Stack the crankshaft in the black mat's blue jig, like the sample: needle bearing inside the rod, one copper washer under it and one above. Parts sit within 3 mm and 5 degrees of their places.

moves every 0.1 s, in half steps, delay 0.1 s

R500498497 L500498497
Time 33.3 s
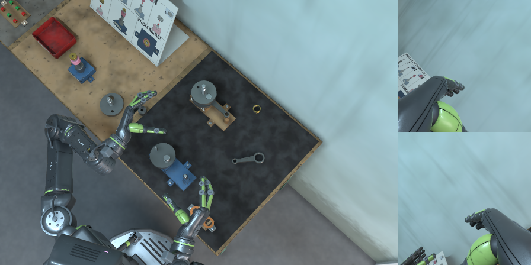C572 R482821310464507593590477536096t515488623i521606624m504606625r487607622l472604602e536862230 L460821369595511528524525406096t515512623i521394624m504394625r487393622l472396602e373867370

Rm500498500
Ri498500500m500481499r500489501l500498501
Ri496500500m500456485r500458494l502476507
Ri495500500m502446462r502437467l506446496
Rm502460457r503451448l507440468
Ri498500500m502484470l505463455
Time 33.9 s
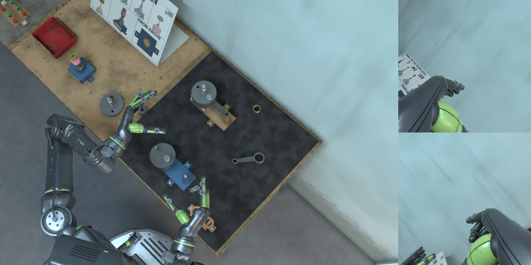C572 R482821310464507593590477536076t515488623i517605624m505552598r489549601l476561605e536862230 L460821369595511528524525406096t515512623i521394624m504394625r487393622l472396602e373867370

Rl501490466
Rm500499494l500500486
Rm500500496r500500498l500502495
R497498497m500500497r500501496l500501497
R496502499499498502500
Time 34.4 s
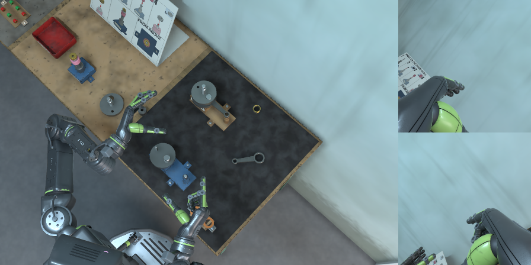C572 R482821310464507593590477536072t515488623i515606624m506544575r490540569l479539561e536862230 L460821369595511528524525406096t515512623i521394624m504394625r487393622l472396602e373867370

R490506502497494503500r500500498
R485512503493490505500r500500499
R479516503492486506500e500500494
R474520506489484509500e502498494
R466526505487480512500e503504497
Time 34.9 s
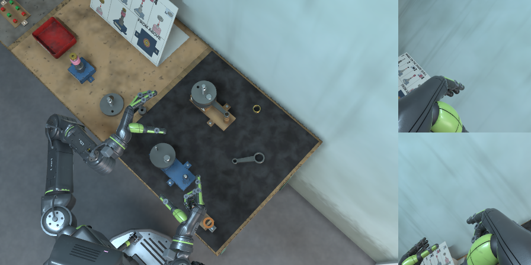C572 R478825311456510589588483545072t515488623i515606624m506544575r490540566l478539560e536862230 L460821369595511528524525406096t515512623i521394624m504394625r487393622l472396602e373867370

R461528503484476515500e500504500
R456534502482472518500e500508497
R450532497480468523500e501508496
R446536493478466529500e500510497
R442532487475466532500e501508498
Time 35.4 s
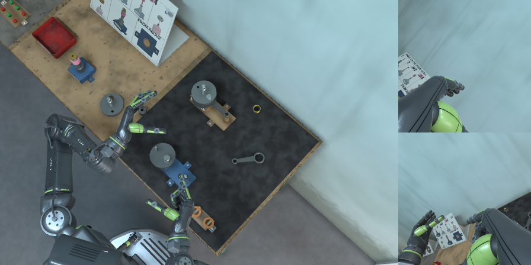C572 R466833312434513574575506566072t515488623i515606624m506544575r490540566l478539560e536864230 L460821369595511528524525406096t515512623i521394624m504394625r487393622l472396602e373867370

R439530482472464536500e503508497
R436522476472462542500e501508496
R437514469471462546500e502512494
R441506465468462552500e501512493
R445494463466464558500e498508496
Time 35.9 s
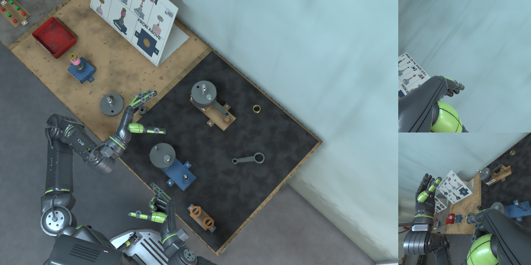C572 R448839305411498545539548579072t515488623i515606624m506544575r490540566l478539560e537866230 L460821369595511528524525406096t515512623i521394624m504394625r487393622l472396602e373867370

R452482461462464562500e501514496
R459470462461466567500e501514496
R471458467460470571500e500514497
R485448474457472574500e500510494
R500442484455476577500e498516499
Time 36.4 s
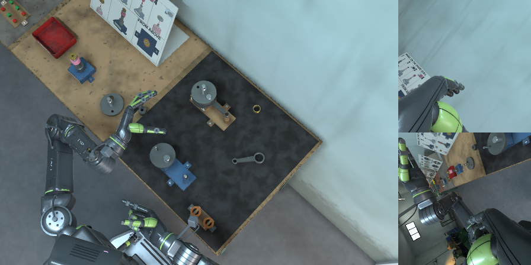C572 R438831295415454527476578558072t515488623i515606624m506544575r490540566l478539560e537869229 L460821369595511528524525406096t515512623i521394624m504394625r487393622l472396602e373867370

R517438496452480580500e498518499
R531442510450482583500e500518497
R544446525447486583500e500516497
R558458537444492584500e497520500
R570472550443496585500e498516496
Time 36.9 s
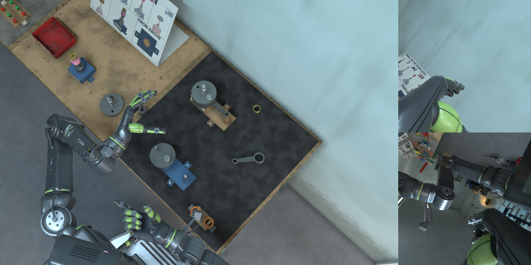C572 R447814299460422547416552516072t515488623i515606624m506544575r490540566l478539560e537871227 L460821369595511528524525406096t515512623i521394624m504394625r487393622l472396602e373867370

R578490559441498584500e498516496
R582512568438502581500e500518497
R583536569435504579500
R580556566435506576500
R574574561435508573500e497516497
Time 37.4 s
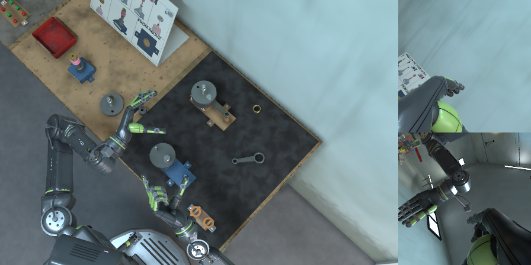C572 R471819319513452587401484507072t515488623i515606624m506544575r490540566l478539560e537875226 L460821369595511528524525406096t515512623i521394624m504394625r487393622l472396602e373867370

R563592552433510569500e498514496
R554604541431510565500e498510496
R543614529431512559500e498510499
R532620515432512555500e500510494
R520620501433512550500e498506499
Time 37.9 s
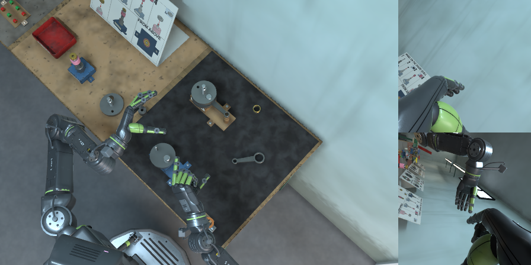C572 R487850331531526592427444540072t515488623i515606624m506544575r490540566l478539560e536879225 L460821369595511528524525406096t515512623i521394624m504394625r487393622l472396602e373867370

R510616488437510546500e498506496
R502612476438510542500e498508496
R497602466439508537500e500504494
R490594460442508534500e500504497
R487582454446506530500e498506499
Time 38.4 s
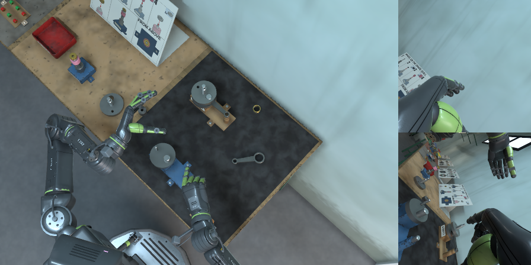C572 R488882324516581557454455576072t515488623i515606624m506544575r490540566l478539560e536881223 L460821369595511528524525406096t515512623i521394624m504394625r487393622l472396602e373867370

R484570452449504525500e500508497
R482558450455504522500
R481550452457502519500
R484540454463500516500
R486530459468500512500
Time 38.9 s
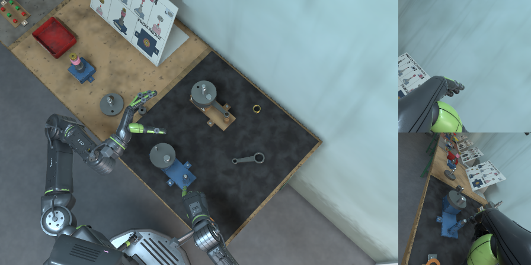C572 R483900310498598517464483592072t515488623i515606624m506544575r490540566l478539560e536883222 L460821369595511528524525406096t515512623i521394624m504394625r487393622l472396602e373867370

R486524464474502512500
R488518471479500509500
R491512477484500507500
R496506483489500504500
R498502490
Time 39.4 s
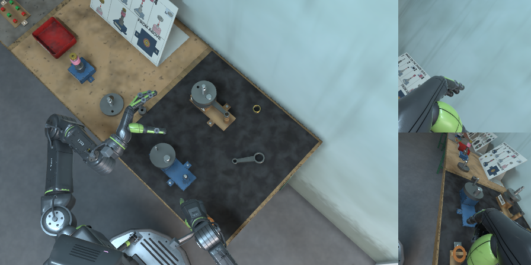C572 R480906301489599497466499594072t515488623i515606624m506544575r490540566l478539560e536883222 L460821369595511528524525406096t515512623i521394624m504394625r487393622l472396602e373867370

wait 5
R497496497
hold
hold
R500498497
hold
R501500498t500509502i500491502
R505502504t500512502i500489502
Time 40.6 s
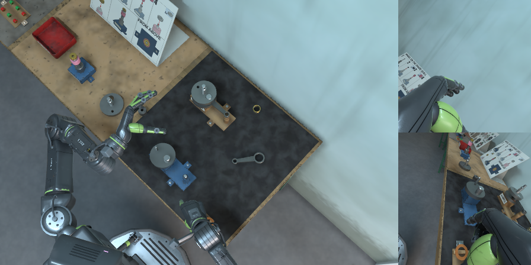C572 R480906301489599496465500594072t515488623i515606624m506544575r490540566l478539560e536882222 L460821369595511528524525406096t515512623i521394624m504394625r487393622l472396602e373867370

R508506507t500513501i500487500
R511508509t500509498i500489494
R512510510t500509492i500489488
R514512515t500511485i501489483
R515514516500500500500t501510484i500496491
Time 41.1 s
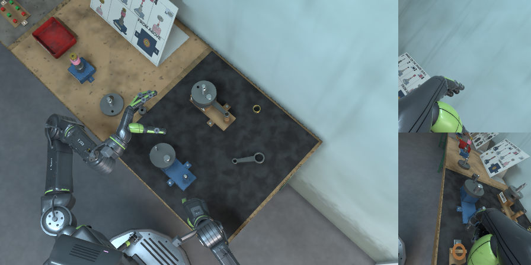C572 R482908303489599496465500594043t515506622i515584619m506544575r490540566l478539560e535884222 L460821369595511528524525406096t515512623i521394624m504394625r487393622l472396602e373867370

R517516517t500504491i500497494
R518516516t499502498i499499500
R517516514t500508499i501491497m500500498r500500498l501500498
R514516515t500503499i500498499m500500499r500500499l501500499
R512516513t501500498i500501499m500500501r500500501
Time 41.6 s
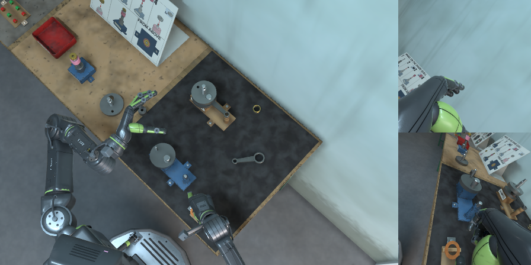C572 R487913308489599496465500594028t516517608i516576608m506544574r490540566l479539560e535886223 L460821369595511528524525406096t515512623i521394624m504394625r487393622l472396602e373867370

R512516510t500497499m500500501r500500501l500500501
R509514508
R508512507
R505510504
R503508500
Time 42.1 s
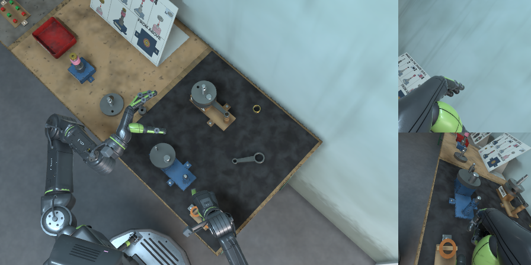C572 R490917311489599496465500594028t516517607i516577607m506544574r490540566l479539560e534888224 L460821369595511528524525406096t515512623i521394624m504394625r487393622l472396602e373867370

R501504498
hold
hold
R489510491
R480524483
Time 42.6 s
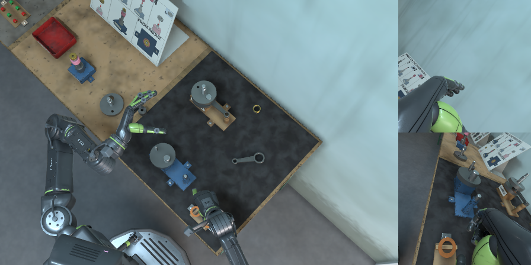C572 R490919311489599496465500594028t516517607i516577607m506544574r490540566l479539560e534889224 L460821369595511528524525406096t515512623i521394624m504394625r487393622l472396602e373867370

R479538482
R485542487
R492536493
R495526496
R497514497
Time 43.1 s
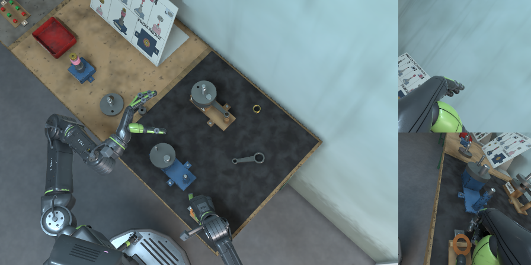C572 R486928308489599496465500594028t516517607i516577607m506544574r490540566l479539560e532893221 L460821369595511528524525406096t515512623i521394624m504394625r487393622l472396602e373867370

hold
hold
Rt501505499i501495500
hold
Rt501505500i501495500
Ri500495500
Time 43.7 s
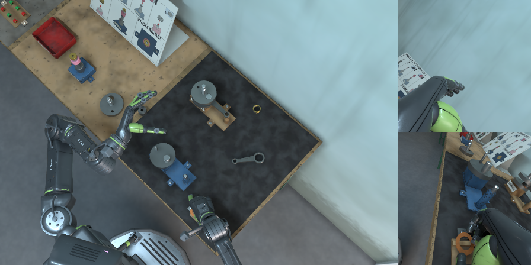C572 R486930308489599496465500594023t517520606i517573607m506544574r490540566l479539560e532894221 L460821369595511528524525406096t515512623i521394624m504394625r487393622l472396602e373867370

Rt500500501i500498500
Rt499499500m500500499r500500499l500500499
Rm500500497r500500497l500500498
Rt500502499i500497500l500500497
Ri500498500m500500497r500500497
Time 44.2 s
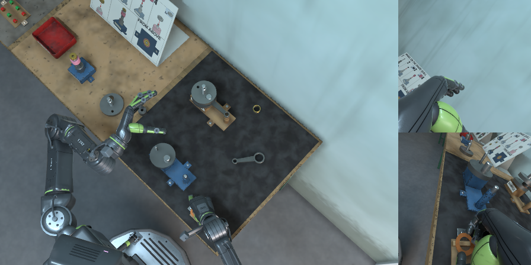C572 R486930308489599496465500594021t516521607i517570607m506544573r490540565l479539559e532894221 L460821369595511528524525406096t515512623i521394624m504394625r487393622l472396602e373867370

Rr500501498l500501498
Rm500500498
R498496499
R496478502i501497499
R492454509500502500500
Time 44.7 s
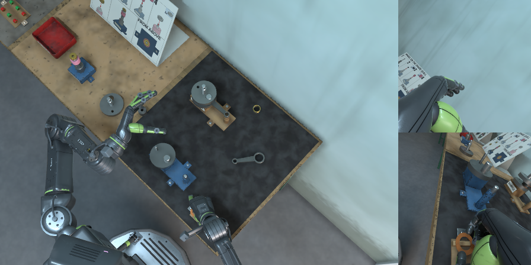C572 R486930308489599496465500594020t517522607i517571608m506544569r490541562l478540556e532894221 L460821369595511528524525406096t515512623i521394624m504394625r487393622l472396602e373867370

R482432524500508500500
R470420538499516502500
R462420557500524500500
R456426570500530500500
R451438579500534500500
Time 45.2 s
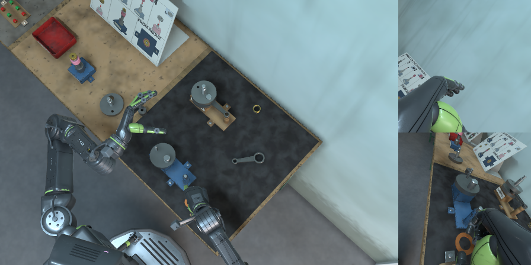C572 R480913317488599497476500597020t517522607i517571608m506544569r490541562l478540556e532888234 L460821369595511528525525406096t515512623i521394624m504394625r487393622l472396602e373867370

R450450583500538500500
R450464586500540500500
R450472586502542501500
R452486583503540500500
R457498574501538498500
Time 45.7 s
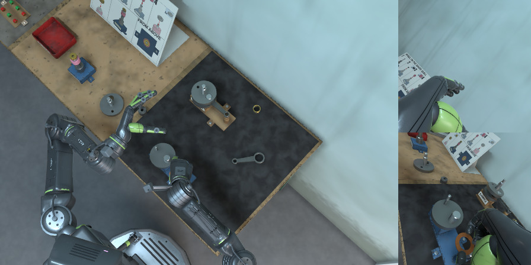C572 R467901340487599500511501599020t517522607i517571608m506544569r490541562l478540556e520879263 L460821369595511528525525406096t515512623i521394624m504394625r487393622l472396602e373867370

R469512558501530498500
R479520537503520500500
R491516516
hold
hold
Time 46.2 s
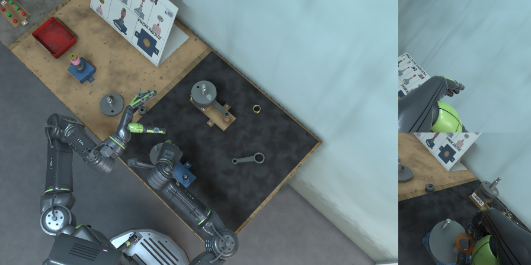C572 R460904354488599504533500594020t517522607i517571608m506544569r490541562l478540556e508878276 L459821369595511528524525406096t515512623i521394624m504394625r487393622l472396602e373867370

R500498497500500500500
hold
R500500497
R503502497502500507500
R505504497505500512500
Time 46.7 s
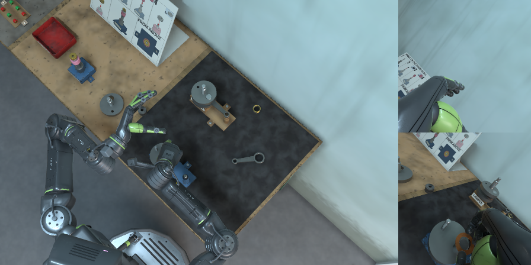C572 R460904354488599504533500594020t517522607i517571608m506544569r490541562l478540556e508878276 L460821369595511528524525406096t515512623i521394624m504394625r487393622l472396602e373867370

R508506497507500516500e516518482
R507506498507500516500
R504506498505500512500
R500504497503500508500
R500504497
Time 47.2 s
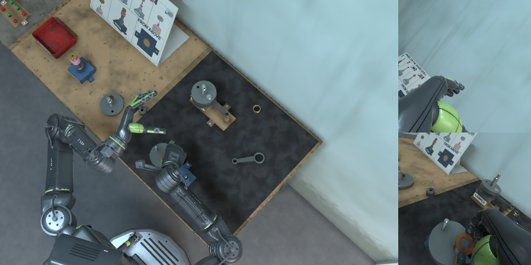C572 R461906355476597509533500594020t517522607i517571608m506544569r490541562l478540556e512883271 L460821369595511528524525406096t515512623i521394624m504394625r487393622l472396602e373867370

R500502497
R498500499498500499500
R496500499498500496500
R496500499498500490500
R497500497496500486500
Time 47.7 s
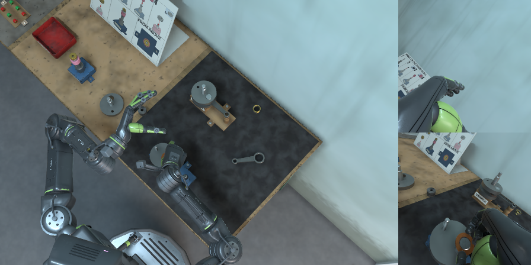C572 R460907355476597508534500594020t517522607i517571608m506544569r490541562l478540556e511884271 L460821369595511528524525406096t515512623i521394624m504394625r487393622l472396602e373867370

R498500499495500488500
R498502499496500489500
R500500497498500493500
hold
hold
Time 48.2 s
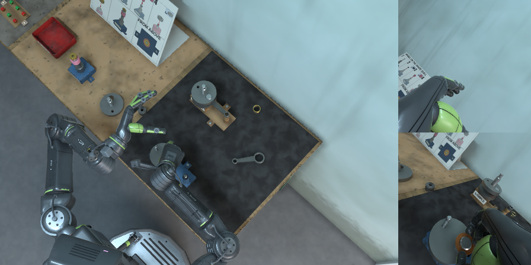C572 R460908355485599505534500594020t517522607i517570608m506544569r490541562l478540556e509881274 L460821369595511528524525406096t515512623i521394624m504394625r487393622l472396602e373867370

hold
hold
hold
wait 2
R501504496
R501508496
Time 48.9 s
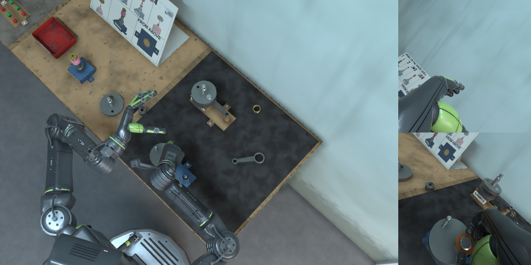C572 R460908355485599505534500594020t517522607i517570608m506544569r490541562l478540556e509881274 L460821369595511528524525406096t515512623i521394624m504394625r487393622l472396602e373867370

R500510497
R501508498
R500506497
R500504497
hold
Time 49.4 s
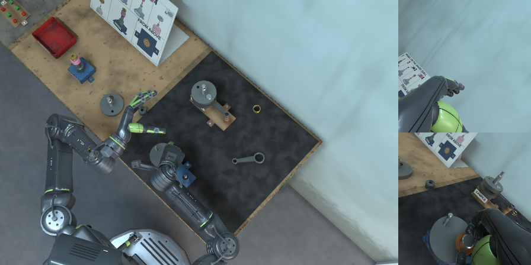C572 R460911355485599505534500594020t517522607i517570608m506544569r490541562l478540556e509882274 L460821369595511528524525406096t515512623i521394624m504394625r487393622l472396602e373867370

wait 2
Rt500501500i500498500
Rt500499500i500499500
Rt500498500i500502500
Rt499496500i500505500
Rt499495500i499507499m500500501r500500501l500500501
Rt499497500m500500503r500500502l500500502
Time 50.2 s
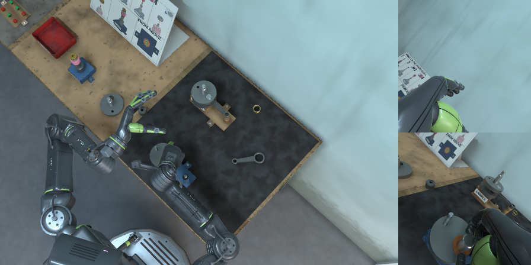C572 R460911355485599505534500594025t516519607i517574608m506544569r490541562l478540556e509882273 L460821369595511528524525406096t515512623i521394624m504394625r487393622l472396602e373867370

Rt500499500m500500504r500499503
Rr500500502
R501486496m500500503r500500502l500500501
R504464495m500500504
R510442495m500500502
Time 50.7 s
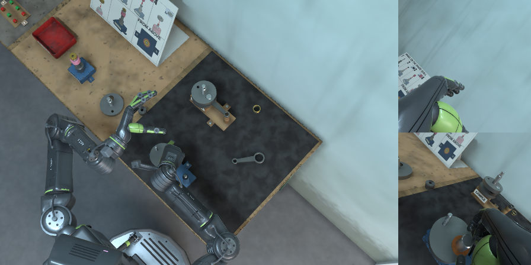C572 R461909354485599505534500594029t516517607i516577607m506544574r490541565l478540558e509882274 L460821369595511528524525406096t515512623i521394624m504394625r487393622l472396602e373867370

R518430492l501499501
R519442490m500500499
R509470492
hold
R500498497
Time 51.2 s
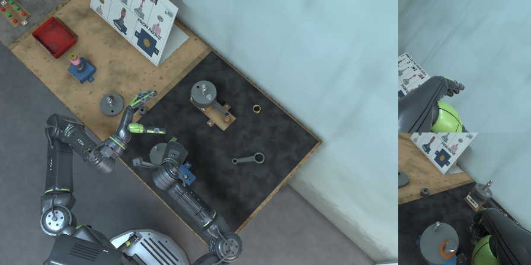C572 R464897353485599505534500594029t516517607i516577607m506543574r490541566l479539559e511875274 L460821369595511528524525406096t515512623i521394624m504394625r487393622l472396602e373867370

hold
B501503502
B504512509
B507524518
B510536528
B513545535
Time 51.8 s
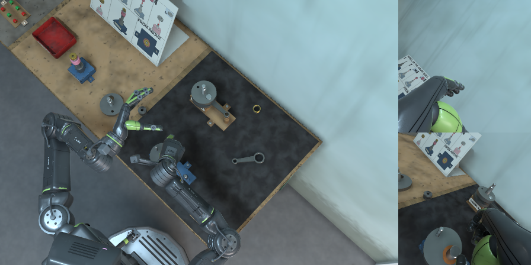C572 R460896358485599505531500595029t516517607i516577607m506543574r490541566l479539559e508875281 L455821373595511530527526407096t515512623i521394624m504394625r487393622l472396602e367867373

B515552539
B515554540
B515554540
B514549538
B512541532
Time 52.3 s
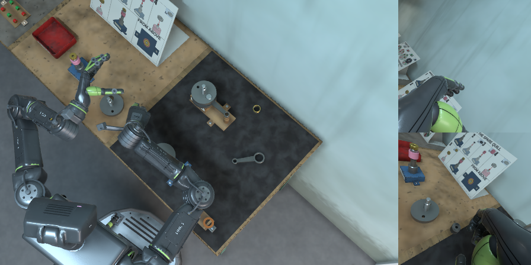C572 R427897389485599502517500598029t516517607i516577607m506543574r490541566l479539559e487875317 L420822403589511543540525412096t515512623i521394624m504394625r487393622l472396602e335867389

B509531524
B505519514
hold
hold
hold
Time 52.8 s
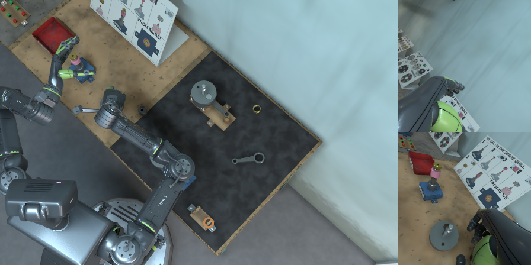C572 R408897402485599501510500600029t516517607i516577607m506543574r490541566l479539559e474875335 L400821416586511550546525415096t515512623i521394624m504394625r487393622l472396602e317866396

hold
hold
hold
hold
hold
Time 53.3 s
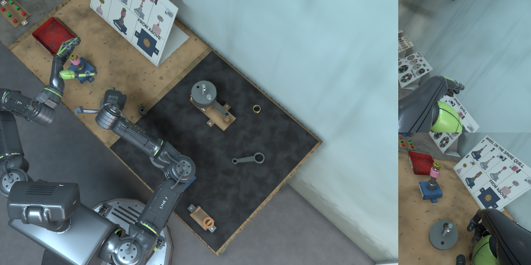C572 R408897401485599501510500600029t516517607i516577607m506543574r490541566l479539559e474875335 L401821416586511550546525415096t515512623i521394624m504394625r487393622l472396602e316867396

L502496494
R500498497t500499502i499501504
Rt501494510i498508512
Rt503484515i498519516
Rt499477513i500524511
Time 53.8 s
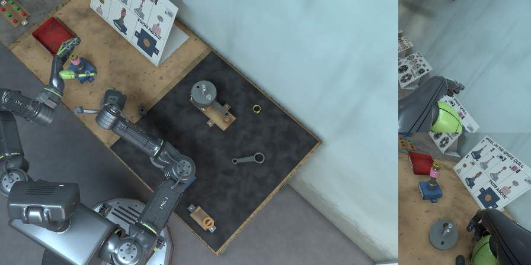C572 R409897401485599501510500599032t516515611i515581613m506543574r490541566l479539559e474875335 L401821415586511550546525415096t515512623i521394624m504394625r487393622l472396602e316867396

Rt499480506i502514504 L503498497
Rt499488501i501507499
Rt499495499
Rt499498499 L501498496
hold
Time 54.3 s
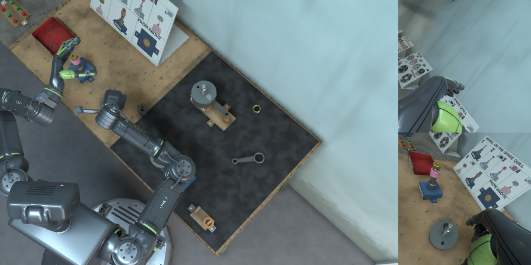C572 R409897401485599501510500599068t516489623i515602625m506543574r490541566l479539559e474875335 L401821416586511550546525415096t515512623i521394624m504394625r487393622l472396602e316867396

hold
hold
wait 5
R518474497500504503500t500517502i500489501
R539452497502508504500t500519502i500488501
R574446497502514507500t499516501i500489500
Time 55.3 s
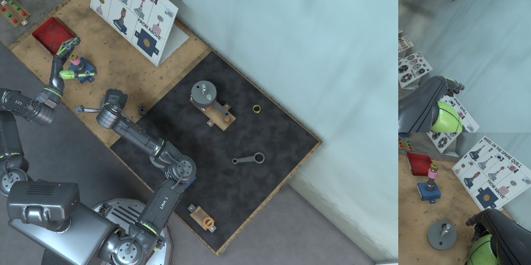C572 R411894401483599502512500599057t515497624i515596626m506543574r490541566l479539559e474875335 L401821416586511550546525415096t515512623i521394624m504394625r487393622l472396602e316867396

R602452498501520511500t499512500i500492499
R619460500504524514500t500506500i500490500
R625468499504524514500t500507500i500490500
R628478499504526514500i500498500m500500499e557506449
R628482499504526514500t500502500i500497500m501500500e555506445
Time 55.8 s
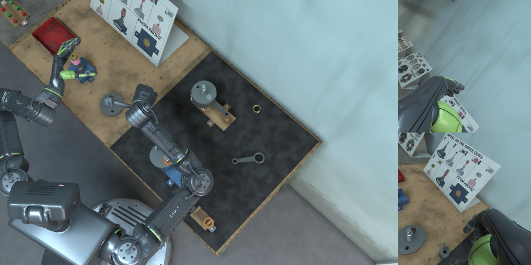C572 R439883402474596509531500595033t515513625i515580626m506543574r490541566l479539559e488873326 L401821415586511550546525415096t515512623i521394624m504394625r487393622l472396602e316867396

R628488499507526514500t500501500i500496500m500500499e550506445
R628492499507526514500i500495500m500500498r500500498l500500498
R629496500508526512500t500502500m499500500r500499500l500499500
R628500499508526512500t500501500i500502500m500500501l500500501
R628506499508528512500t501500500m500500502
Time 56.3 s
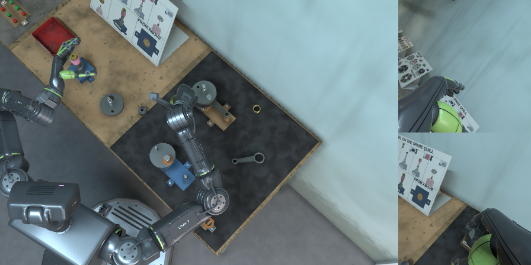C572 R473881403465591522553500585029t515516625i515576626m506543573r491540565l479539559e501876311 L401821415586511550546525415096t515512623i521394624m504394625r487393622l472396602e316867396

R626508498511528512500t500499500
R626514498511526512500
R626518498509526511500
R625526499511526509500
R622532499512526508500e508514475
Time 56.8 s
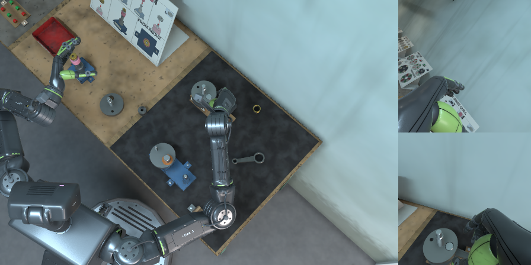C572 R507885404463585538572501569031t515515625i515578626m506543574r491540566l479539560e507880301 L401821415586511550546525415096t515512623i521394624m504394625r487393622l472396602e316867396

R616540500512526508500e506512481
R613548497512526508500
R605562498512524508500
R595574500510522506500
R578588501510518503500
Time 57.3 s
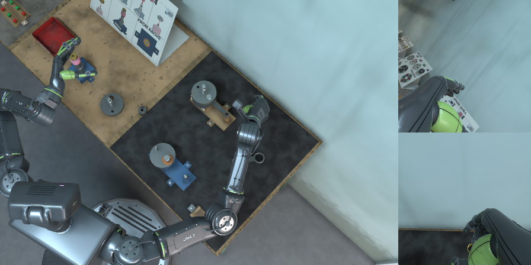C572 R538899404467577554586501552031t515515625i515578626m506543574r491540566l479539560e508884296 L401821415586511550546525415096t515512623i521394624m504394625r487393622l472396602e316867396

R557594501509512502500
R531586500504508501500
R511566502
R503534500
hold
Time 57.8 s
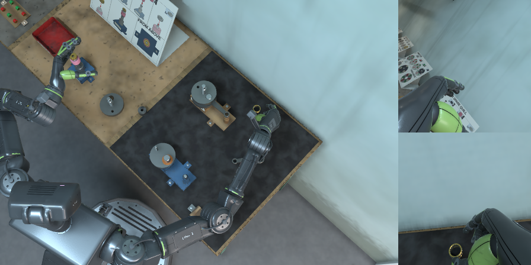C572 R550920405470574560589500545031t515515625i515578626m506543574r491540566l479539560e504892298 L401821415586511550546525415096t515512623i521394624m504394625r487393622l472396602e316867396

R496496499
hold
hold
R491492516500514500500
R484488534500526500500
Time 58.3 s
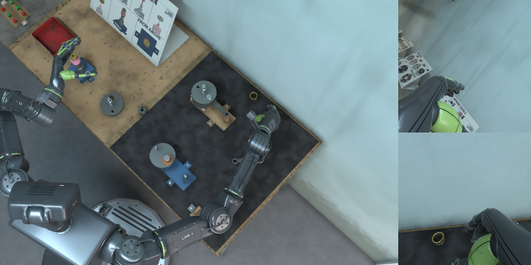C572 R550920405471574560590500543031t515515625i515578626m506543574r491540566l479539560e504893298 L401821415586511550546525415096t515512623i521394624m504394625r487393622l472396602e316867396

R480492541500528500500
R484504534500524500500
R490504518500516500500
hold
hold
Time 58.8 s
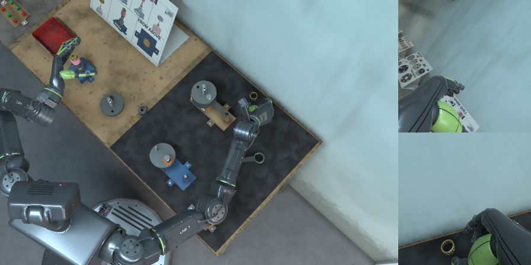C572 R547920413484574565597500524031t515515625i515578626m506543574r491540566l479539560e500893305 L401821416586511550546525415096t515512623i521394624m504394625r487393622l472396602e316867396

R500498497
hold
R497498503
R494504516
R490510531
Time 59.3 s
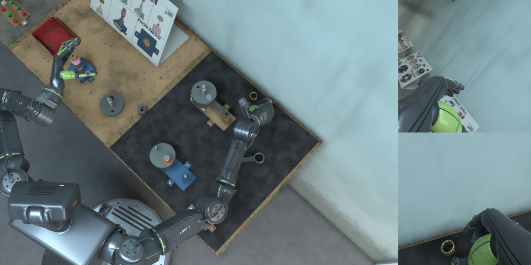C572 R547920414484574565597500525031t515515625i515578626m506543574r491540566l479539560e500893306 L401821415586511550546525415096t515512623i521394624m504394625r487393622l472396602e316867396

R486520538
R487528536
R492528522
R495522509
R499512502
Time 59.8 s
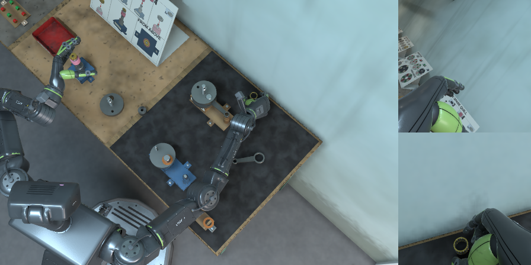C572 R544927422483575564597500525031t515515625i515578626m506543574r491540566l479539560e493890316 L401821416586511550546525415096t515512623i521394624m504394625r487393622l472396602e316867396

R500502497
hold
Rt500507500i500494500
Rt500513500i500488500
Ri500487500
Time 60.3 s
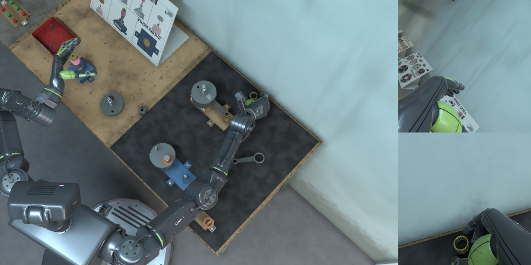C572 R544928422483574565597500525027t516518625i515575626m506543574r491540566l479539560e492890317 L401821415586511550546525415096t515512623i521394624m504394625r487393622l472396602e316867396

Rt499512500
Rt499500499i500498499
Rt500504498i501494498m500500499l500500499
Rt500508497i502489497m500500497r500500498l500500497
Rt500507499i501493499r500500497l501500497
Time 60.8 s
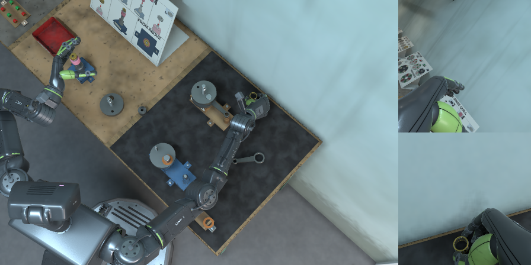C572 R544928422484575565597500525016t516524624i515567625m506544574r491540566l479539559e492890317 L401821415586511550546525415096t515512623i521394624m504394625r487393622l472396602e316867396

Rt499506499i500496499m500500497
Rm500500497r500500497l500500498
Rt500505499i500495499m500500497
Rm500500497r499501498l500501498
hold
hold
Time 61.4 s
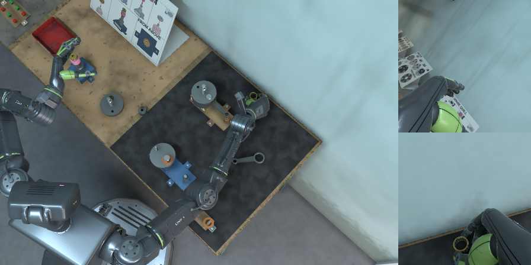C572 R544928422484574565597500525015t516525624i515567625m506544568r490540561l479540555e492890317 L401821415586511550546525415096t515512623i521394624m504394625r487393622l472396602e316867396

Rr500501499
R497498497
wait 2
R495474496500498500500
R491450492500496500500e521490481
R480424480503488500500
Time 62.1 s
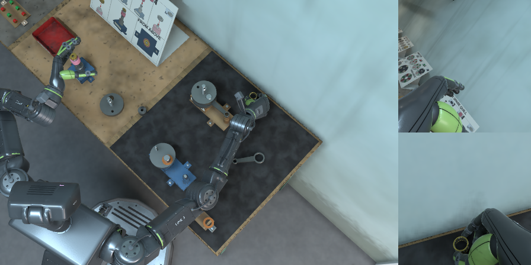C572 R544927422483575564597500525015t516525624i515567626m506544567r490541560l479540554e492890316 L401821415586511550546525415096t515512623i521394624m504394625r487393622l472396602e316867396

R463414466500478500500t500506499
R448416453500468500500t500507498i501493498m500501499r500501499l500500499
R436426445500460500500t500508498i501492498m500501498r500501498l500501498
R429440439500456500500t501509498i501491498m500500497r500501498
R427446437500454500500t501510498i501490498m500500497r500501498l500501498
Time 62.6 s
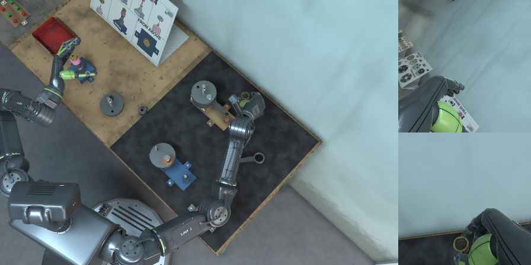C572 R533907413470575560589500545015t515525624i515567625m506545566r490542559l478541553e503890302 L401821415586511550546525415096t515512623i521394624m504394625r487393622l472396602e316867396

R426456436500452500500t502511498i502489497r500501498
R424462438502452501500t501511498e519496450
R423470436500452503500e516494453
R423472436499452502500m500501499
R423478436500450500500
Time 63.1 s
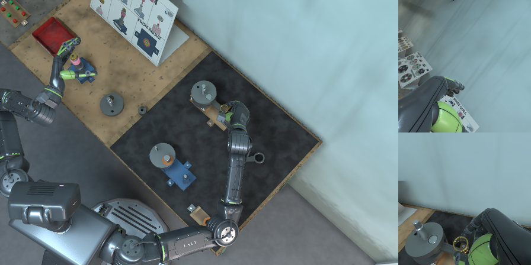C572 R512896396449574543563500577015t516525624i515566625m506544563r490543556l478542551e509890287 L401821415586511550546525415096t515512623i521394624m504394625r487393622l472396602e316867396

R422480438500450500500
R422484438500452500500
R419488438500452503500
R420492437500452503500
R420496437500450500500
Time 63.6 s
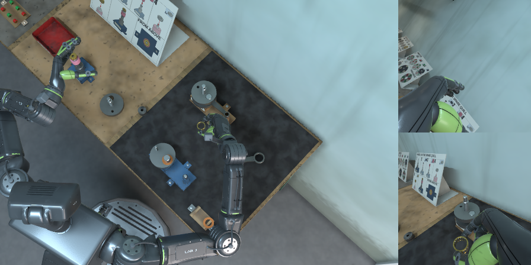C572 R491892379435575517525500597016t516525624i515566625m506545563r490543556l478542551e511891279 L401821415586511550546525415096t515512623i521394624m504394625r487393622l472396602e316867396

R419500438500450500500
R417504440500452500500
R422512441502454501500
R429520447500458503500
R446528459499468502500
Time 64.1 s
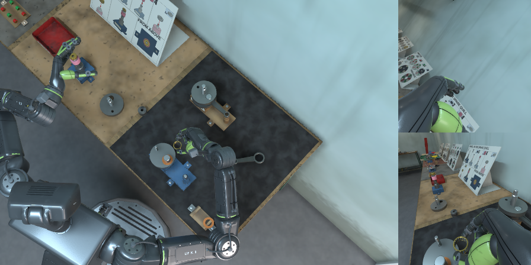C572 R470894361435575488482500598016t516525624i515566625m506545563r490543556l478542551e510894277 L401821415586511550546525415096t515512623i521394624m504394625r487393622l472396602e316867396

R463532473500478500500
R480520486t501508498i500493498
R494506495t501505499i500496499m500499501
Rm500499503r500499501l501499501
Rr500499502l501499502
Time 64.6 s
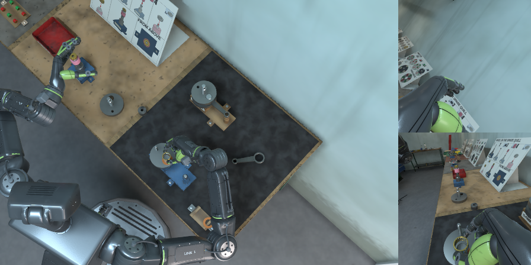C572 R462900355437574477465500594016t516525624i515567625m506545563r490543556l478542551e508898277 L401821415586511550546525415096t515512623i521394624m504394625r487393622l472396602e316867396

Rm500500503
R497502497
R496508499
R496508499
R496506499
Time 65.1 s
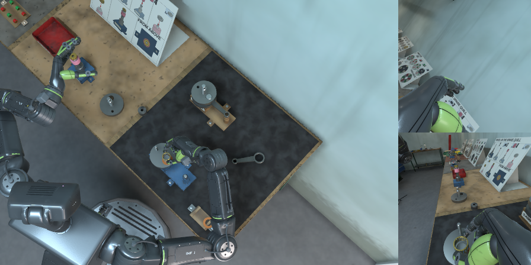C572 R461901355437574477466500594016t516525624i515567625m507544566r490542558l479541553e508898276 L401821415586511550546525415096t515512623i521394624m504394625r487393622l472396602e316867396

R498506499
R500506497
R500504497
R498502499
hold
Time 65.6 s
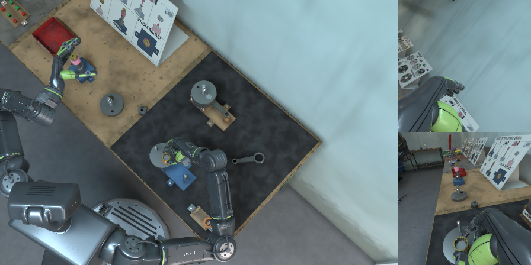C572 R461903355437574477466500594016t516525624i515567625m507544566r490542558l479541553e508899276 L401821415586511550546525415096t515512623i521394624m504394625r487393622l472396602e316867396

R498500499
hold
hold
R500504497
R500510497
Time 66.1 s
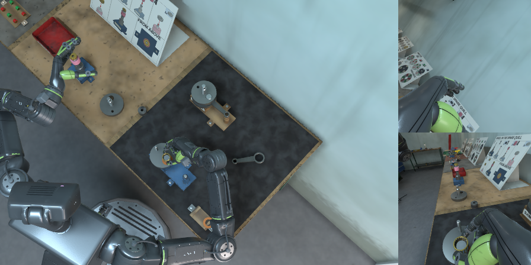C572 R461903355437574477466500594016t516525624i515567625m507544566r490542558l479541553e508899276 L401821415586511550546525415096t515512623i521394624m504394625r487393622l472396602e316867396

R498514499
R498514499
R498516499
R498516499
R498514499
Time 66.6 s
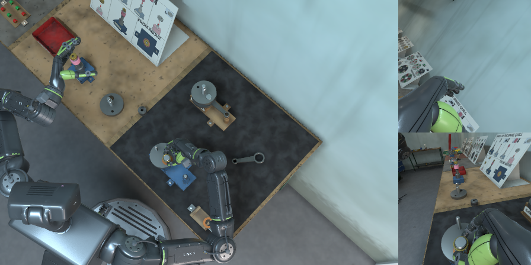C572 R461907355437574477466500594016t516525624i515567625m507544566r490542558l479541553e507901274 L401821415586511550546525415096t515512623i521394624m504394625r487393622l472396602e316867396

R498510499
R498506499
hold
hold
hold
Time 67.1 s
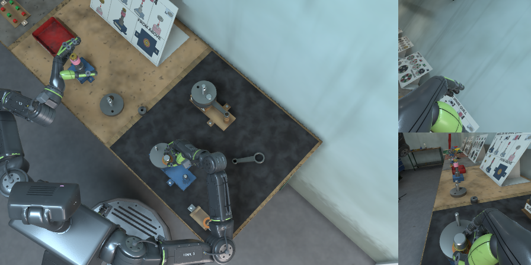C572 R461910355437574477466500594016t516525624i515567625m507544566r490542558l479541553e507902274 L401821415586511550546525415096t515512623i521394624m504394625r487393622l472396602e316867396

Rt500502500i501497500
Rt500501500i500499500
Rt500498500i500502500
Rt500496500i499504500
Rt500493500i500508500m500500502r500500502l500500502
Rt499495500i500506500r500500503
Rt499498500m500499505r500500504
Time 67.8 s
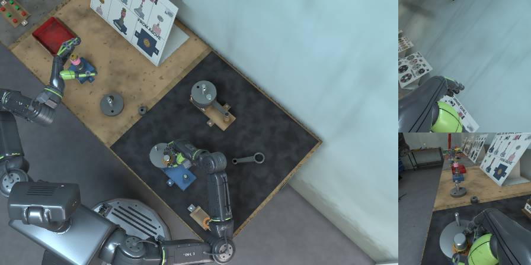C572 R461910355437574477466500594023t516520624i515572626m507544567r490542559l479541554e507902274 L401821415586511550546525415096t515512623i521394624m504394625r487393622l472396602e316867396

Rm500499505l500500502
R501484498m500500504
R503462500m500500502r500500502l500500502
R509444502l500500502e511472515
R517436504m500500501
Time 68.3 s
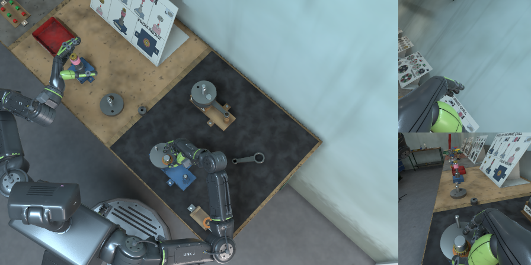C572 R462906355437574477466500594026t515518624i515575626m507544573r490542563l478540557e507901275 L401821415586511550546525415096t515512623i521394624m504394625r487393622l472396602e316867396

R517448504r500499501
R507474501l500499501
R501492498r500499501
hold
Rl501499501
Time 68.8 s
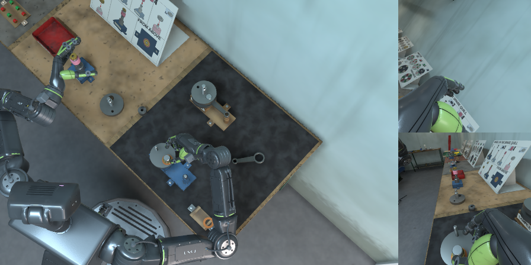C572 R465897356437574477466500594026t515518624i515575626m507544574r490541565l478540559e509896278 L401821415586511550546525415096t515512623i521394624m504394625r487393622l472396602e316867396

Rt500499500i500502500m500500501
Rt500493501i502509501m499501512
Rt500482501i504519501m498509532
Rt500475499i506522500m499538546
Rt500477498i506518499m501559536
Ri505511497m502545516
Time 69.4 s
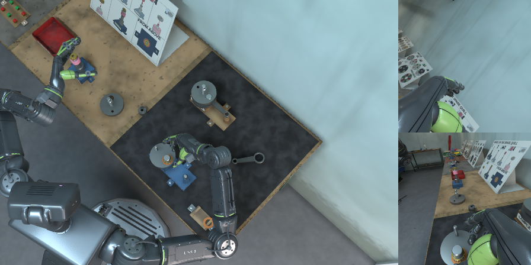C572 R465897356437574477466500594070t515497625i520598626m504566618r490540566l479539560e509896278 L401821415586511550546525415096t515512623i521394624m504394625r487393622l472396602e316867396

Rm501527502
hold
hold
hold
R508500497500512497500t500512502i500496500m500494500
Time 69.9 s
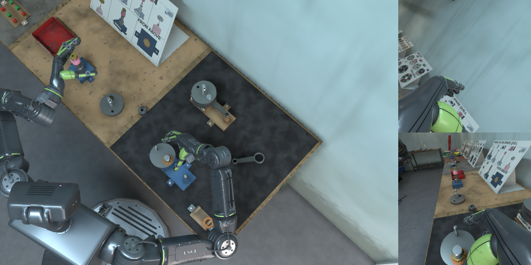C572 R465897356437574477466500594096t515488623i523601626m506606626r490540566l479539560e509896278 L401821415586511550546525415096t515512623i521394624m504394625r487393622l472396602e316867396

R517502496501526496500t500516502i500491500m500489500
R526504494502540494500t500514501m500489500
R533508492502550491500t500510499i500496498m500489499
R536508492501554490500t500509500i500494499m500489500
R536508494499556489500t500512500i500490500m500488500
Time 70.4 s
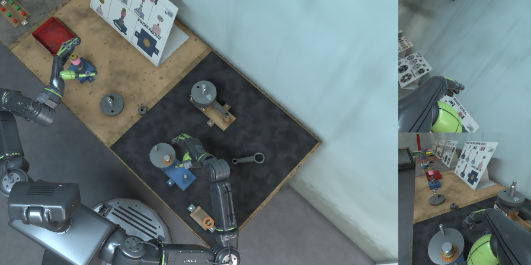C572 R471899356438578498497500600069t515506624i523591626m506591625r490540566l479539560e511894266 L401821415586511550546525415096t515512623i521394624m504394625r487393622l472396602e316867396

R535508496499556489500t500512500i500489500m500488500
R534508495498556490500t500509500i500489500m500488500
R532510496495556490500t500502500i500490500m500495500
R534510497495558490500t500502500i500495500m501495500
R534508497495558490500t500501500i500499500m500498500
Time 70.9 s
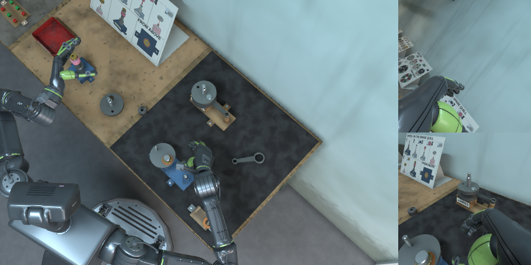C572 R482902356452584525548500588041t515519625i523574626m506575625r490540566l479539560e512887252 L401821415586511550546525415096t515512623i521394624m504394625r487393622l472396602e316867396

R534508497494558492500t500506499i500498499m500496499r500500499l500501499
R534510497492556493500t500502500m500499500r499500500
R533510499490556494500i500499500r500500501l500501500
R533510499490558494500r500500501l500500501
R533510502490558494500
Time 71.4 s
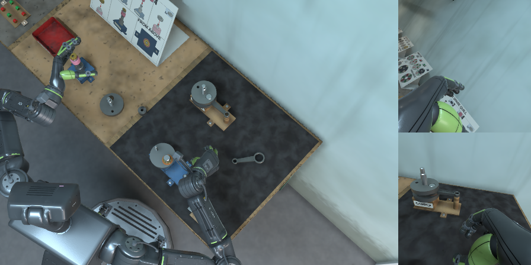C572 R492905356476589539586500552035t515522625i523572625m506572625r490540566l479540559e512889258 L401821415586511550546525415096t515512623i521394624m504394625r487393622l472396602e316867396

R534510500488558495500
R534510500487558497500
R533512502487556500500e495498570
R531512503487556500500e509462557
R531510503489554501500e518416550
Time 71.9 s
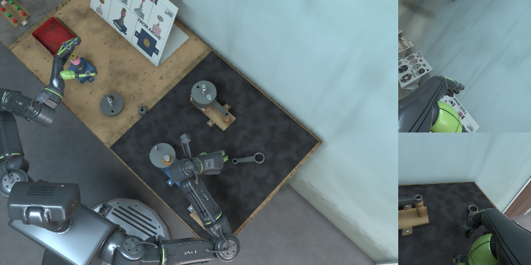C572 R502908357499593536600500501036t515522625i523573625m506572625r490540566l479539560e510893275 L401821415586511550546525415096t515512623i521394624m504394625r487393622l472396602e316867396

R533508502489550501500e520394538
R535510499489552504500e510398540
R535512499488556505500e499414547
R538510501489558506500e491432550
R537508503490556505500e485446551 Le500498500
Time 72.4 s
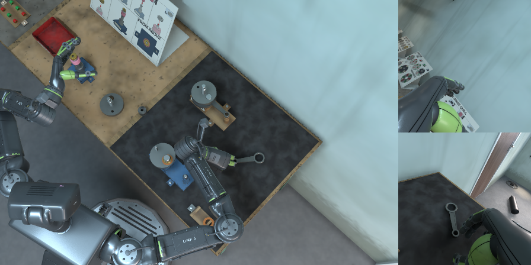C572 R512912357512596523588500453036t515522625i523573625m506572625r490540566l479539560e513870287 L401821415586511550546525415096t515512623i521394624m504394625r487393622l472396602e316867396

R537512503492556506500e482460548
R538512501491556508500e480470548
R538510501492556509500e478478547
R538512501495556509500e478490544
R538512501495554509500e475498547
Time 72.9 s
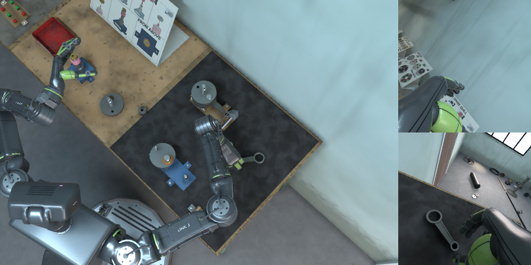C572 R523915357514599509552500415036t515522625i523573625m506572625r490540566l479539560e508860300 L401821415586511550546525415096t515512623i521394624m504394625r487393622l472396602e316867396

R537514500495552509500e472502547
R531516500498544509500e475510542
R524514500500532506500e480510533
R513508498500520503500
R505502497
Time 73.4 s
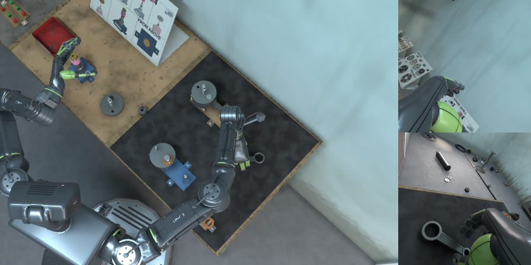C572 R531919358509600501515500401036t515522625i523573625m506572625r490540566l479539560e502860311 L401821415586511550546525415096t515512623i521394624m504394625r487393622l472396602e316866395

R500498497
hold
hold
R510504498
R523512498e490502518
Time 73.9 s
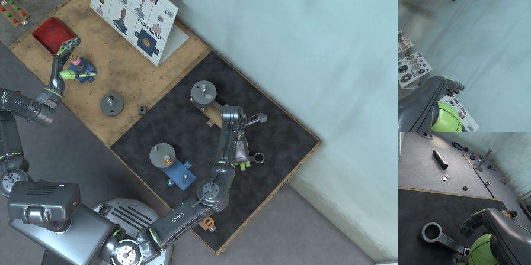C572 R531920358509600501513500401036t515522625i523573625m506572625r490540566l479539560e502861312 L401821415586511550546525415096t515512623i521394624m504394625r487393622l472396602e316867395

R527524497e488506516
R523530498
R515530497
R507522498
R501512498
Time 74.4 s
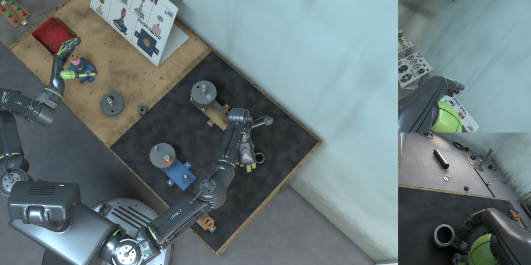C572 R537927358509600501513500401036t515522625i523573625m506572625r490540566l479539560e499864315 L401821415586511550546525415096t515512623i521394624m504394625r487393622l472396602e316867395

R498504499
hold
Rt500503500i500498500m500499501
Rt500506500i500495500m500496501
hold
Rt500506500i500495500m500496501
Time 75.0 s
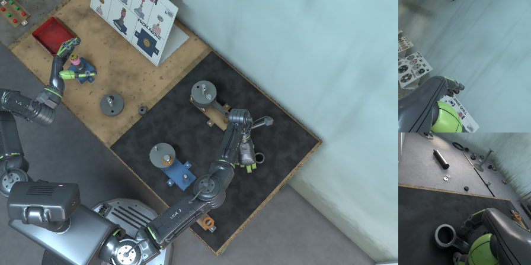C572 R537927357509600500513499401032t515524625i523570625m506571625r490540566l479539560e499865315 L401821415586511550546525415096t515512623i521394624m504394625r487393622l472396602e316867395

Rt500505500i500495500m500495500
Rt500500499i500495500m500495500
R499506502i500495500m500494500
Rt500499500i500495500
Rt500499500i500495500m500494500
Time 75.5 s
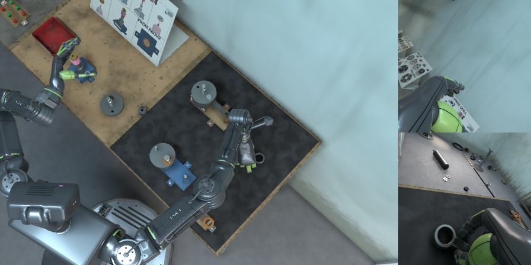C572 R537927357509600500513499401023t515528624i523562626m507570626r490540566l479539560e499865315 L401821415586511550546525415096t515512623i521394624m504394625r487393622l472396602e316867395

Ri500495500m500493499
Ri500498500
Ri500500499
Rm500494500
hold
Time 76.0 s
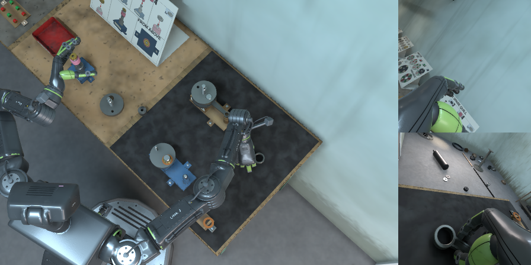C572 R537927357509600500513499401021t515527624i524559626m507567625r490540566l479539560e499865316 L401821415586511550546525415096t515512623i521394624m504394625r487393622l472396602e316867396

hold
Ri500501500m499493499
hold
hold
Rm500493499
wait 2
Rm500494499
hold
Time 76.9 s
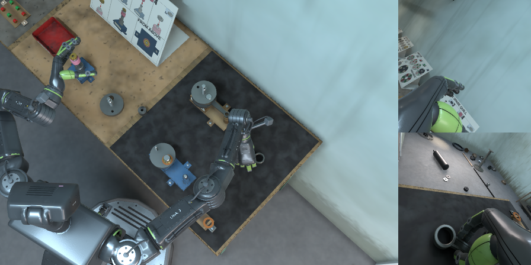C572 R537927357509600500513499401020t515527624i524560625m507563626r490540566l479539560e499865316 L401821415586511550546525415096t515512623i521394624m504394625r487393622l472396602e316867396

Rm499494500
Rm499495500
hold
Rm500494499
hold
Rm500494499
Rt500502500m500499500
Rt500506499i500498500m499497499r500500499l500500499
Rt501510498i499496499m499495498r500500497l500500497
Rt501511497i499495498m499494497l501500497
Ri499494498m500493498r500500497
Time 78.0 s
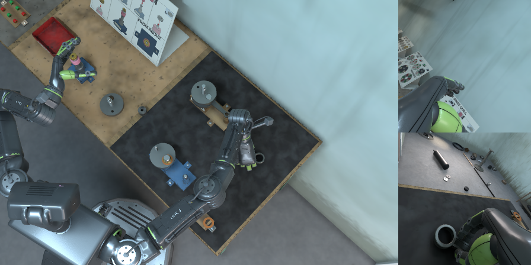C572 R538927357509600500513499401015t515530624i523560625m506559625r490540564l478540558e499865315 L401821415586511550546525415096t515512623i521394624m504394625r487393622l472396602e316867395

Rr500500497l501501498
Rr500500497l501500498
Rr500500497l500500498
Rm499494498r500500497l500500498
R499490502
R497472500r500501497l500501498
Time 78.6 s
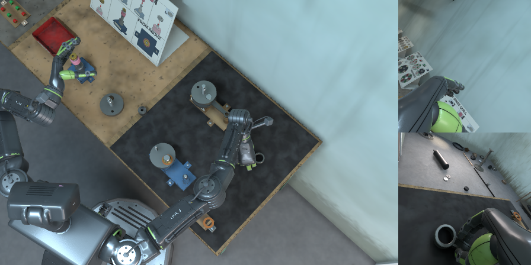C572 R537927357509600500513499401014t515530624i524559625m507558625r490540560l479540554e499865315 L401821415586511550546525415096t515512623i521394624m504394625r487393622l472396602e316867395

R498450499t500509498i499495499l500501498
R497438497t500506499i500497499m500496499
R498452496t500508499i499496499r499501499l500501499
R498478496t501509498m500495498
Rt501511497r499502499
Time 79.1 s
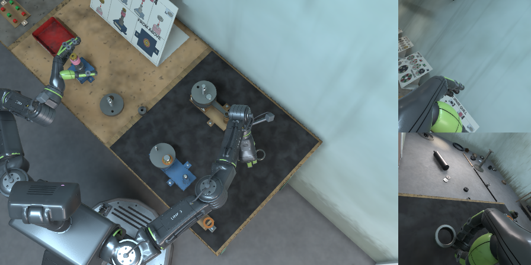C572 R537917358509600501514500401014t515529624i524559625m507558626r490541557l478541552e500860314 L401821415586511550546525415096t515512623i521394624m504394625r487393622l472396602e316866395

Ri500495498m499494497
hold
R497490497 L498492496
R497476497e496478505 L498478496e504484501
R500460497e496462505 L498460499e506470500
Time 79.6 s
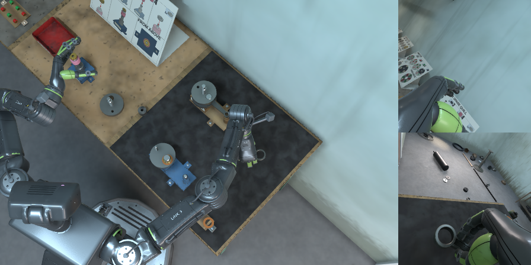C572 R537916358509600501514500401014t515530624i524559625m506558625r490543556l478542551e500859314 L401821415586511550546525415096t515512623i521394624m504394625r487393622l472396602e316866396

R500448497e498454506 L498448499e504458501
R498450499e496456505 L500450497e502454501
R498456499e496462505 L498458496e500460500
R497462497e497468503 L498464496e501468498
R498466496e499470502 L498468496e500470500
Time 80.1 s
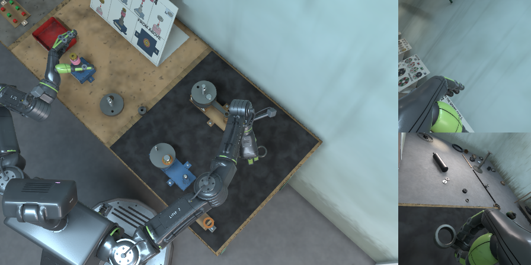C572 R537905358509600501514500401014t515530624i524559625m506558625r490543556l478542551e500848314 L401809415586511550546525415096t515512623i521394624m504394625r487393622l472396602e317856396

R498462496e499466504 L500464497e500466500
R500462497e496464507 L498462499e498466499
R498470499e496470507 L498472499e496470499
hold
hold
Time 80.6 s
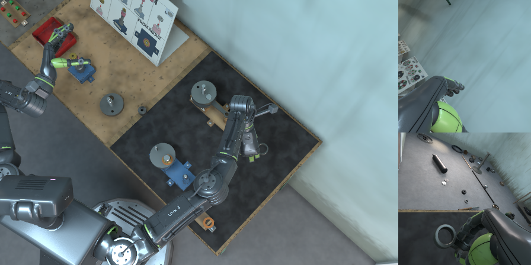C572 R537896358509600501513500401014t515530624i524559625m506558625r490543556l478542551e500839314 L401801415586511550546525415096t515512623i521394624m504394625r487393622l472396602e316847396

hold
hold
hold
R498496496 B499499499
B494492496
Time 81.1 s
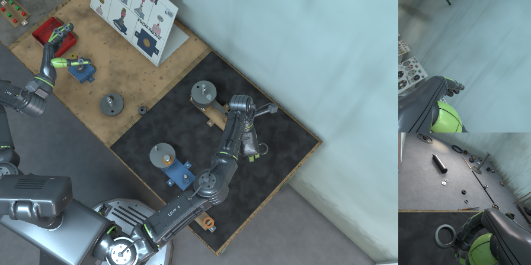C572 R537896358509600501513500401014t515530624i524559625m506558625r490543556l478542551e500838314 L401801415586511550546525415096t515512623i521394624m504394625r487393622l472396602e316846396

B485481490
B475470484
B467462479
B463457476
B461455475
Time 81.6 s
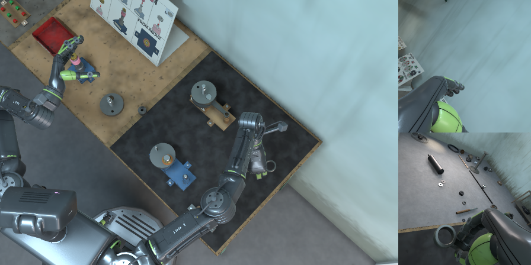C572 R545896337509600500509499400014t515529624i524559625m506558625r490543556l478542551e507838293 L412801401588511546542525413096t515512623i521394624m504394625r487393622l472396602e327846385

B463456476
L494502510 B467461479
B474470483
B483480488
B493491494
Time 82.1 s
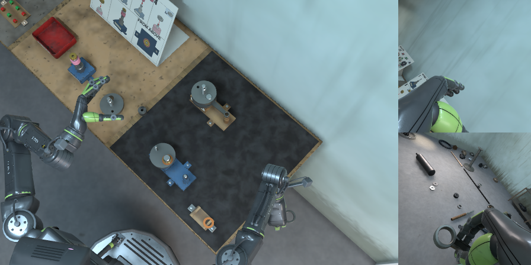C572 R559896296509600500501500400014t515529624i524559625m506558625r490543556l478542551e515839258 L431800370591511539535525410096t515512623i521394624m504394625r487393622l472396602e343847362

hold
hold
hold
hold
hold
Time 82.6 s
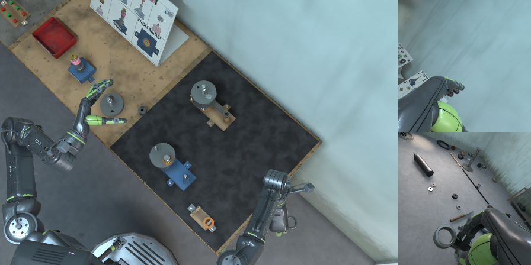C572 R559896294509600499500499400014t515529624i524559625m506558625r490543556l478542551e516839255 L432801370592511538534524409096t515512623i521394624m504394625r487393622l472396602e345847360

hold
hold
hold
R484496507500490500500
R470494514500480500500 L497498497
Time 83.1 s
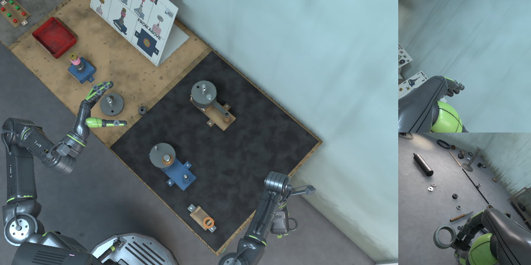C572 R559896292509600500500500400014t515529624i524559625m506558625r490543556l478542551e516838254 L432801368592511538534525409096t515512623i521394624m504394625r487393622l472396602e345846360

R456492520500470500500e501474493
R444492528500460500500e498468496
R436494535500454500500e497474495
R433494538500452500500e496482502
R431494538500450500500e495484503
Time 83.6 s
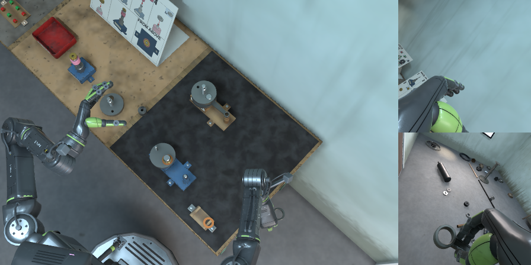C572 R548895299509600503530500405014t515530624i524559625m506558625r490543556l478542551e517832251 L432801368592511538534525409096t515512623i521394624m504394625r487393622l472396602e345846360

R431494538502448501500e493484508
R431494538502450501500e492486509
R432494539500450500500e490490515
R431494538500450500500e487488518
R431496538500450500500t500511497i498495498m500495498e487490518
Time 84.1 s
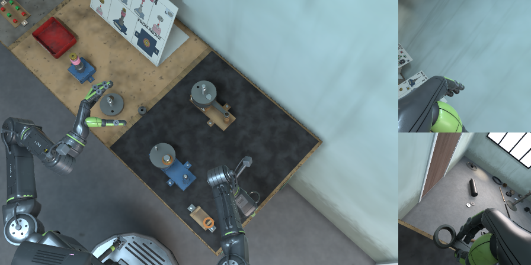C572 R529895310507600506570500429014t515530624i524559625m506558625r490543556l478542551e515828253 L432801368592511538534525409096t515512623i521394624m504394625r487393622l472396602e345846360

R432496539500450500500e485488521
R433496538502450501500
R432496536502450501500
R432496536500450500500
R432496539500448500500
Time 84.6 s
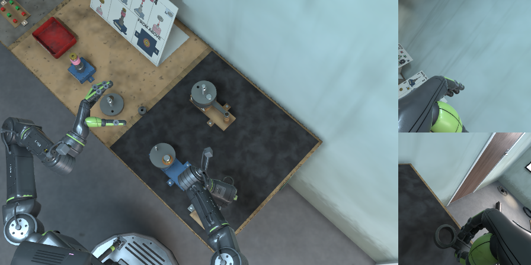C572 R511894321503600509595500468014t515530624i523559625m506558625r490543556l478542551e512825257 L432801368592511538534525409096t515512623i521394624m504394625r487393622l472396602e345846360

R432498539500448500500
R432498539502450501500
R433498538502450501500
R433498538502450501500
R433500538500450500500
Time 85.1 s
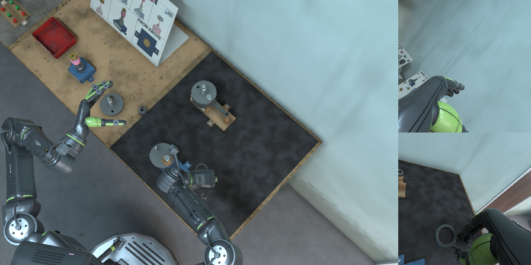C572 R493895333499600509599500515014t515530624i523559625m506558625r490543556l478542551e508825263 L432801368592511538534525409096t515512623i521394624m504394625r487393622l472396602e345846360

R432502536500448500500
R433504538502450501500e482502521
R435506536502452501500
R443506533502456501500
R455512525502464501500
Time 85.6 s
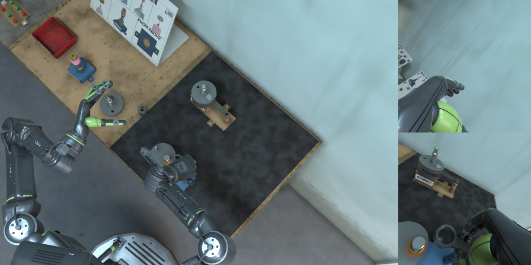C572 R474896344495600507582500558014t515530624i523559625m506558625r490543556l478542551e503826269 L432801368592511538534525409096t515512623i521394624m504394625r487393622l472396602e345846360

R469516518502476501500
R484510507503488500500
hold
R501496496500500500500
Rt500511497i500496499
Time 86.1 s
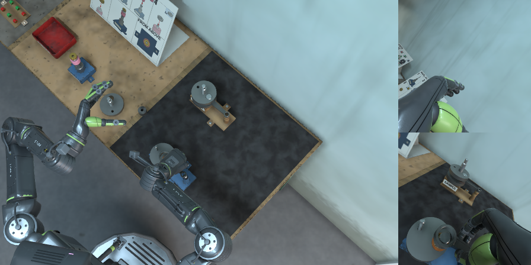C572 R467899348494600506568500573014t515530624i523559625m506558625r490543556l478542551e502829271 L432801368592511538534525409096t515512623i521394624m504394625r487393622l472396602e346846360

hold
R500498497
hold
R501498496
hold
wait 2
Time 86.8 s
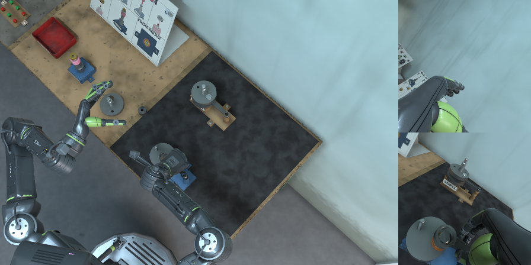C572 R467899348494600506569500573014t514530624i523559625m506558626r490543556l478542551e502829271 L432801368592511538534525409096t515512623i521394624m504394625r487393622l472396602e346846360

R506504500499500502500
R510512501497502503500
R508514499
R503512497
R501510496
R500508494
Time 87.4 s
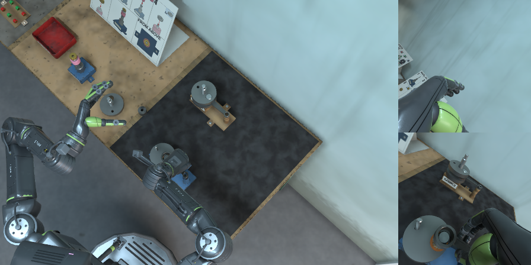C572 R468903349492600505569502572014t514530624i523559625m506558626r490543556l478542551e502832271 L432801368592511538534525409096t515512623i521394624m504394625r487393622l472396602e346846360

R501504496
R500504497
R500502500500498500500
hold
R498498499
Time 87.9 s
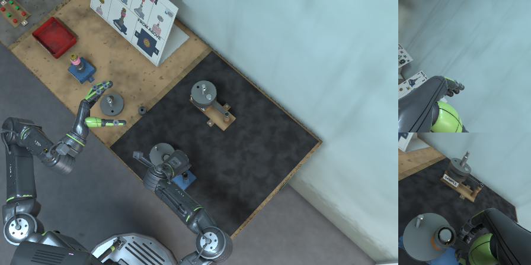C572 R468905348492600504569502573014t514530624i523559625m506558625r490543556l478542551e502833271 L432801368592511538534525409096t515512623i521394624m504394625r487393622l472396602e346846360

R497500497500502500500
R500500497e493494505
R501500496500502500500e495494503
R501498496e499500502
R500500497
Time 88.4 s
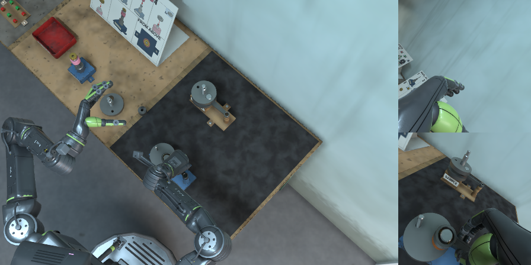C572 R468906349492600504569502572014t514530624i523559625m506558626r490543556l478542551e501832272 L432801368592511538534525409096t515512623i521394624m504394625r487393622l472396602e346846360

R501502498500498500500
R500502497498498499500
hold
R500498497
hold
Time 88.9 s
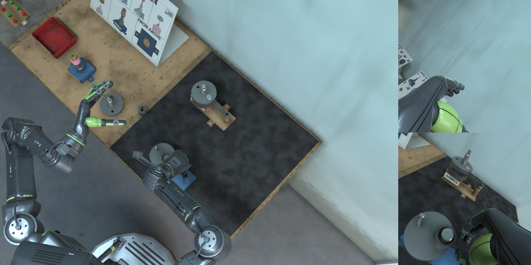C572 R468907349493600503569503572014t514530624i523559625m506558626r490543556l478542551e501833272 L432801368592511538534525409096t515512623i521394624m504394625r487393622l472396602e346846360

hold
R500500497
R500504497498500499500
R500506497
R500506497
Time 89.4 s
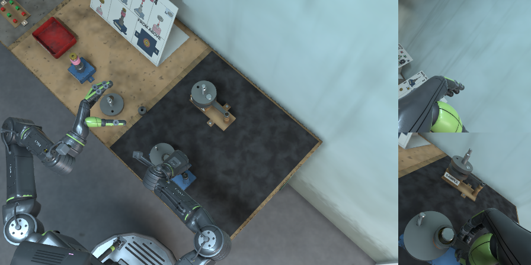C572 R468907349493600503569502572014t514530624i523559625m506558626r490543556l478542551e501833273 L432801368592511538534525409096t515512623i521394624m504394625r487393622l472396602e346846360

hold
hold
hold
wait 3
R503496497
Rt501511497m500494497
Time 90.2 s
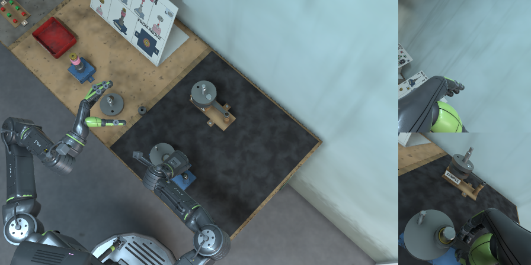C572 R468909349494600503569503572014t514530624i523559625m506558626r490543556l478542551e500834273 L432801368592511538534525409096t515512623i521394624m504394625r487393622l472396602e346846360

hold
hold
R500498497t501509498i499496499m500495498
Rt500503499i500499499m500498499
Rt500499500i500501500m500501500
Rt500497500i500503500m500503500
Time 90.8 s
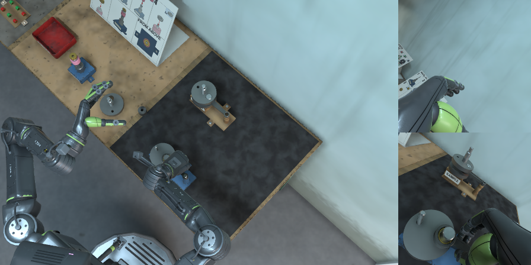C572 R468909349494600503569503572014t515529624i523559625m507558625r490543556l478542551e501834273 L432801368592511538534525409096t515512623i521394624m504394625r487393622l472396602e346846360

Rt500496500i500505500m500505500
Rt500491500i500510500m500513500r500499502l500500502
Rt500495500m499511500r500498506l501498505
Rt500498500r500499504l500499503
Rt500501500i500502500l501498505
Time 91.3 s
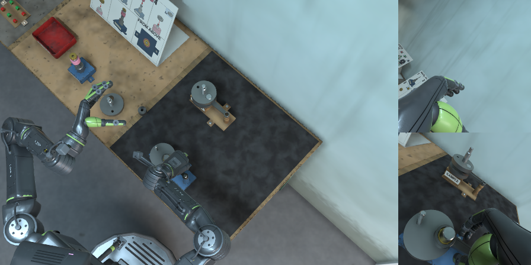C572 R468908349494600503569503572033t515521624i523569625m507570625r490542559l478541553e501834273 L432801368592511538534525409096t515512623i521394624m504394625r487393622l472396602e346846360

Rr501498503
R500496497r501498504
R501478496l500500502
R504458493
R512444486r499501501
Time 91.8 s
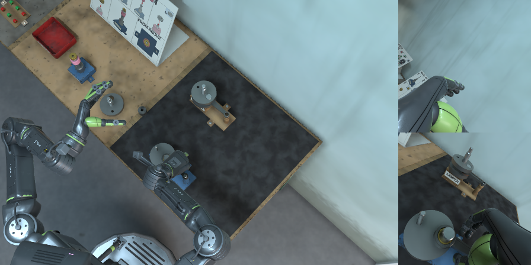C572 R468907349493600503569503572034t515522624i523571625m506572625r491539564l479539559e501833273 L432801368592511538534525409096t515512623i521394624m504394625r487393622l472396602e346846360

R516442482r499501501e508462481
R512460486r500501501e507474485
hold
R501498496r500500501
hold
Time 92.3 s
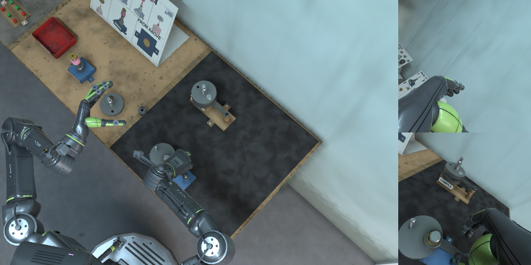C572 R471896346493600503569503572034t515522624i523571625m506572625r490540566l478539559e503827269 L432801368592511538534525409096t515512623i521394624m504394625r487393622l472396602e346846360

hold
Rt500497501i500505502m500496498
Rt500487502i498516503m499484488
Rt500476501i496526501m499476472
Rt500472498i493527497m500478457
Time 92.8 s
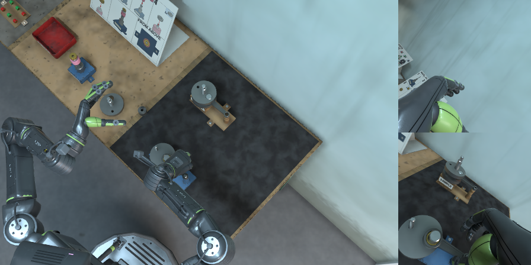C572 R471897346493600503569503572043t515514626i522583628m505560617r490540566l478539560e503827269 L432801368592511538534525409096t515512623i521394624m504394625r487393622l472396602e345846360

Rt500479497i494517496m501490466
Rm501498484
Rm501499494
Rm500499496
R501498496t500507501i499496501
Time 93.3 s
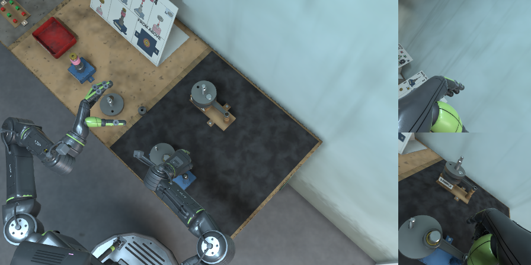C572 R471897346493600503569503572071t515488623i516605624m506544577r490540566l478539560e503827269 L432801368592511538534525409096t515512623i521394624m504394625r487393622l472396602e346846360

R512504484501490498500t500515500i499489501
R524512466501478498500t500515498i499485498
R536522446502464501500t500512494i500487495
R545528433503456503500t501512486i501486483e563518414
R551532425503452503500t501510485i502489485e561518402
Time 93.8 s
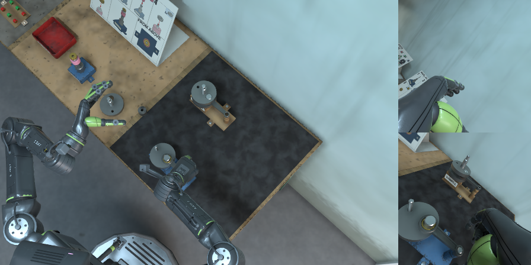C572 R476900338493600502554502584042t515507620i515586621m506543574r490540566l478539560e510828260 L432801368592511538534525409096t515512623i521394624m504394625r487393622l472396602e346846360

R551532425503448503500t500504491i500497492e553518395
R550534424502448504500t499501498i499501501e543518395
R551534425502448504500t500503499i500498500m500500499r500500499l500500499e531514403
R547534430500452503500t500501500i500498499m500501500r500500499l501500500e519502419
R545532436502454501500t500503499i500497498m500500499r500500499l501500499
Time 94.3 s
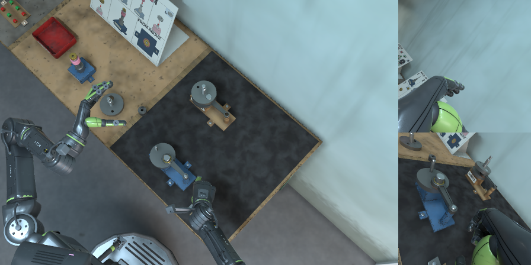C572 R490910318490599500509501600029t516516608i516578610m506543574r490540566l478539559e524833233 L432801368592511538534525409096t515512623i521394624m504394625r487393622l472396602e345846360

R542530441502458501500t500505499i500495498m500500497r500500497l501500497
R541528446502460501500t501506499i501495499e510532440
R537530448502462501500t500499499i500502499m500500501r500500502l500500502e509562437
R529530454502468501500m500500503r500500502l500500502e506564447
R522526466500476500500r500500502
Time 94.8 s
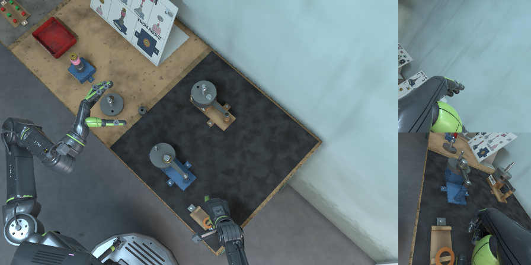C572 R501919303488599497473500596025t516519607i516575607m506543573r490540565l479539558e527839216 L432801368592511538534525409096t515512623i521394624m504394625r487393622l472396602e345846360

R510514482500486500500i500501500r500500501l500500501
R501504493
hold
hold
hold
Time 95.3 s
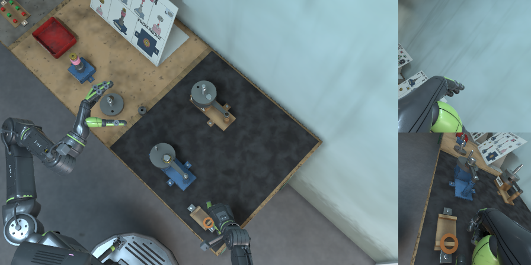C572 R503922300488599496465500594028t516517607i516577607m506544574r490540566l479539560e527845211 L432801368592511538534525409096t515512623i521394624m504394625r487393622l472396602e345846360

hold
R497498500
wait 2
R496500499
R487506494
R478516489
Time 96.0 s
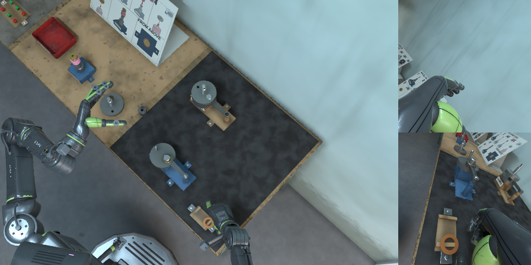C572 R502922300488599496465500594028t516517607i516577607m506544574r490540566l479539560e527845212 L432801368592511538534525409096t515512623i521394624m504394625r487393622l472396602e345846360

R479524487
R482528490
R490526494
R493520496
R497510497
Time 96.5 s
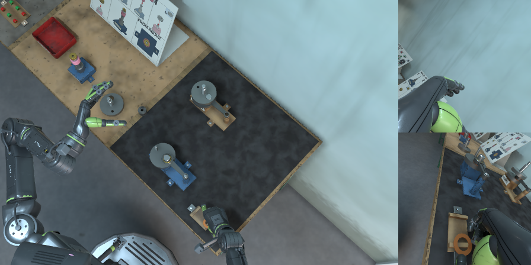C572 R498929298488599496465500594028t516517607i516577607m506544574r490540566l479539560e527847212 L432801368592511538534525409096t515512623i521394624m504394625r487393622l472396602e345846360

R498502499
hold
Rt501505500i501494501
Ri501490501
Ri500495500
Rt500501500i500498500
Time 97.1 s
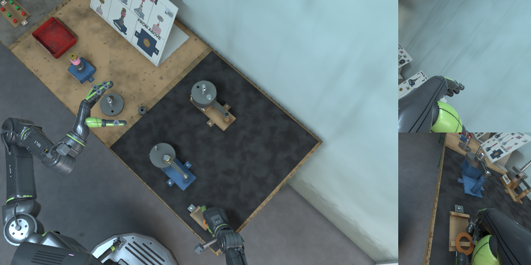C572 R498930298489599496465500594022t516521607i517572608m506544574r490540566l479539560e527848213 L432801368592511538534525409096t515512623i521394624m504394625r487393622l472396602e345846360

Rt499500500i500498499m500500499r500500499l500500499
Rt500499499m500500497r500500498l500500498
Rt500501499i500497499r500500497l500500497
Rm500500497
Rt500502500r500501498
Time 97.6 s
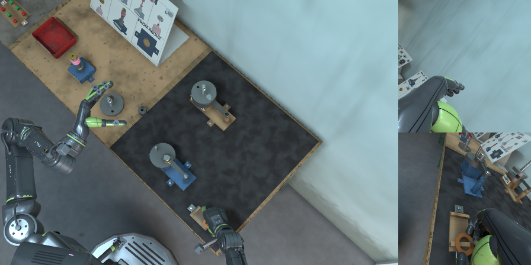C572 R498930298489599496465500594021t516520606i517570608m506544572r490540564l478539558e527848213 L432801368592511538534525409096t515512623i521394624m504394625r487393622l472396602e345846360

Rm500500498l501501499
Rr500501499
R498496499
R495480503500502500500
R491458511500504500500
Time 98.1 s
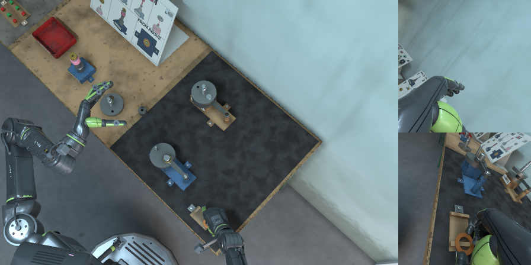C572 R498930298488599496465500594020t517521607i517570608m506544569r490541562l479540556e527847213 L432801368592511538534525409096t515512623i521394624m504394625r487393622l472396602e345846360

R478438529500510500500e499462523
R465430547500516500500
R455430564498524499500
R448434576500528500500
R441442584500530500500
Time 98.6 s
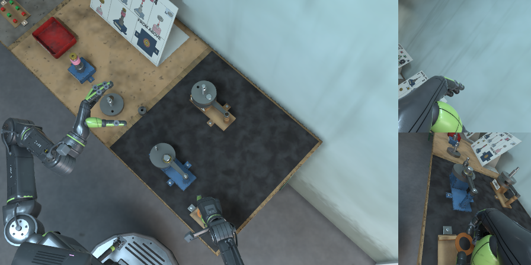C572 R492915308488599497477500597020t516521607i517570608m506544569r490541562l479540556e526838220 L432801368592511538534525409096t515512623i521394624m504394625r487393622l472396602e346847360

R440450585499530502500
R440458585500532500500
R440464585502534501500e462486602
R437470588502534501500e454484603
R437476588500532500500
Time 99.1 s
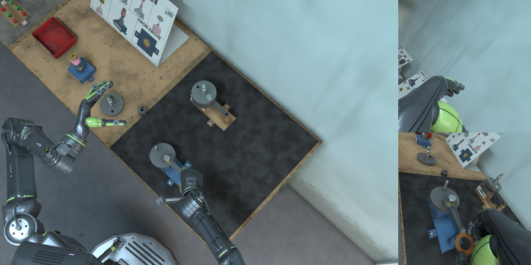C572 R476903331488599500505501600020t516521607i517570608m506544569r490541562l479540556e520831245 L432801368592511538534525409096t515512623i521394624m504394625r487393622l472396602e346846360

R440490585500532500500
R446502578502530501500
R462518554503522500500
R477528530501512498500e466520542
R492520512501506498500e482510521
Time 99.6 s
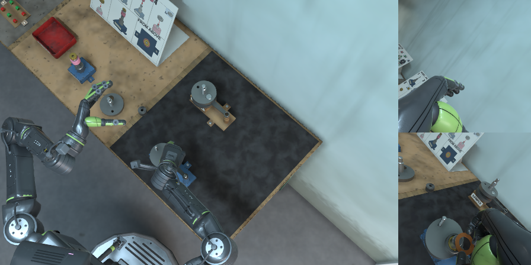C572 R461902353488599503531501595020t517521607i517570608m506544569r490541562l479540556e505833269 L432801368592511538534525409096t515512623i521394624m504394625r487393622l472396602e346846360

R499506502
hold
hold
hold
hold
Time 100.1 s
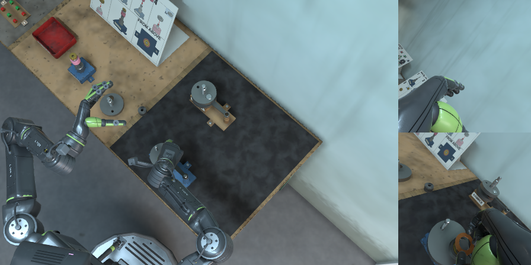C572 R460904355489599504534500594020t516521607i517570608m506544569r490541562l479540556e502834271 L432801368592511538534525409096t515512623i521394624m504394625r487393622l472396602e346846360

R503498497
hold
hold
R501498496
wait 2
R501500496502500507500
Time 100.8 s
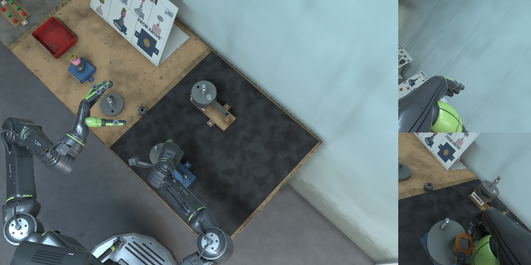C572 R461905355489599504534500594020t517521607i517570608m506544569r490541562l479540556e503834271 L432801368592511538534525409096t515512623i521394624m504394625r487393622l472396602e345846360

R502500494504500514500
R504502495505500515500
R504502495507500514500
R502504494505500512500
R501504496503500508500
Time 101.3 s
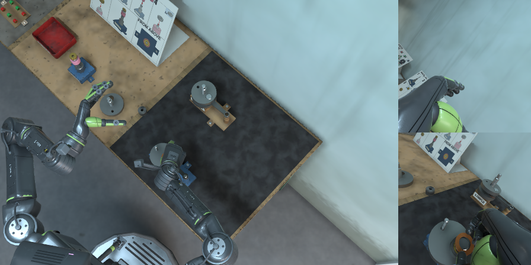C572 R461905355478597508534500594020t517521607i517570608m506544569r490541562l479540556e506837268 L432801368592511538534525409096t515512623i521394624m504394625r487393622l472396602e346846360

R500504497
R498502499
R498500499
R496500499498500496500
R497500497497500492500
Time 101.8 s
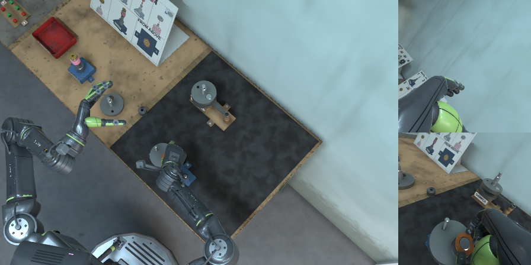C572 R461907355476597509534500594020t516521607i517570608m506544569r490541562l479540556e507839267 L432801368592511538534525409096t515512623i521394624m504394625r487393622l472396602e345846360

R497498497495500488500
R498500499496500486500
R500502497498500487500
R500500497498500493500
hold
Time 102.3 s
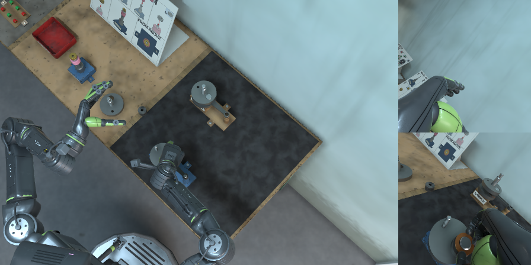C572 R460908355486599505534500594020t516522607i517570608m506544569r490541562l479540556e504837270 L432801368592511538534525409096t515512623i521394624m504394625r487393622l472396602e345846360

hold
R501504498
R501508498e496502505
R500510497
R500508497
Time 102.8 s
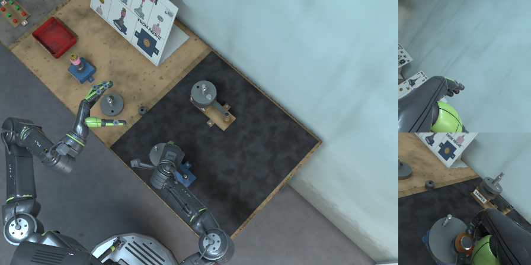C572 R461909355486599505534500594020t516521607i517570608m506544569r490541562l479540556e504837271 L432801368592511538534525409096t515512623i521394624m504394625r487393622l472396602e345846360

hold
hold
hold
Ri500499500
Rt500499500i500499500
Rt500498500i500502500
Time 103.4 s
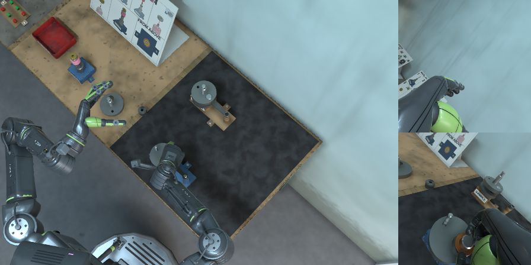C572 R461910355486599505534500594020t516521607i517570608m506544569r490541562l479540556e503838271 L432801368592511538534525409096t515512623i521394624m504394625r487393622l472396602e345846360

Rt499495500i499505500
Ri499507499m500500501r500500501l500500501
Rt500498500m500500503r500500502l500500502
Ri500502500m500500504
Rr500500502
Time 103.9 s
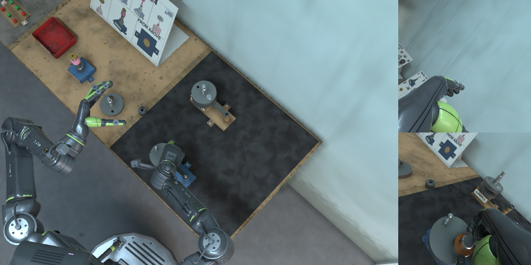C572 R461910355486599505534500594028t516517607i516576607m506544570r490541563l479540557e503838271 L432801368592511538534525409096t515512623i521394624m504394625r487393622l472396602e345846360

R501486496m500500502l500499501
R504464495
R511442494r500499501l500499501
R519432490e508456481
R519444490e507462482
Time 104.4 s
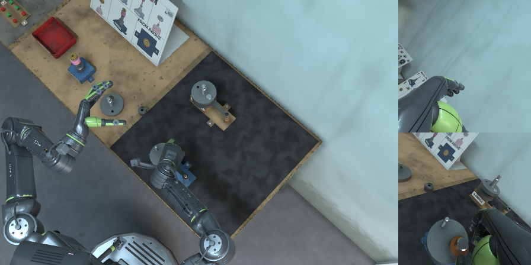C572 R461904354486599505534500594028t516517607i516577608m506543574r490541565l479539559e505834269 L432801368592511538534525409096t515512623i521394624m504394625r487393622l472396602e345846360

R509472492e504486493
hold
R501500498
hold
hold
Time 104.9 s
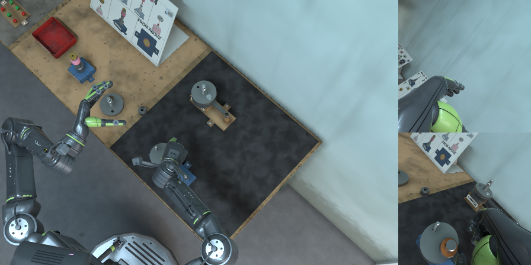C572 R464897353486599505534500594028t516517607i516577608m506543574r490540566l479539559e506830267 L432801368592511538534525409096t515512623i521394624m504394625r487393622l472396602e345846360

Li501500500r500508501l500501501
Li502500500m501500500r500538496l502520507
Lm502500500r502562471l505552498
Li502500500r502552451l507562471
Lr503524452l505539452
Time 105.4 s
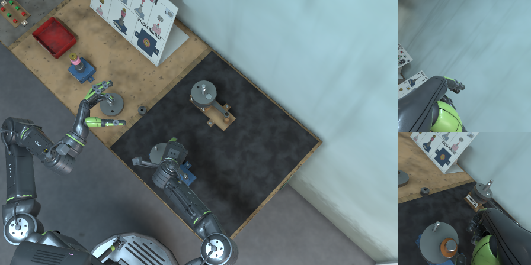C572 R464897353486599505534500594028t516517607i516577608m506543574r490540566l479539559e506830267 L432801368592511538534525409096t515512623i523394624m505394625r488448604l475437606e345846360

Ll501512463
Ll500499484
Ll501501497
R501484496500502500500 L496510502497498503500t500489501i500515501m500512500r500500499l501499498
R504456493502504501500 L487534512495496509500t500488501
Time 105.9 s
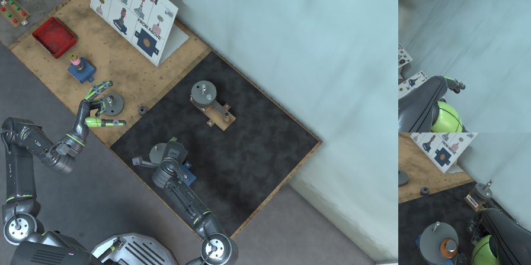C572 R464896353486599505534500594028t516517607i516577608m506543574r490540566l479539559e506830267 L432801368592511538534525409096t515512623i524395625m506394625r490460567l479462561e345846360

R516430482503510505500 L476560524490494515500t500487501i500512500m500512500
R530416465505518512500 L470580532486490520500t500488500i500511500m500512500
R543414450508526518500e537464432 L467594538483488523500t500488500i500512500m500512500e441520483
R552422439512534523500e542472417 L468600541483488525500t500488500i500512500m500512500
R557436433515538526500e543486410 L465602544482488524500t500489500i500505500m500511500
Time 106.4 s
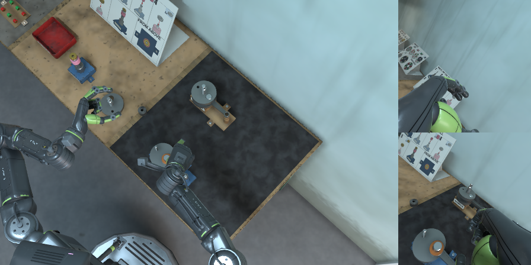C572 R471877346478597513549499587028t516517607i516577608m506543574r490540566l479539559e511822257 L424822377585530543538520410057t515490624i524420626m506416625r490460566l479461560e334851357

R561446432516540524500 L464604545481488526500t500497500i500504500m500505500
R560454430519540524500 L464604545479488524500t500498500m500504500
R560462427520540523500 L464604545480488523500t500501500i500501500m501500500
R560468427523540520500 L465602544480488523500t500490499i499505499m500506499r500500499l500500499
R560472427524542518500e518522402 L465602544480488523500t500497500i500501500m500501500r499500500l500501500
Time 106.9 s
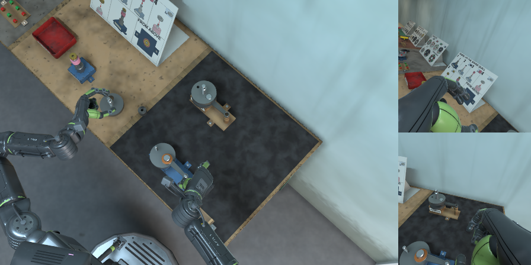C572 R486864329467586540577500563028t516517607i516577608m506543574r490540566l479539559e522822231 L414851390571555543544513411044t515484625i524425626m506424625r490460566l479461560e321855350

R558476426527542518500e510522403 L465604544480488523500t501489498i499506499m500506498r500500499l500500499
R558478426527542515500 L464604545480488523500t500502500i500498500m500498500r500500501l501500500
R556480429526540512500 L465604547478488523500l501500500e503510500
R552484434526538509500 L465606547479488521500m500497501e509512502
R544488443525534508500 L467604545480488520500
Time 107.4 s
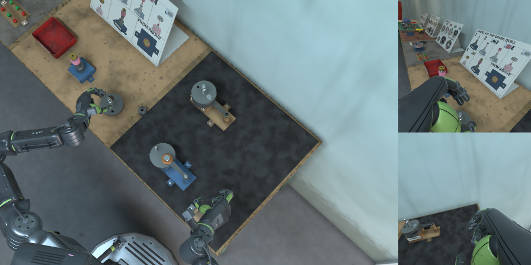C572 R502858311478567571596500530028t516517607i516577608m506543574r490540566l479539559e525829205 L404881403553576537552505414038t515479624i523426625m506426625r490460566l479461560e318858348

R535492456520528504500 L468600541480488520500
R522496471511518502500 L473588535483490517500
R509498487 L479568527487492512500
L487542515492496506500
L493518505497498503500
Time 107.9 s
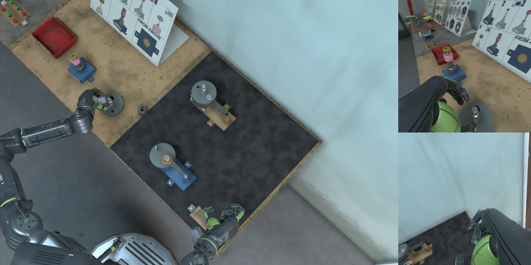C572 R510856303490558581599500512028t516517607i516577608m506543574r490540566l479539559e523834194 L396904412539588528559500419040t515480624i523426625m506426625r490460566l479461560e322863349

hold
hold
hold
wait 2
L500494497
hold
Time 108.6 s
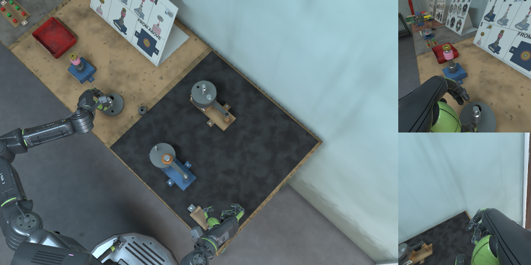C572 R509856304490558581599500512028t516517607i516577608m506543574r490540566l479539559e523834194 L396906412538588528559500419040t515480624i523426625m506426625r490460566l479461560e322864349

hold
hold
L506514508
L513532519
L514548517
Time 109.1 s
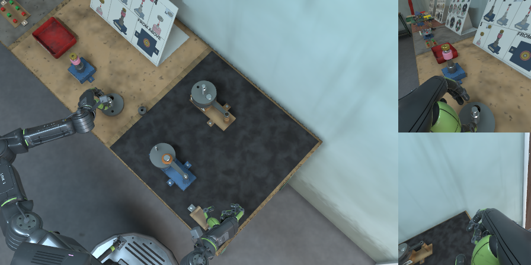C572 R509856303490558581599500512028t516517607i516577608m506543574r490540566l479539559e523834194 L397908414538588527559500419040t515481624i523426625m506426625r490460566l479461560e323865349

L508550512
L502544504500498500500e511512502
L500532500
L500514497
L500504497
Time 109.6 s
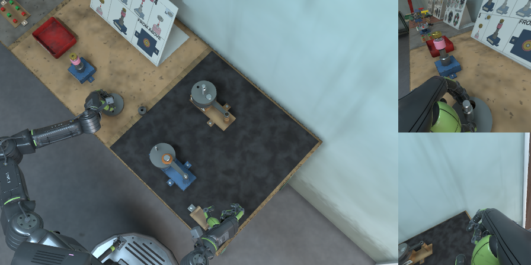C572 R509856304490558581599500512028t516517607i516577608m506543574r490540566l479539559e523834194 L399919416538588527559500420040t515481624i523426625m506426625r490460566l479461560e327869350

hold
hold
Lt500495500i500504500m500505500
hold
Lt500495500i500504500m500505500
Lt500496500i500504500m500505500
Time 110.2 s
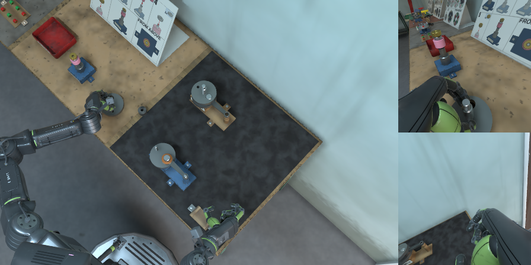C572 R509856304490558581599500512028t516517607i516577608m506543574r490540566l479539559e523834194 L399919416538588528559500420032t515476624i523429625m506430625r490460566l479461560e327869350

Lt500497500i500504500m500505500
Lt500497500i500504500m500505500
Lt500497500i500504500m500505500
Lt500496500i500504500m500505500
Lt500496500i500504500m500505500
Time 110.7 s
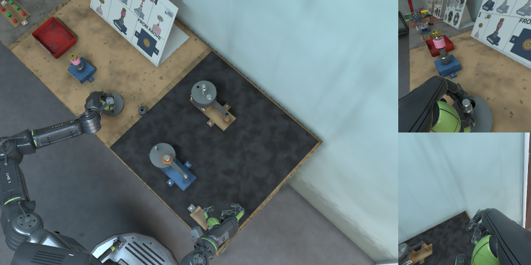C572 R509856304490558581599500512028t516517607i516577608m506543574r490540566l479539559e523834194 L399919416538588528559500420020t515472624i523435625m506438625r490460566l479461560e327869350

Lt500496500i500504500m500505500
Lt500501500i500504500m501500500
Li500504500m500499499
Lt500493498i500502499m500504498r500500499
Lt501482495i499506497m499509496r500500497l500500498
Lt501482495i499507497m499509497l500500497
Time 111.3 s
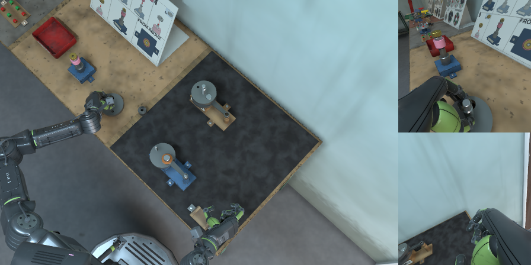C572 R509856304490558581599500512028t516517607i516577608m506543574r490540566l479539559e523834194 L399919417538588528559500420014t515470624i524440625m506441625r490460566l479461560e327869350

Lt502482494i498508497m499510496r500500497
Lt502481494r500500497l501500497
Li498509497m500511495r500500497
Lr500500497l501499498
Lr500500497l500500498
hold
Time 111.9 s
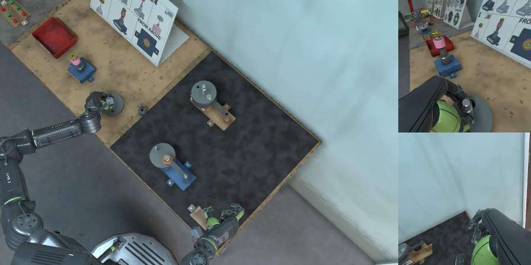C572 R509856304490558581599500512028t516517607i516577608m506543574r490540566l479539559e523834194 L399919416538588528559500420013t515468624i523440625m506441625r490460560l479460554e327869350

L501488496500502500500r500499498l500500498
L504472493500506500500
L510456488501514498500t502480493m499512495r499499498l500499499
L517440483503524497500t504477491i499511496m499513493r499499499l500499499
R501496493503500500500 L522434474501534498500t506474490i498512496m499513493
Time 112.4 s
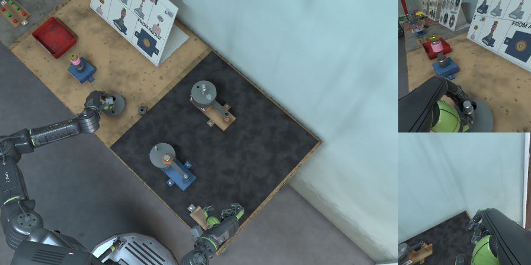C572 R509856304490558581599500512028t516517607i516577608m506543574r490540566l479539559e523834194 L400915415539589525553500415010t513467624i523440625m506444624r490459557l479460552e326868350

R500498494 L530444468500542500500t504482492m499506497r500498499l500499499
L537456463500544500500i499510497m499506498
L536472468500544500500t501489495m500506498
L533474471498544499500t499512505i501496501m501494504r500500502l500500502
L518482479498528499500t498508505i500501501m501498504r500503510l501502509
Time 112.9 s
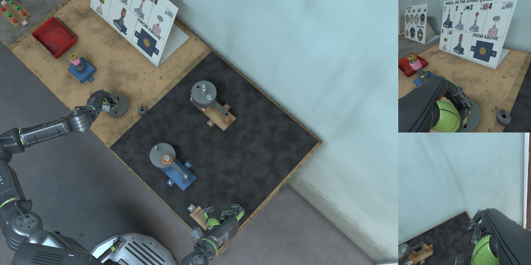C572 R510856303490557581599500512028t516517607i516577608m506543574r490540566l479539559e523835194 L409903407546588509518500402000t517452619i524445624m506451622r490457556l478459551e321862348

Lt498506504
Lt499500502m500502501
Lt500497501i500504500
L498496499500498500500t500509500i500492500m500489500
L492494503500490500500t500521500i500479500m500481500
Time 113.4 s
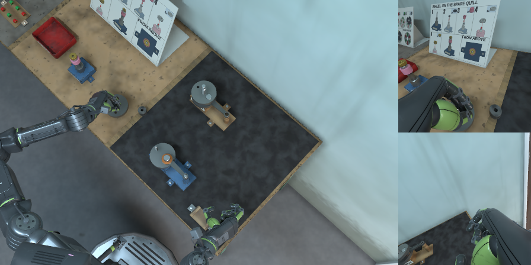C572 R509856303490557581599500512028t516517607i516577608m506543574r490540566l479539559e523835194 L410901405547588505510500401000t515459625i524447625m506448626r490460566l479461560e320861348

L485492508500482500500m500479500
L480494511500476500500
L475496513500470500500
L472498518502466501500
L472502518502464501500
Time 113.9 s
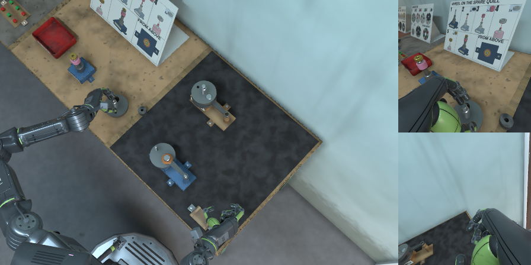C572 R509856303490557581599500512028t516517607i516577608m506543574r490540566l479539559e523835194 L406900408545588514530500405039t515480625i524426625m506426626r490460566l479461560e320861348

L473508516500466500500
L478514513500472500500
L485520508500482500500
L492522503500490500500
L496514502
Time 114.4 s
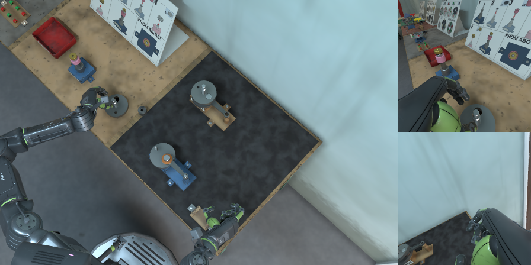C572 R509856303490557581599500512028t516517607i516577608m506543574r490540566l479539559e523835194 L400904413540588524552500415040t515480625i524426625m506426626r490460566l479461560e323864349

hold
L500498497
hold
hold
L507514504500504500500
L518532510500508500500
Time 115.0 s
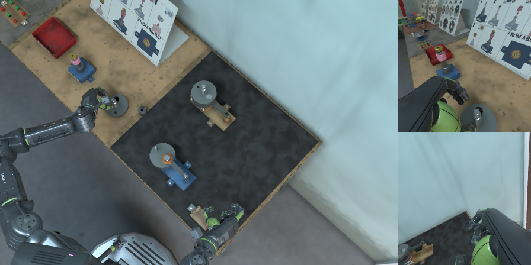C572 R509856303490557582599500512028t516517607i516577608m506543574r490540566l479539559e523835194 L400906413540588525553500415040t515480625i524426625m506426626r490460566l479461560e324865349

L518548510500510500500
L513550506500510500500
L506544502500508500500e504510498
L501530498e503504500
L497514497
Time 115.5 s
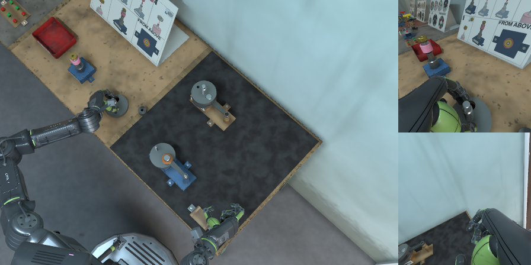C572 R509856304490557581599500512028t516517607i516577608m506543574r490540566l479539559e523835194 L403918415541589521546500411040t515480625i524426625m506426626r490460566l479461560e326869349

hold
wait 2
Lt500493500i500504500m500506500
hold
Lt500493500i500504500m500506500
Lt500494500i500504500m500506500
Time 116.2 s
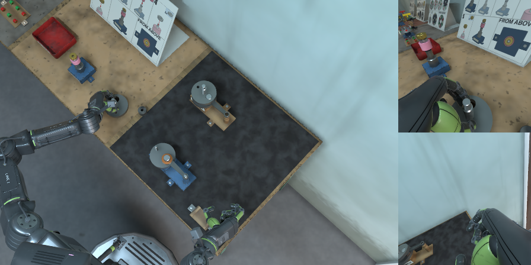C572 R509856303490557581599500512028t516517607i516577608m506543574r490540566l479539559e523835194 L403919415542588521546500411031t515475625i524429625m506430626r490460566l479461560e326869349

Lt500495500i500504500m500506500
Lt500495499i500504500m500506499
Lt500495499i500504500m500506499
Lt500500499i500504500m500505500
Lt500501500i500505500m500502500
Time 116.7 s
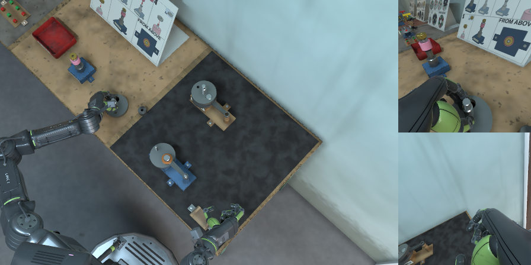C572 R509856303490557581599500512028t516517607i516577608m506543574r490540566l479539559e523835194 L403919415542588521546500411017t515469624i524435625m506439625r490460566l479461560e326869349

Li500505500m500499500
Li500505500
Lt500494499i500502499m500504499l500500499
Lt501484495i499507497m500509497r500499498l500500498
Lt503474490i498512495m499513494r500500497l500500497
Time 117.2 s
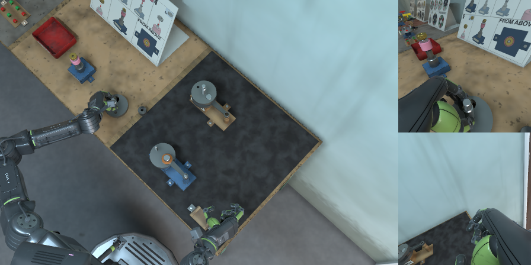C572 R509856304490557581599500512028t516517607i516577608m506543574r490540566l479539559e523835194 L403919415541588521546500411015t515470624i524439626m506440625r490460566l479461560e326869349

Lt502481493i498510496m499510495r500500497
Lt502482494i498509497r500500497l501499497
Lr500500497
L500498497r500500497l501499498
Lr500500497l500500498
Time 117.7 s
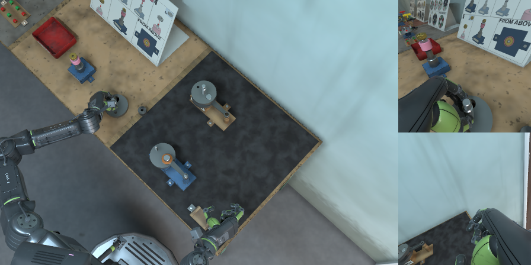C572 R509856304490557581599500512028t516517607i516577608m506543574r490540566l479539559e523835194 L403919415541588521546500411012t514468624i524440625m506441625r490460561l479460555e326869349

hold
Lr500499497l500500498
hold
L500500497
Lr500499499l500499499
Lt503481493m500511495
Lt503478492i498511496m500512494r499499499l500499499
L501496496t504475490i498513495m499514493r499499499
L502482494500504500500r500498499
L508464491501510498500
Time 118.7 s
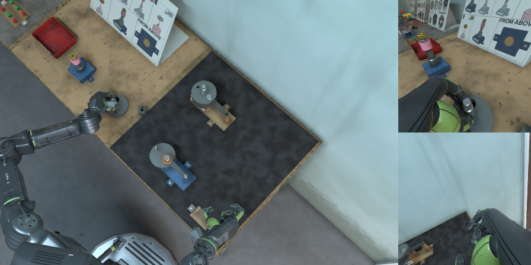C572 R509856303490557581599500512028t516517607i516577608m506543574r490540566l479539559e523835194 L403919415541588521546500411012t515467624i524439625m507441625r490458556l478458551e326869349

L514444483501520498500r500499500
L522432477501530498500
L525432471501538498500
L529440467501542498500
L532446466501544498500
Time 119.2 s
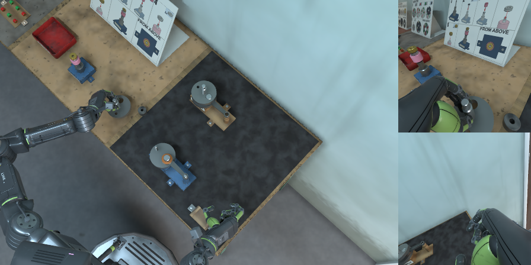C572 R509856304490557581599500512028t516517607i516577608m506543574r490540566l479539559e523835194 L408909410545589512526500404011t513467624i524440625m505442625r490457556l478458551e323864349

L533456468500544497500
L533458468500544497500
L533460465501544498500
L533462465501544498500
L533466465500544500500
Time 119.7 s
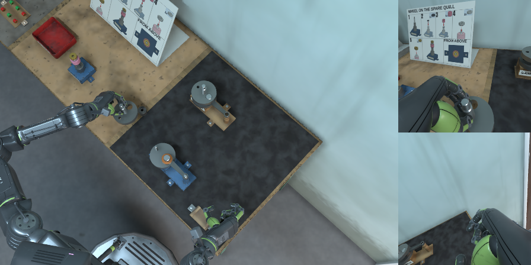C572 R509856304490557581599500512028t516517607i516577608m506543574r490540566l479539559e523835194 L417899401546588493486500401011t513467624i524440625m505442625r490457556l478458551e320861349

L534468463500544500500t507475490
L534468463498544499500
L533470465498546499500e521494513
L534470466501546498500
L536472465501544498500
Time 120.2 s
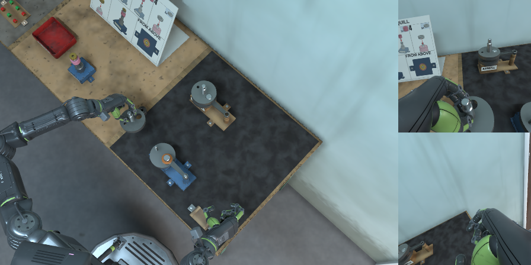C572 R509856304490557581599500512028t516517607i516577608m506543574r490540566l479539559e523835194 L426893392540588475447499415011t514467624i524440625m505442625r490457556l478458551e325859351

L534472463500544500500
L534474463500544500500
L536476465498544499500
L536478465498544499500
L534478463500544500500
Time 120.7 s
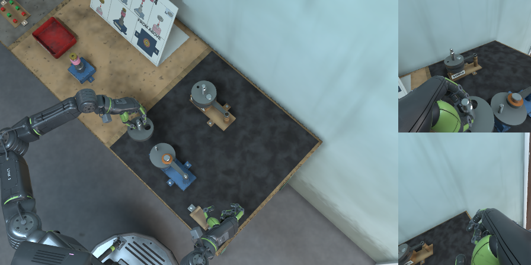C572 R509856304490557581599500512028t516517607i516577608m506543574r490540566l479539559e523835194 L435888382526588461418500443011t514467624i524440625m505442625r490457556l478458551e335861355

L534478463500544500500
L535480462500544500500
L535484462500544500500
L537484463498544499500
L536488465498544499500
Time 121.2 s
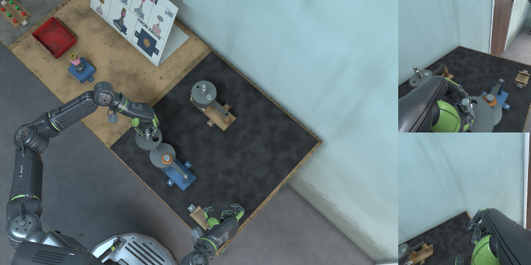C572 R509856304490557581599500512028t516517607i516577608m506543574r490540566l479539559e523835194 L444885373508588454402500481011t514467624i524440625m505443625r490457556l478458551e352862359

L534490463500544500500
L533496462500542500500
L530500465500540500500e569488493
L523512473500530500500
L516516482500520500500
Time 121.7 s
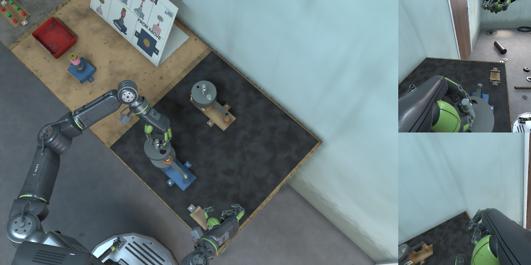C572 R510856303490557581599500512028t516517607i516577608m506543574r490540566l479539559e523835194 L453885364490588454402500521011t515467624i524440625m505443625r490457556l478458551e371861359

L505512491500510500500
hold
hold
hold
L498492499
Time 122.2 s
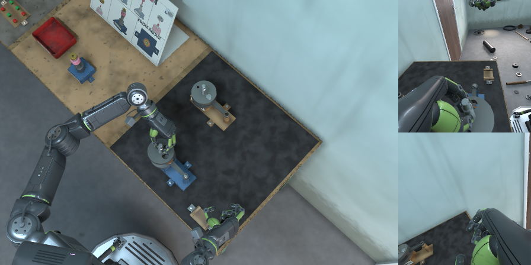C572 R510856303490557581599500512028t516517607i516577608m506543574r490540566l479539559e523835194 L456889361486588455405500530011t515467624i524440625m505443625r490457556l478458551e376862358

hold
L498494499501500498500
L494498498505496494500
L493500496508494488500
L491500498509494487500
L493496499506496490500
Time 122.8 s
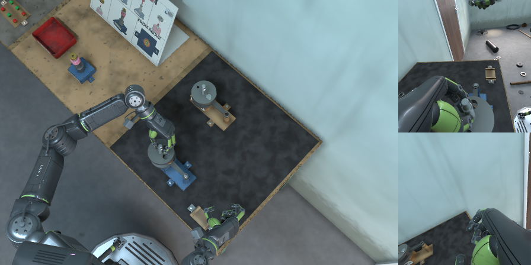C572 R510856303490557582599500512028t516517607i516577608m506543574r490540566l479539559e523835194 L455890361491590458404503528011t515467624i524440625m505443625r490457556l478458551e372864358

L496494499i497514495
hold
hold
hold
hold
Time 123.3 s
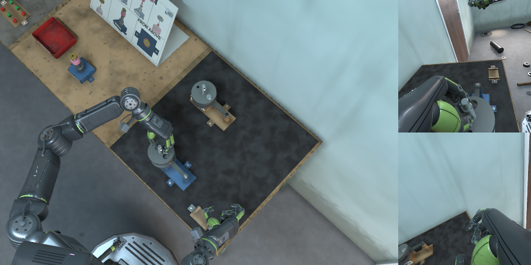C572 R510856303490557582599500512028t516517607i516577608m506543574r490540566l479539559e523835194 L455890361495592460404507527011t515467624i524439625m505443625r490457556l478458551e369865358

hold
L496490499
hold
L496492499
hold
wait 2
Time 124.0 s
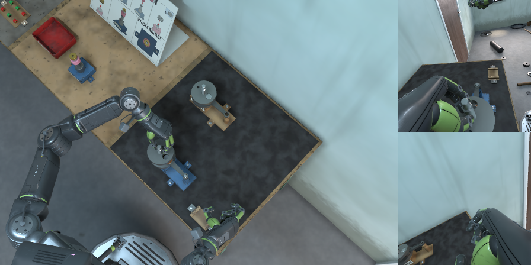C572 R510856303490557581599500512028t516517607i516577608m506543574r490540566l479539559e523835194 L455890361495592460404507527011t515467624i524439625m505443625r490457556l478458551e369865358

L498492499503502497500
L498494499504506493500t504475490
L497498500
L497500500
L498502499
L498502499
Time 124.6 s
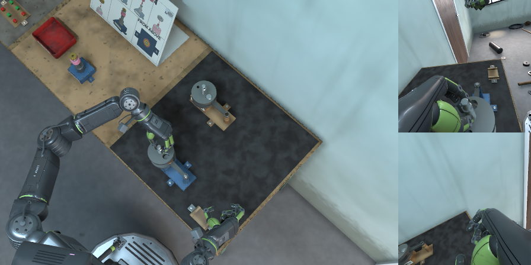C572 R510856303490557582599500512028t516517607i516577608m506543574r490540566l479539559e523835194 L455891362497593462405509529011t515467624i524439625m505443625r490457556l478458551e368866358

L498502499
L498500499
L498502499
L498502499
L496502499
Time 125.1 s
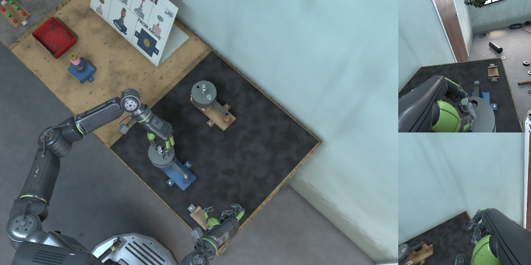C572 R510856303490557581599500512028t516517607i516577608m506543574r490540566l479539559e523835194 L455894362497592462405509529011t515467624i524439625m505443625r490457556l478458551e368867358

L496502499
L498502499
L498502499
L498500499t503475490i497515494
L497498497
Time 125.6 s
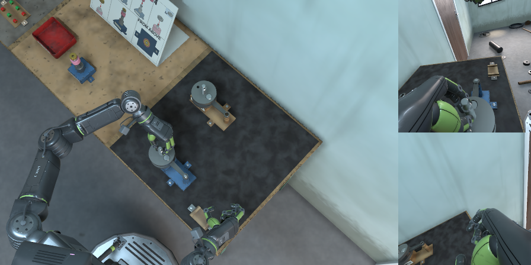C572 R510856303490557581599500512028t516517607i516577608m506543574r490540566l479539559e523835194 L455897362497593462405509529011t515467624i524439625m505443625r490457556l478458551e368868357

L497498497
hold
hold
L498492499
hold
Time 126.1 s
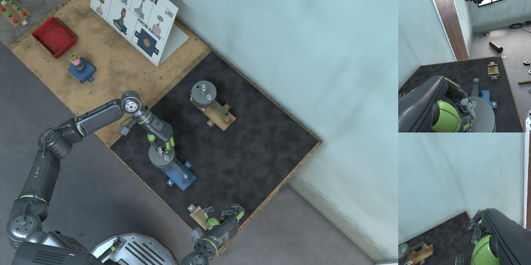C572 R510856303490557582599500512028t516517607i516577608m506543574r490540566l479539559e523835194 L455897362497593462405509529011t515468624i523440625m505443624r490457556l478458551e368869357

hold
hold
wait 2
L497498497t501487496i499507498m500506498
Lt500501500i500501500m500501500
Lt500502500i500498500m500498500
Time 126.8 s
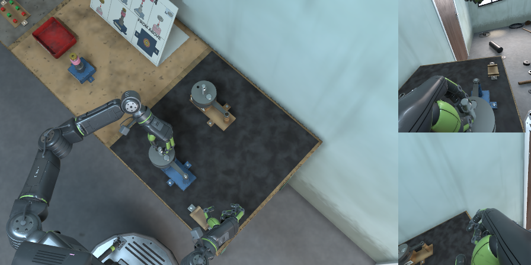C572 R509856303490557582599500512028t516517607i516577608m506543574r490540566l479539559e523835194 L455897361497593462405509529012t515468624i523439625m505444624r490457556l478458551e368869357

Lt500503500i500496500m500495500
Lt501509500i500489500m500486501r500501502l500501501
Lt501510500m501486501r500500504l500501503
Lt501507500i501494500r500501504l500501503
Lt500502500r500503504l501501505
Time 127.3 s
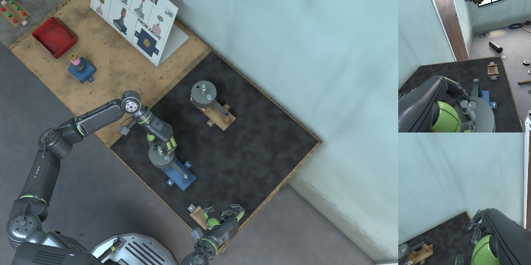C572 R510856303490557582599500512028t516517607i516577608m506543574r490540566l479539559e523835194 L455897361497592462405509529035t515479624i523429626m505430625r490457559l478459553e368869357

Lt500499500r500503504l500500503
Lr500501505l500500503
L499490507
L503474521r500500502
L505452531r500500501l501500501
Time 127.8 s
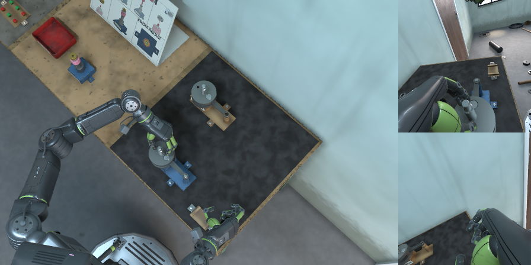C572 R509856303490557582599500512028t516517607i516577608m506543574r490540566l479539559e523835194 L455896363497592462405509529036t515479624i524428626m506428625r490460565l478460558e369868357

L502430531
L487418521l500501501
L466416503l500501501
L443426483
L428442467e434486509
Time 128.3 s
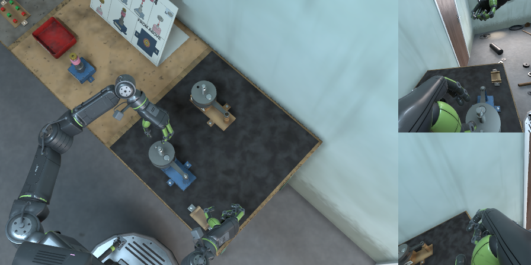C572 R510856303490557582599500512028t516517607i516577608m506543574r490540566l479539559e523835194 L451877367497592462405509529036t515479624i524428626m506428625r490460566l478461559e371860359

L420458458e422494504
L419474454e418502498
L424486456e421504493
L438492462
L458496475
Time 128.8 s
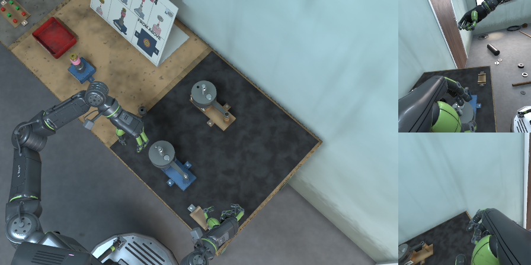C572 R509856303490557582599500512028t516517607i516577608m506543574r490540566l479539559e523835194 L432869356498593463405509529036t515479624i524428626m506428625r490460566l478461559e350858359

L482498487
hold
hold
hold
hold
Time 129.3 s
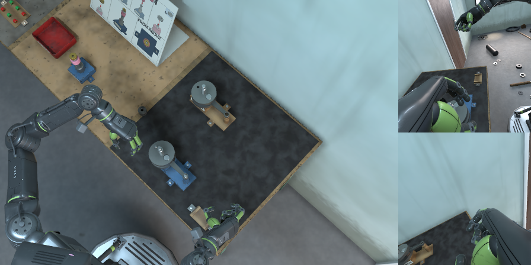C572 R510856303490557581599500512028t516517607i516577608m506543574r490540566l479539559e523835194 L428869354497592462405509529036t515479624i524428626m506428625r490460566l478461559e344859358

hold
hold
hold
hold
hold
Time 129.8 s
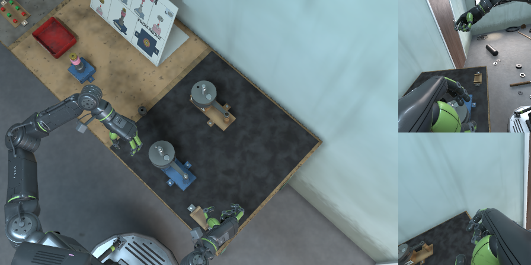C572 R509856303490557582599500512028t516517607i516577608m506543574r490540566l479539559e523835194 L428869354497592462405509529036t515479624i524428626m506428625r490460566l478461559e344859358

hold
hold
hold
hold
hold
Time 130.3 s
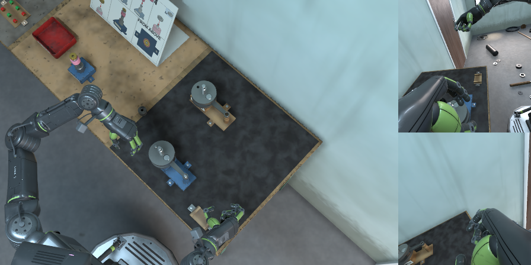C572 R509856303490557582599500512028t516517607i516577608m506543574r490540566l479539559e523835194 L428869354497592462405509529036t515479624i524428626m506428625r490460566l478461559e344859358

done
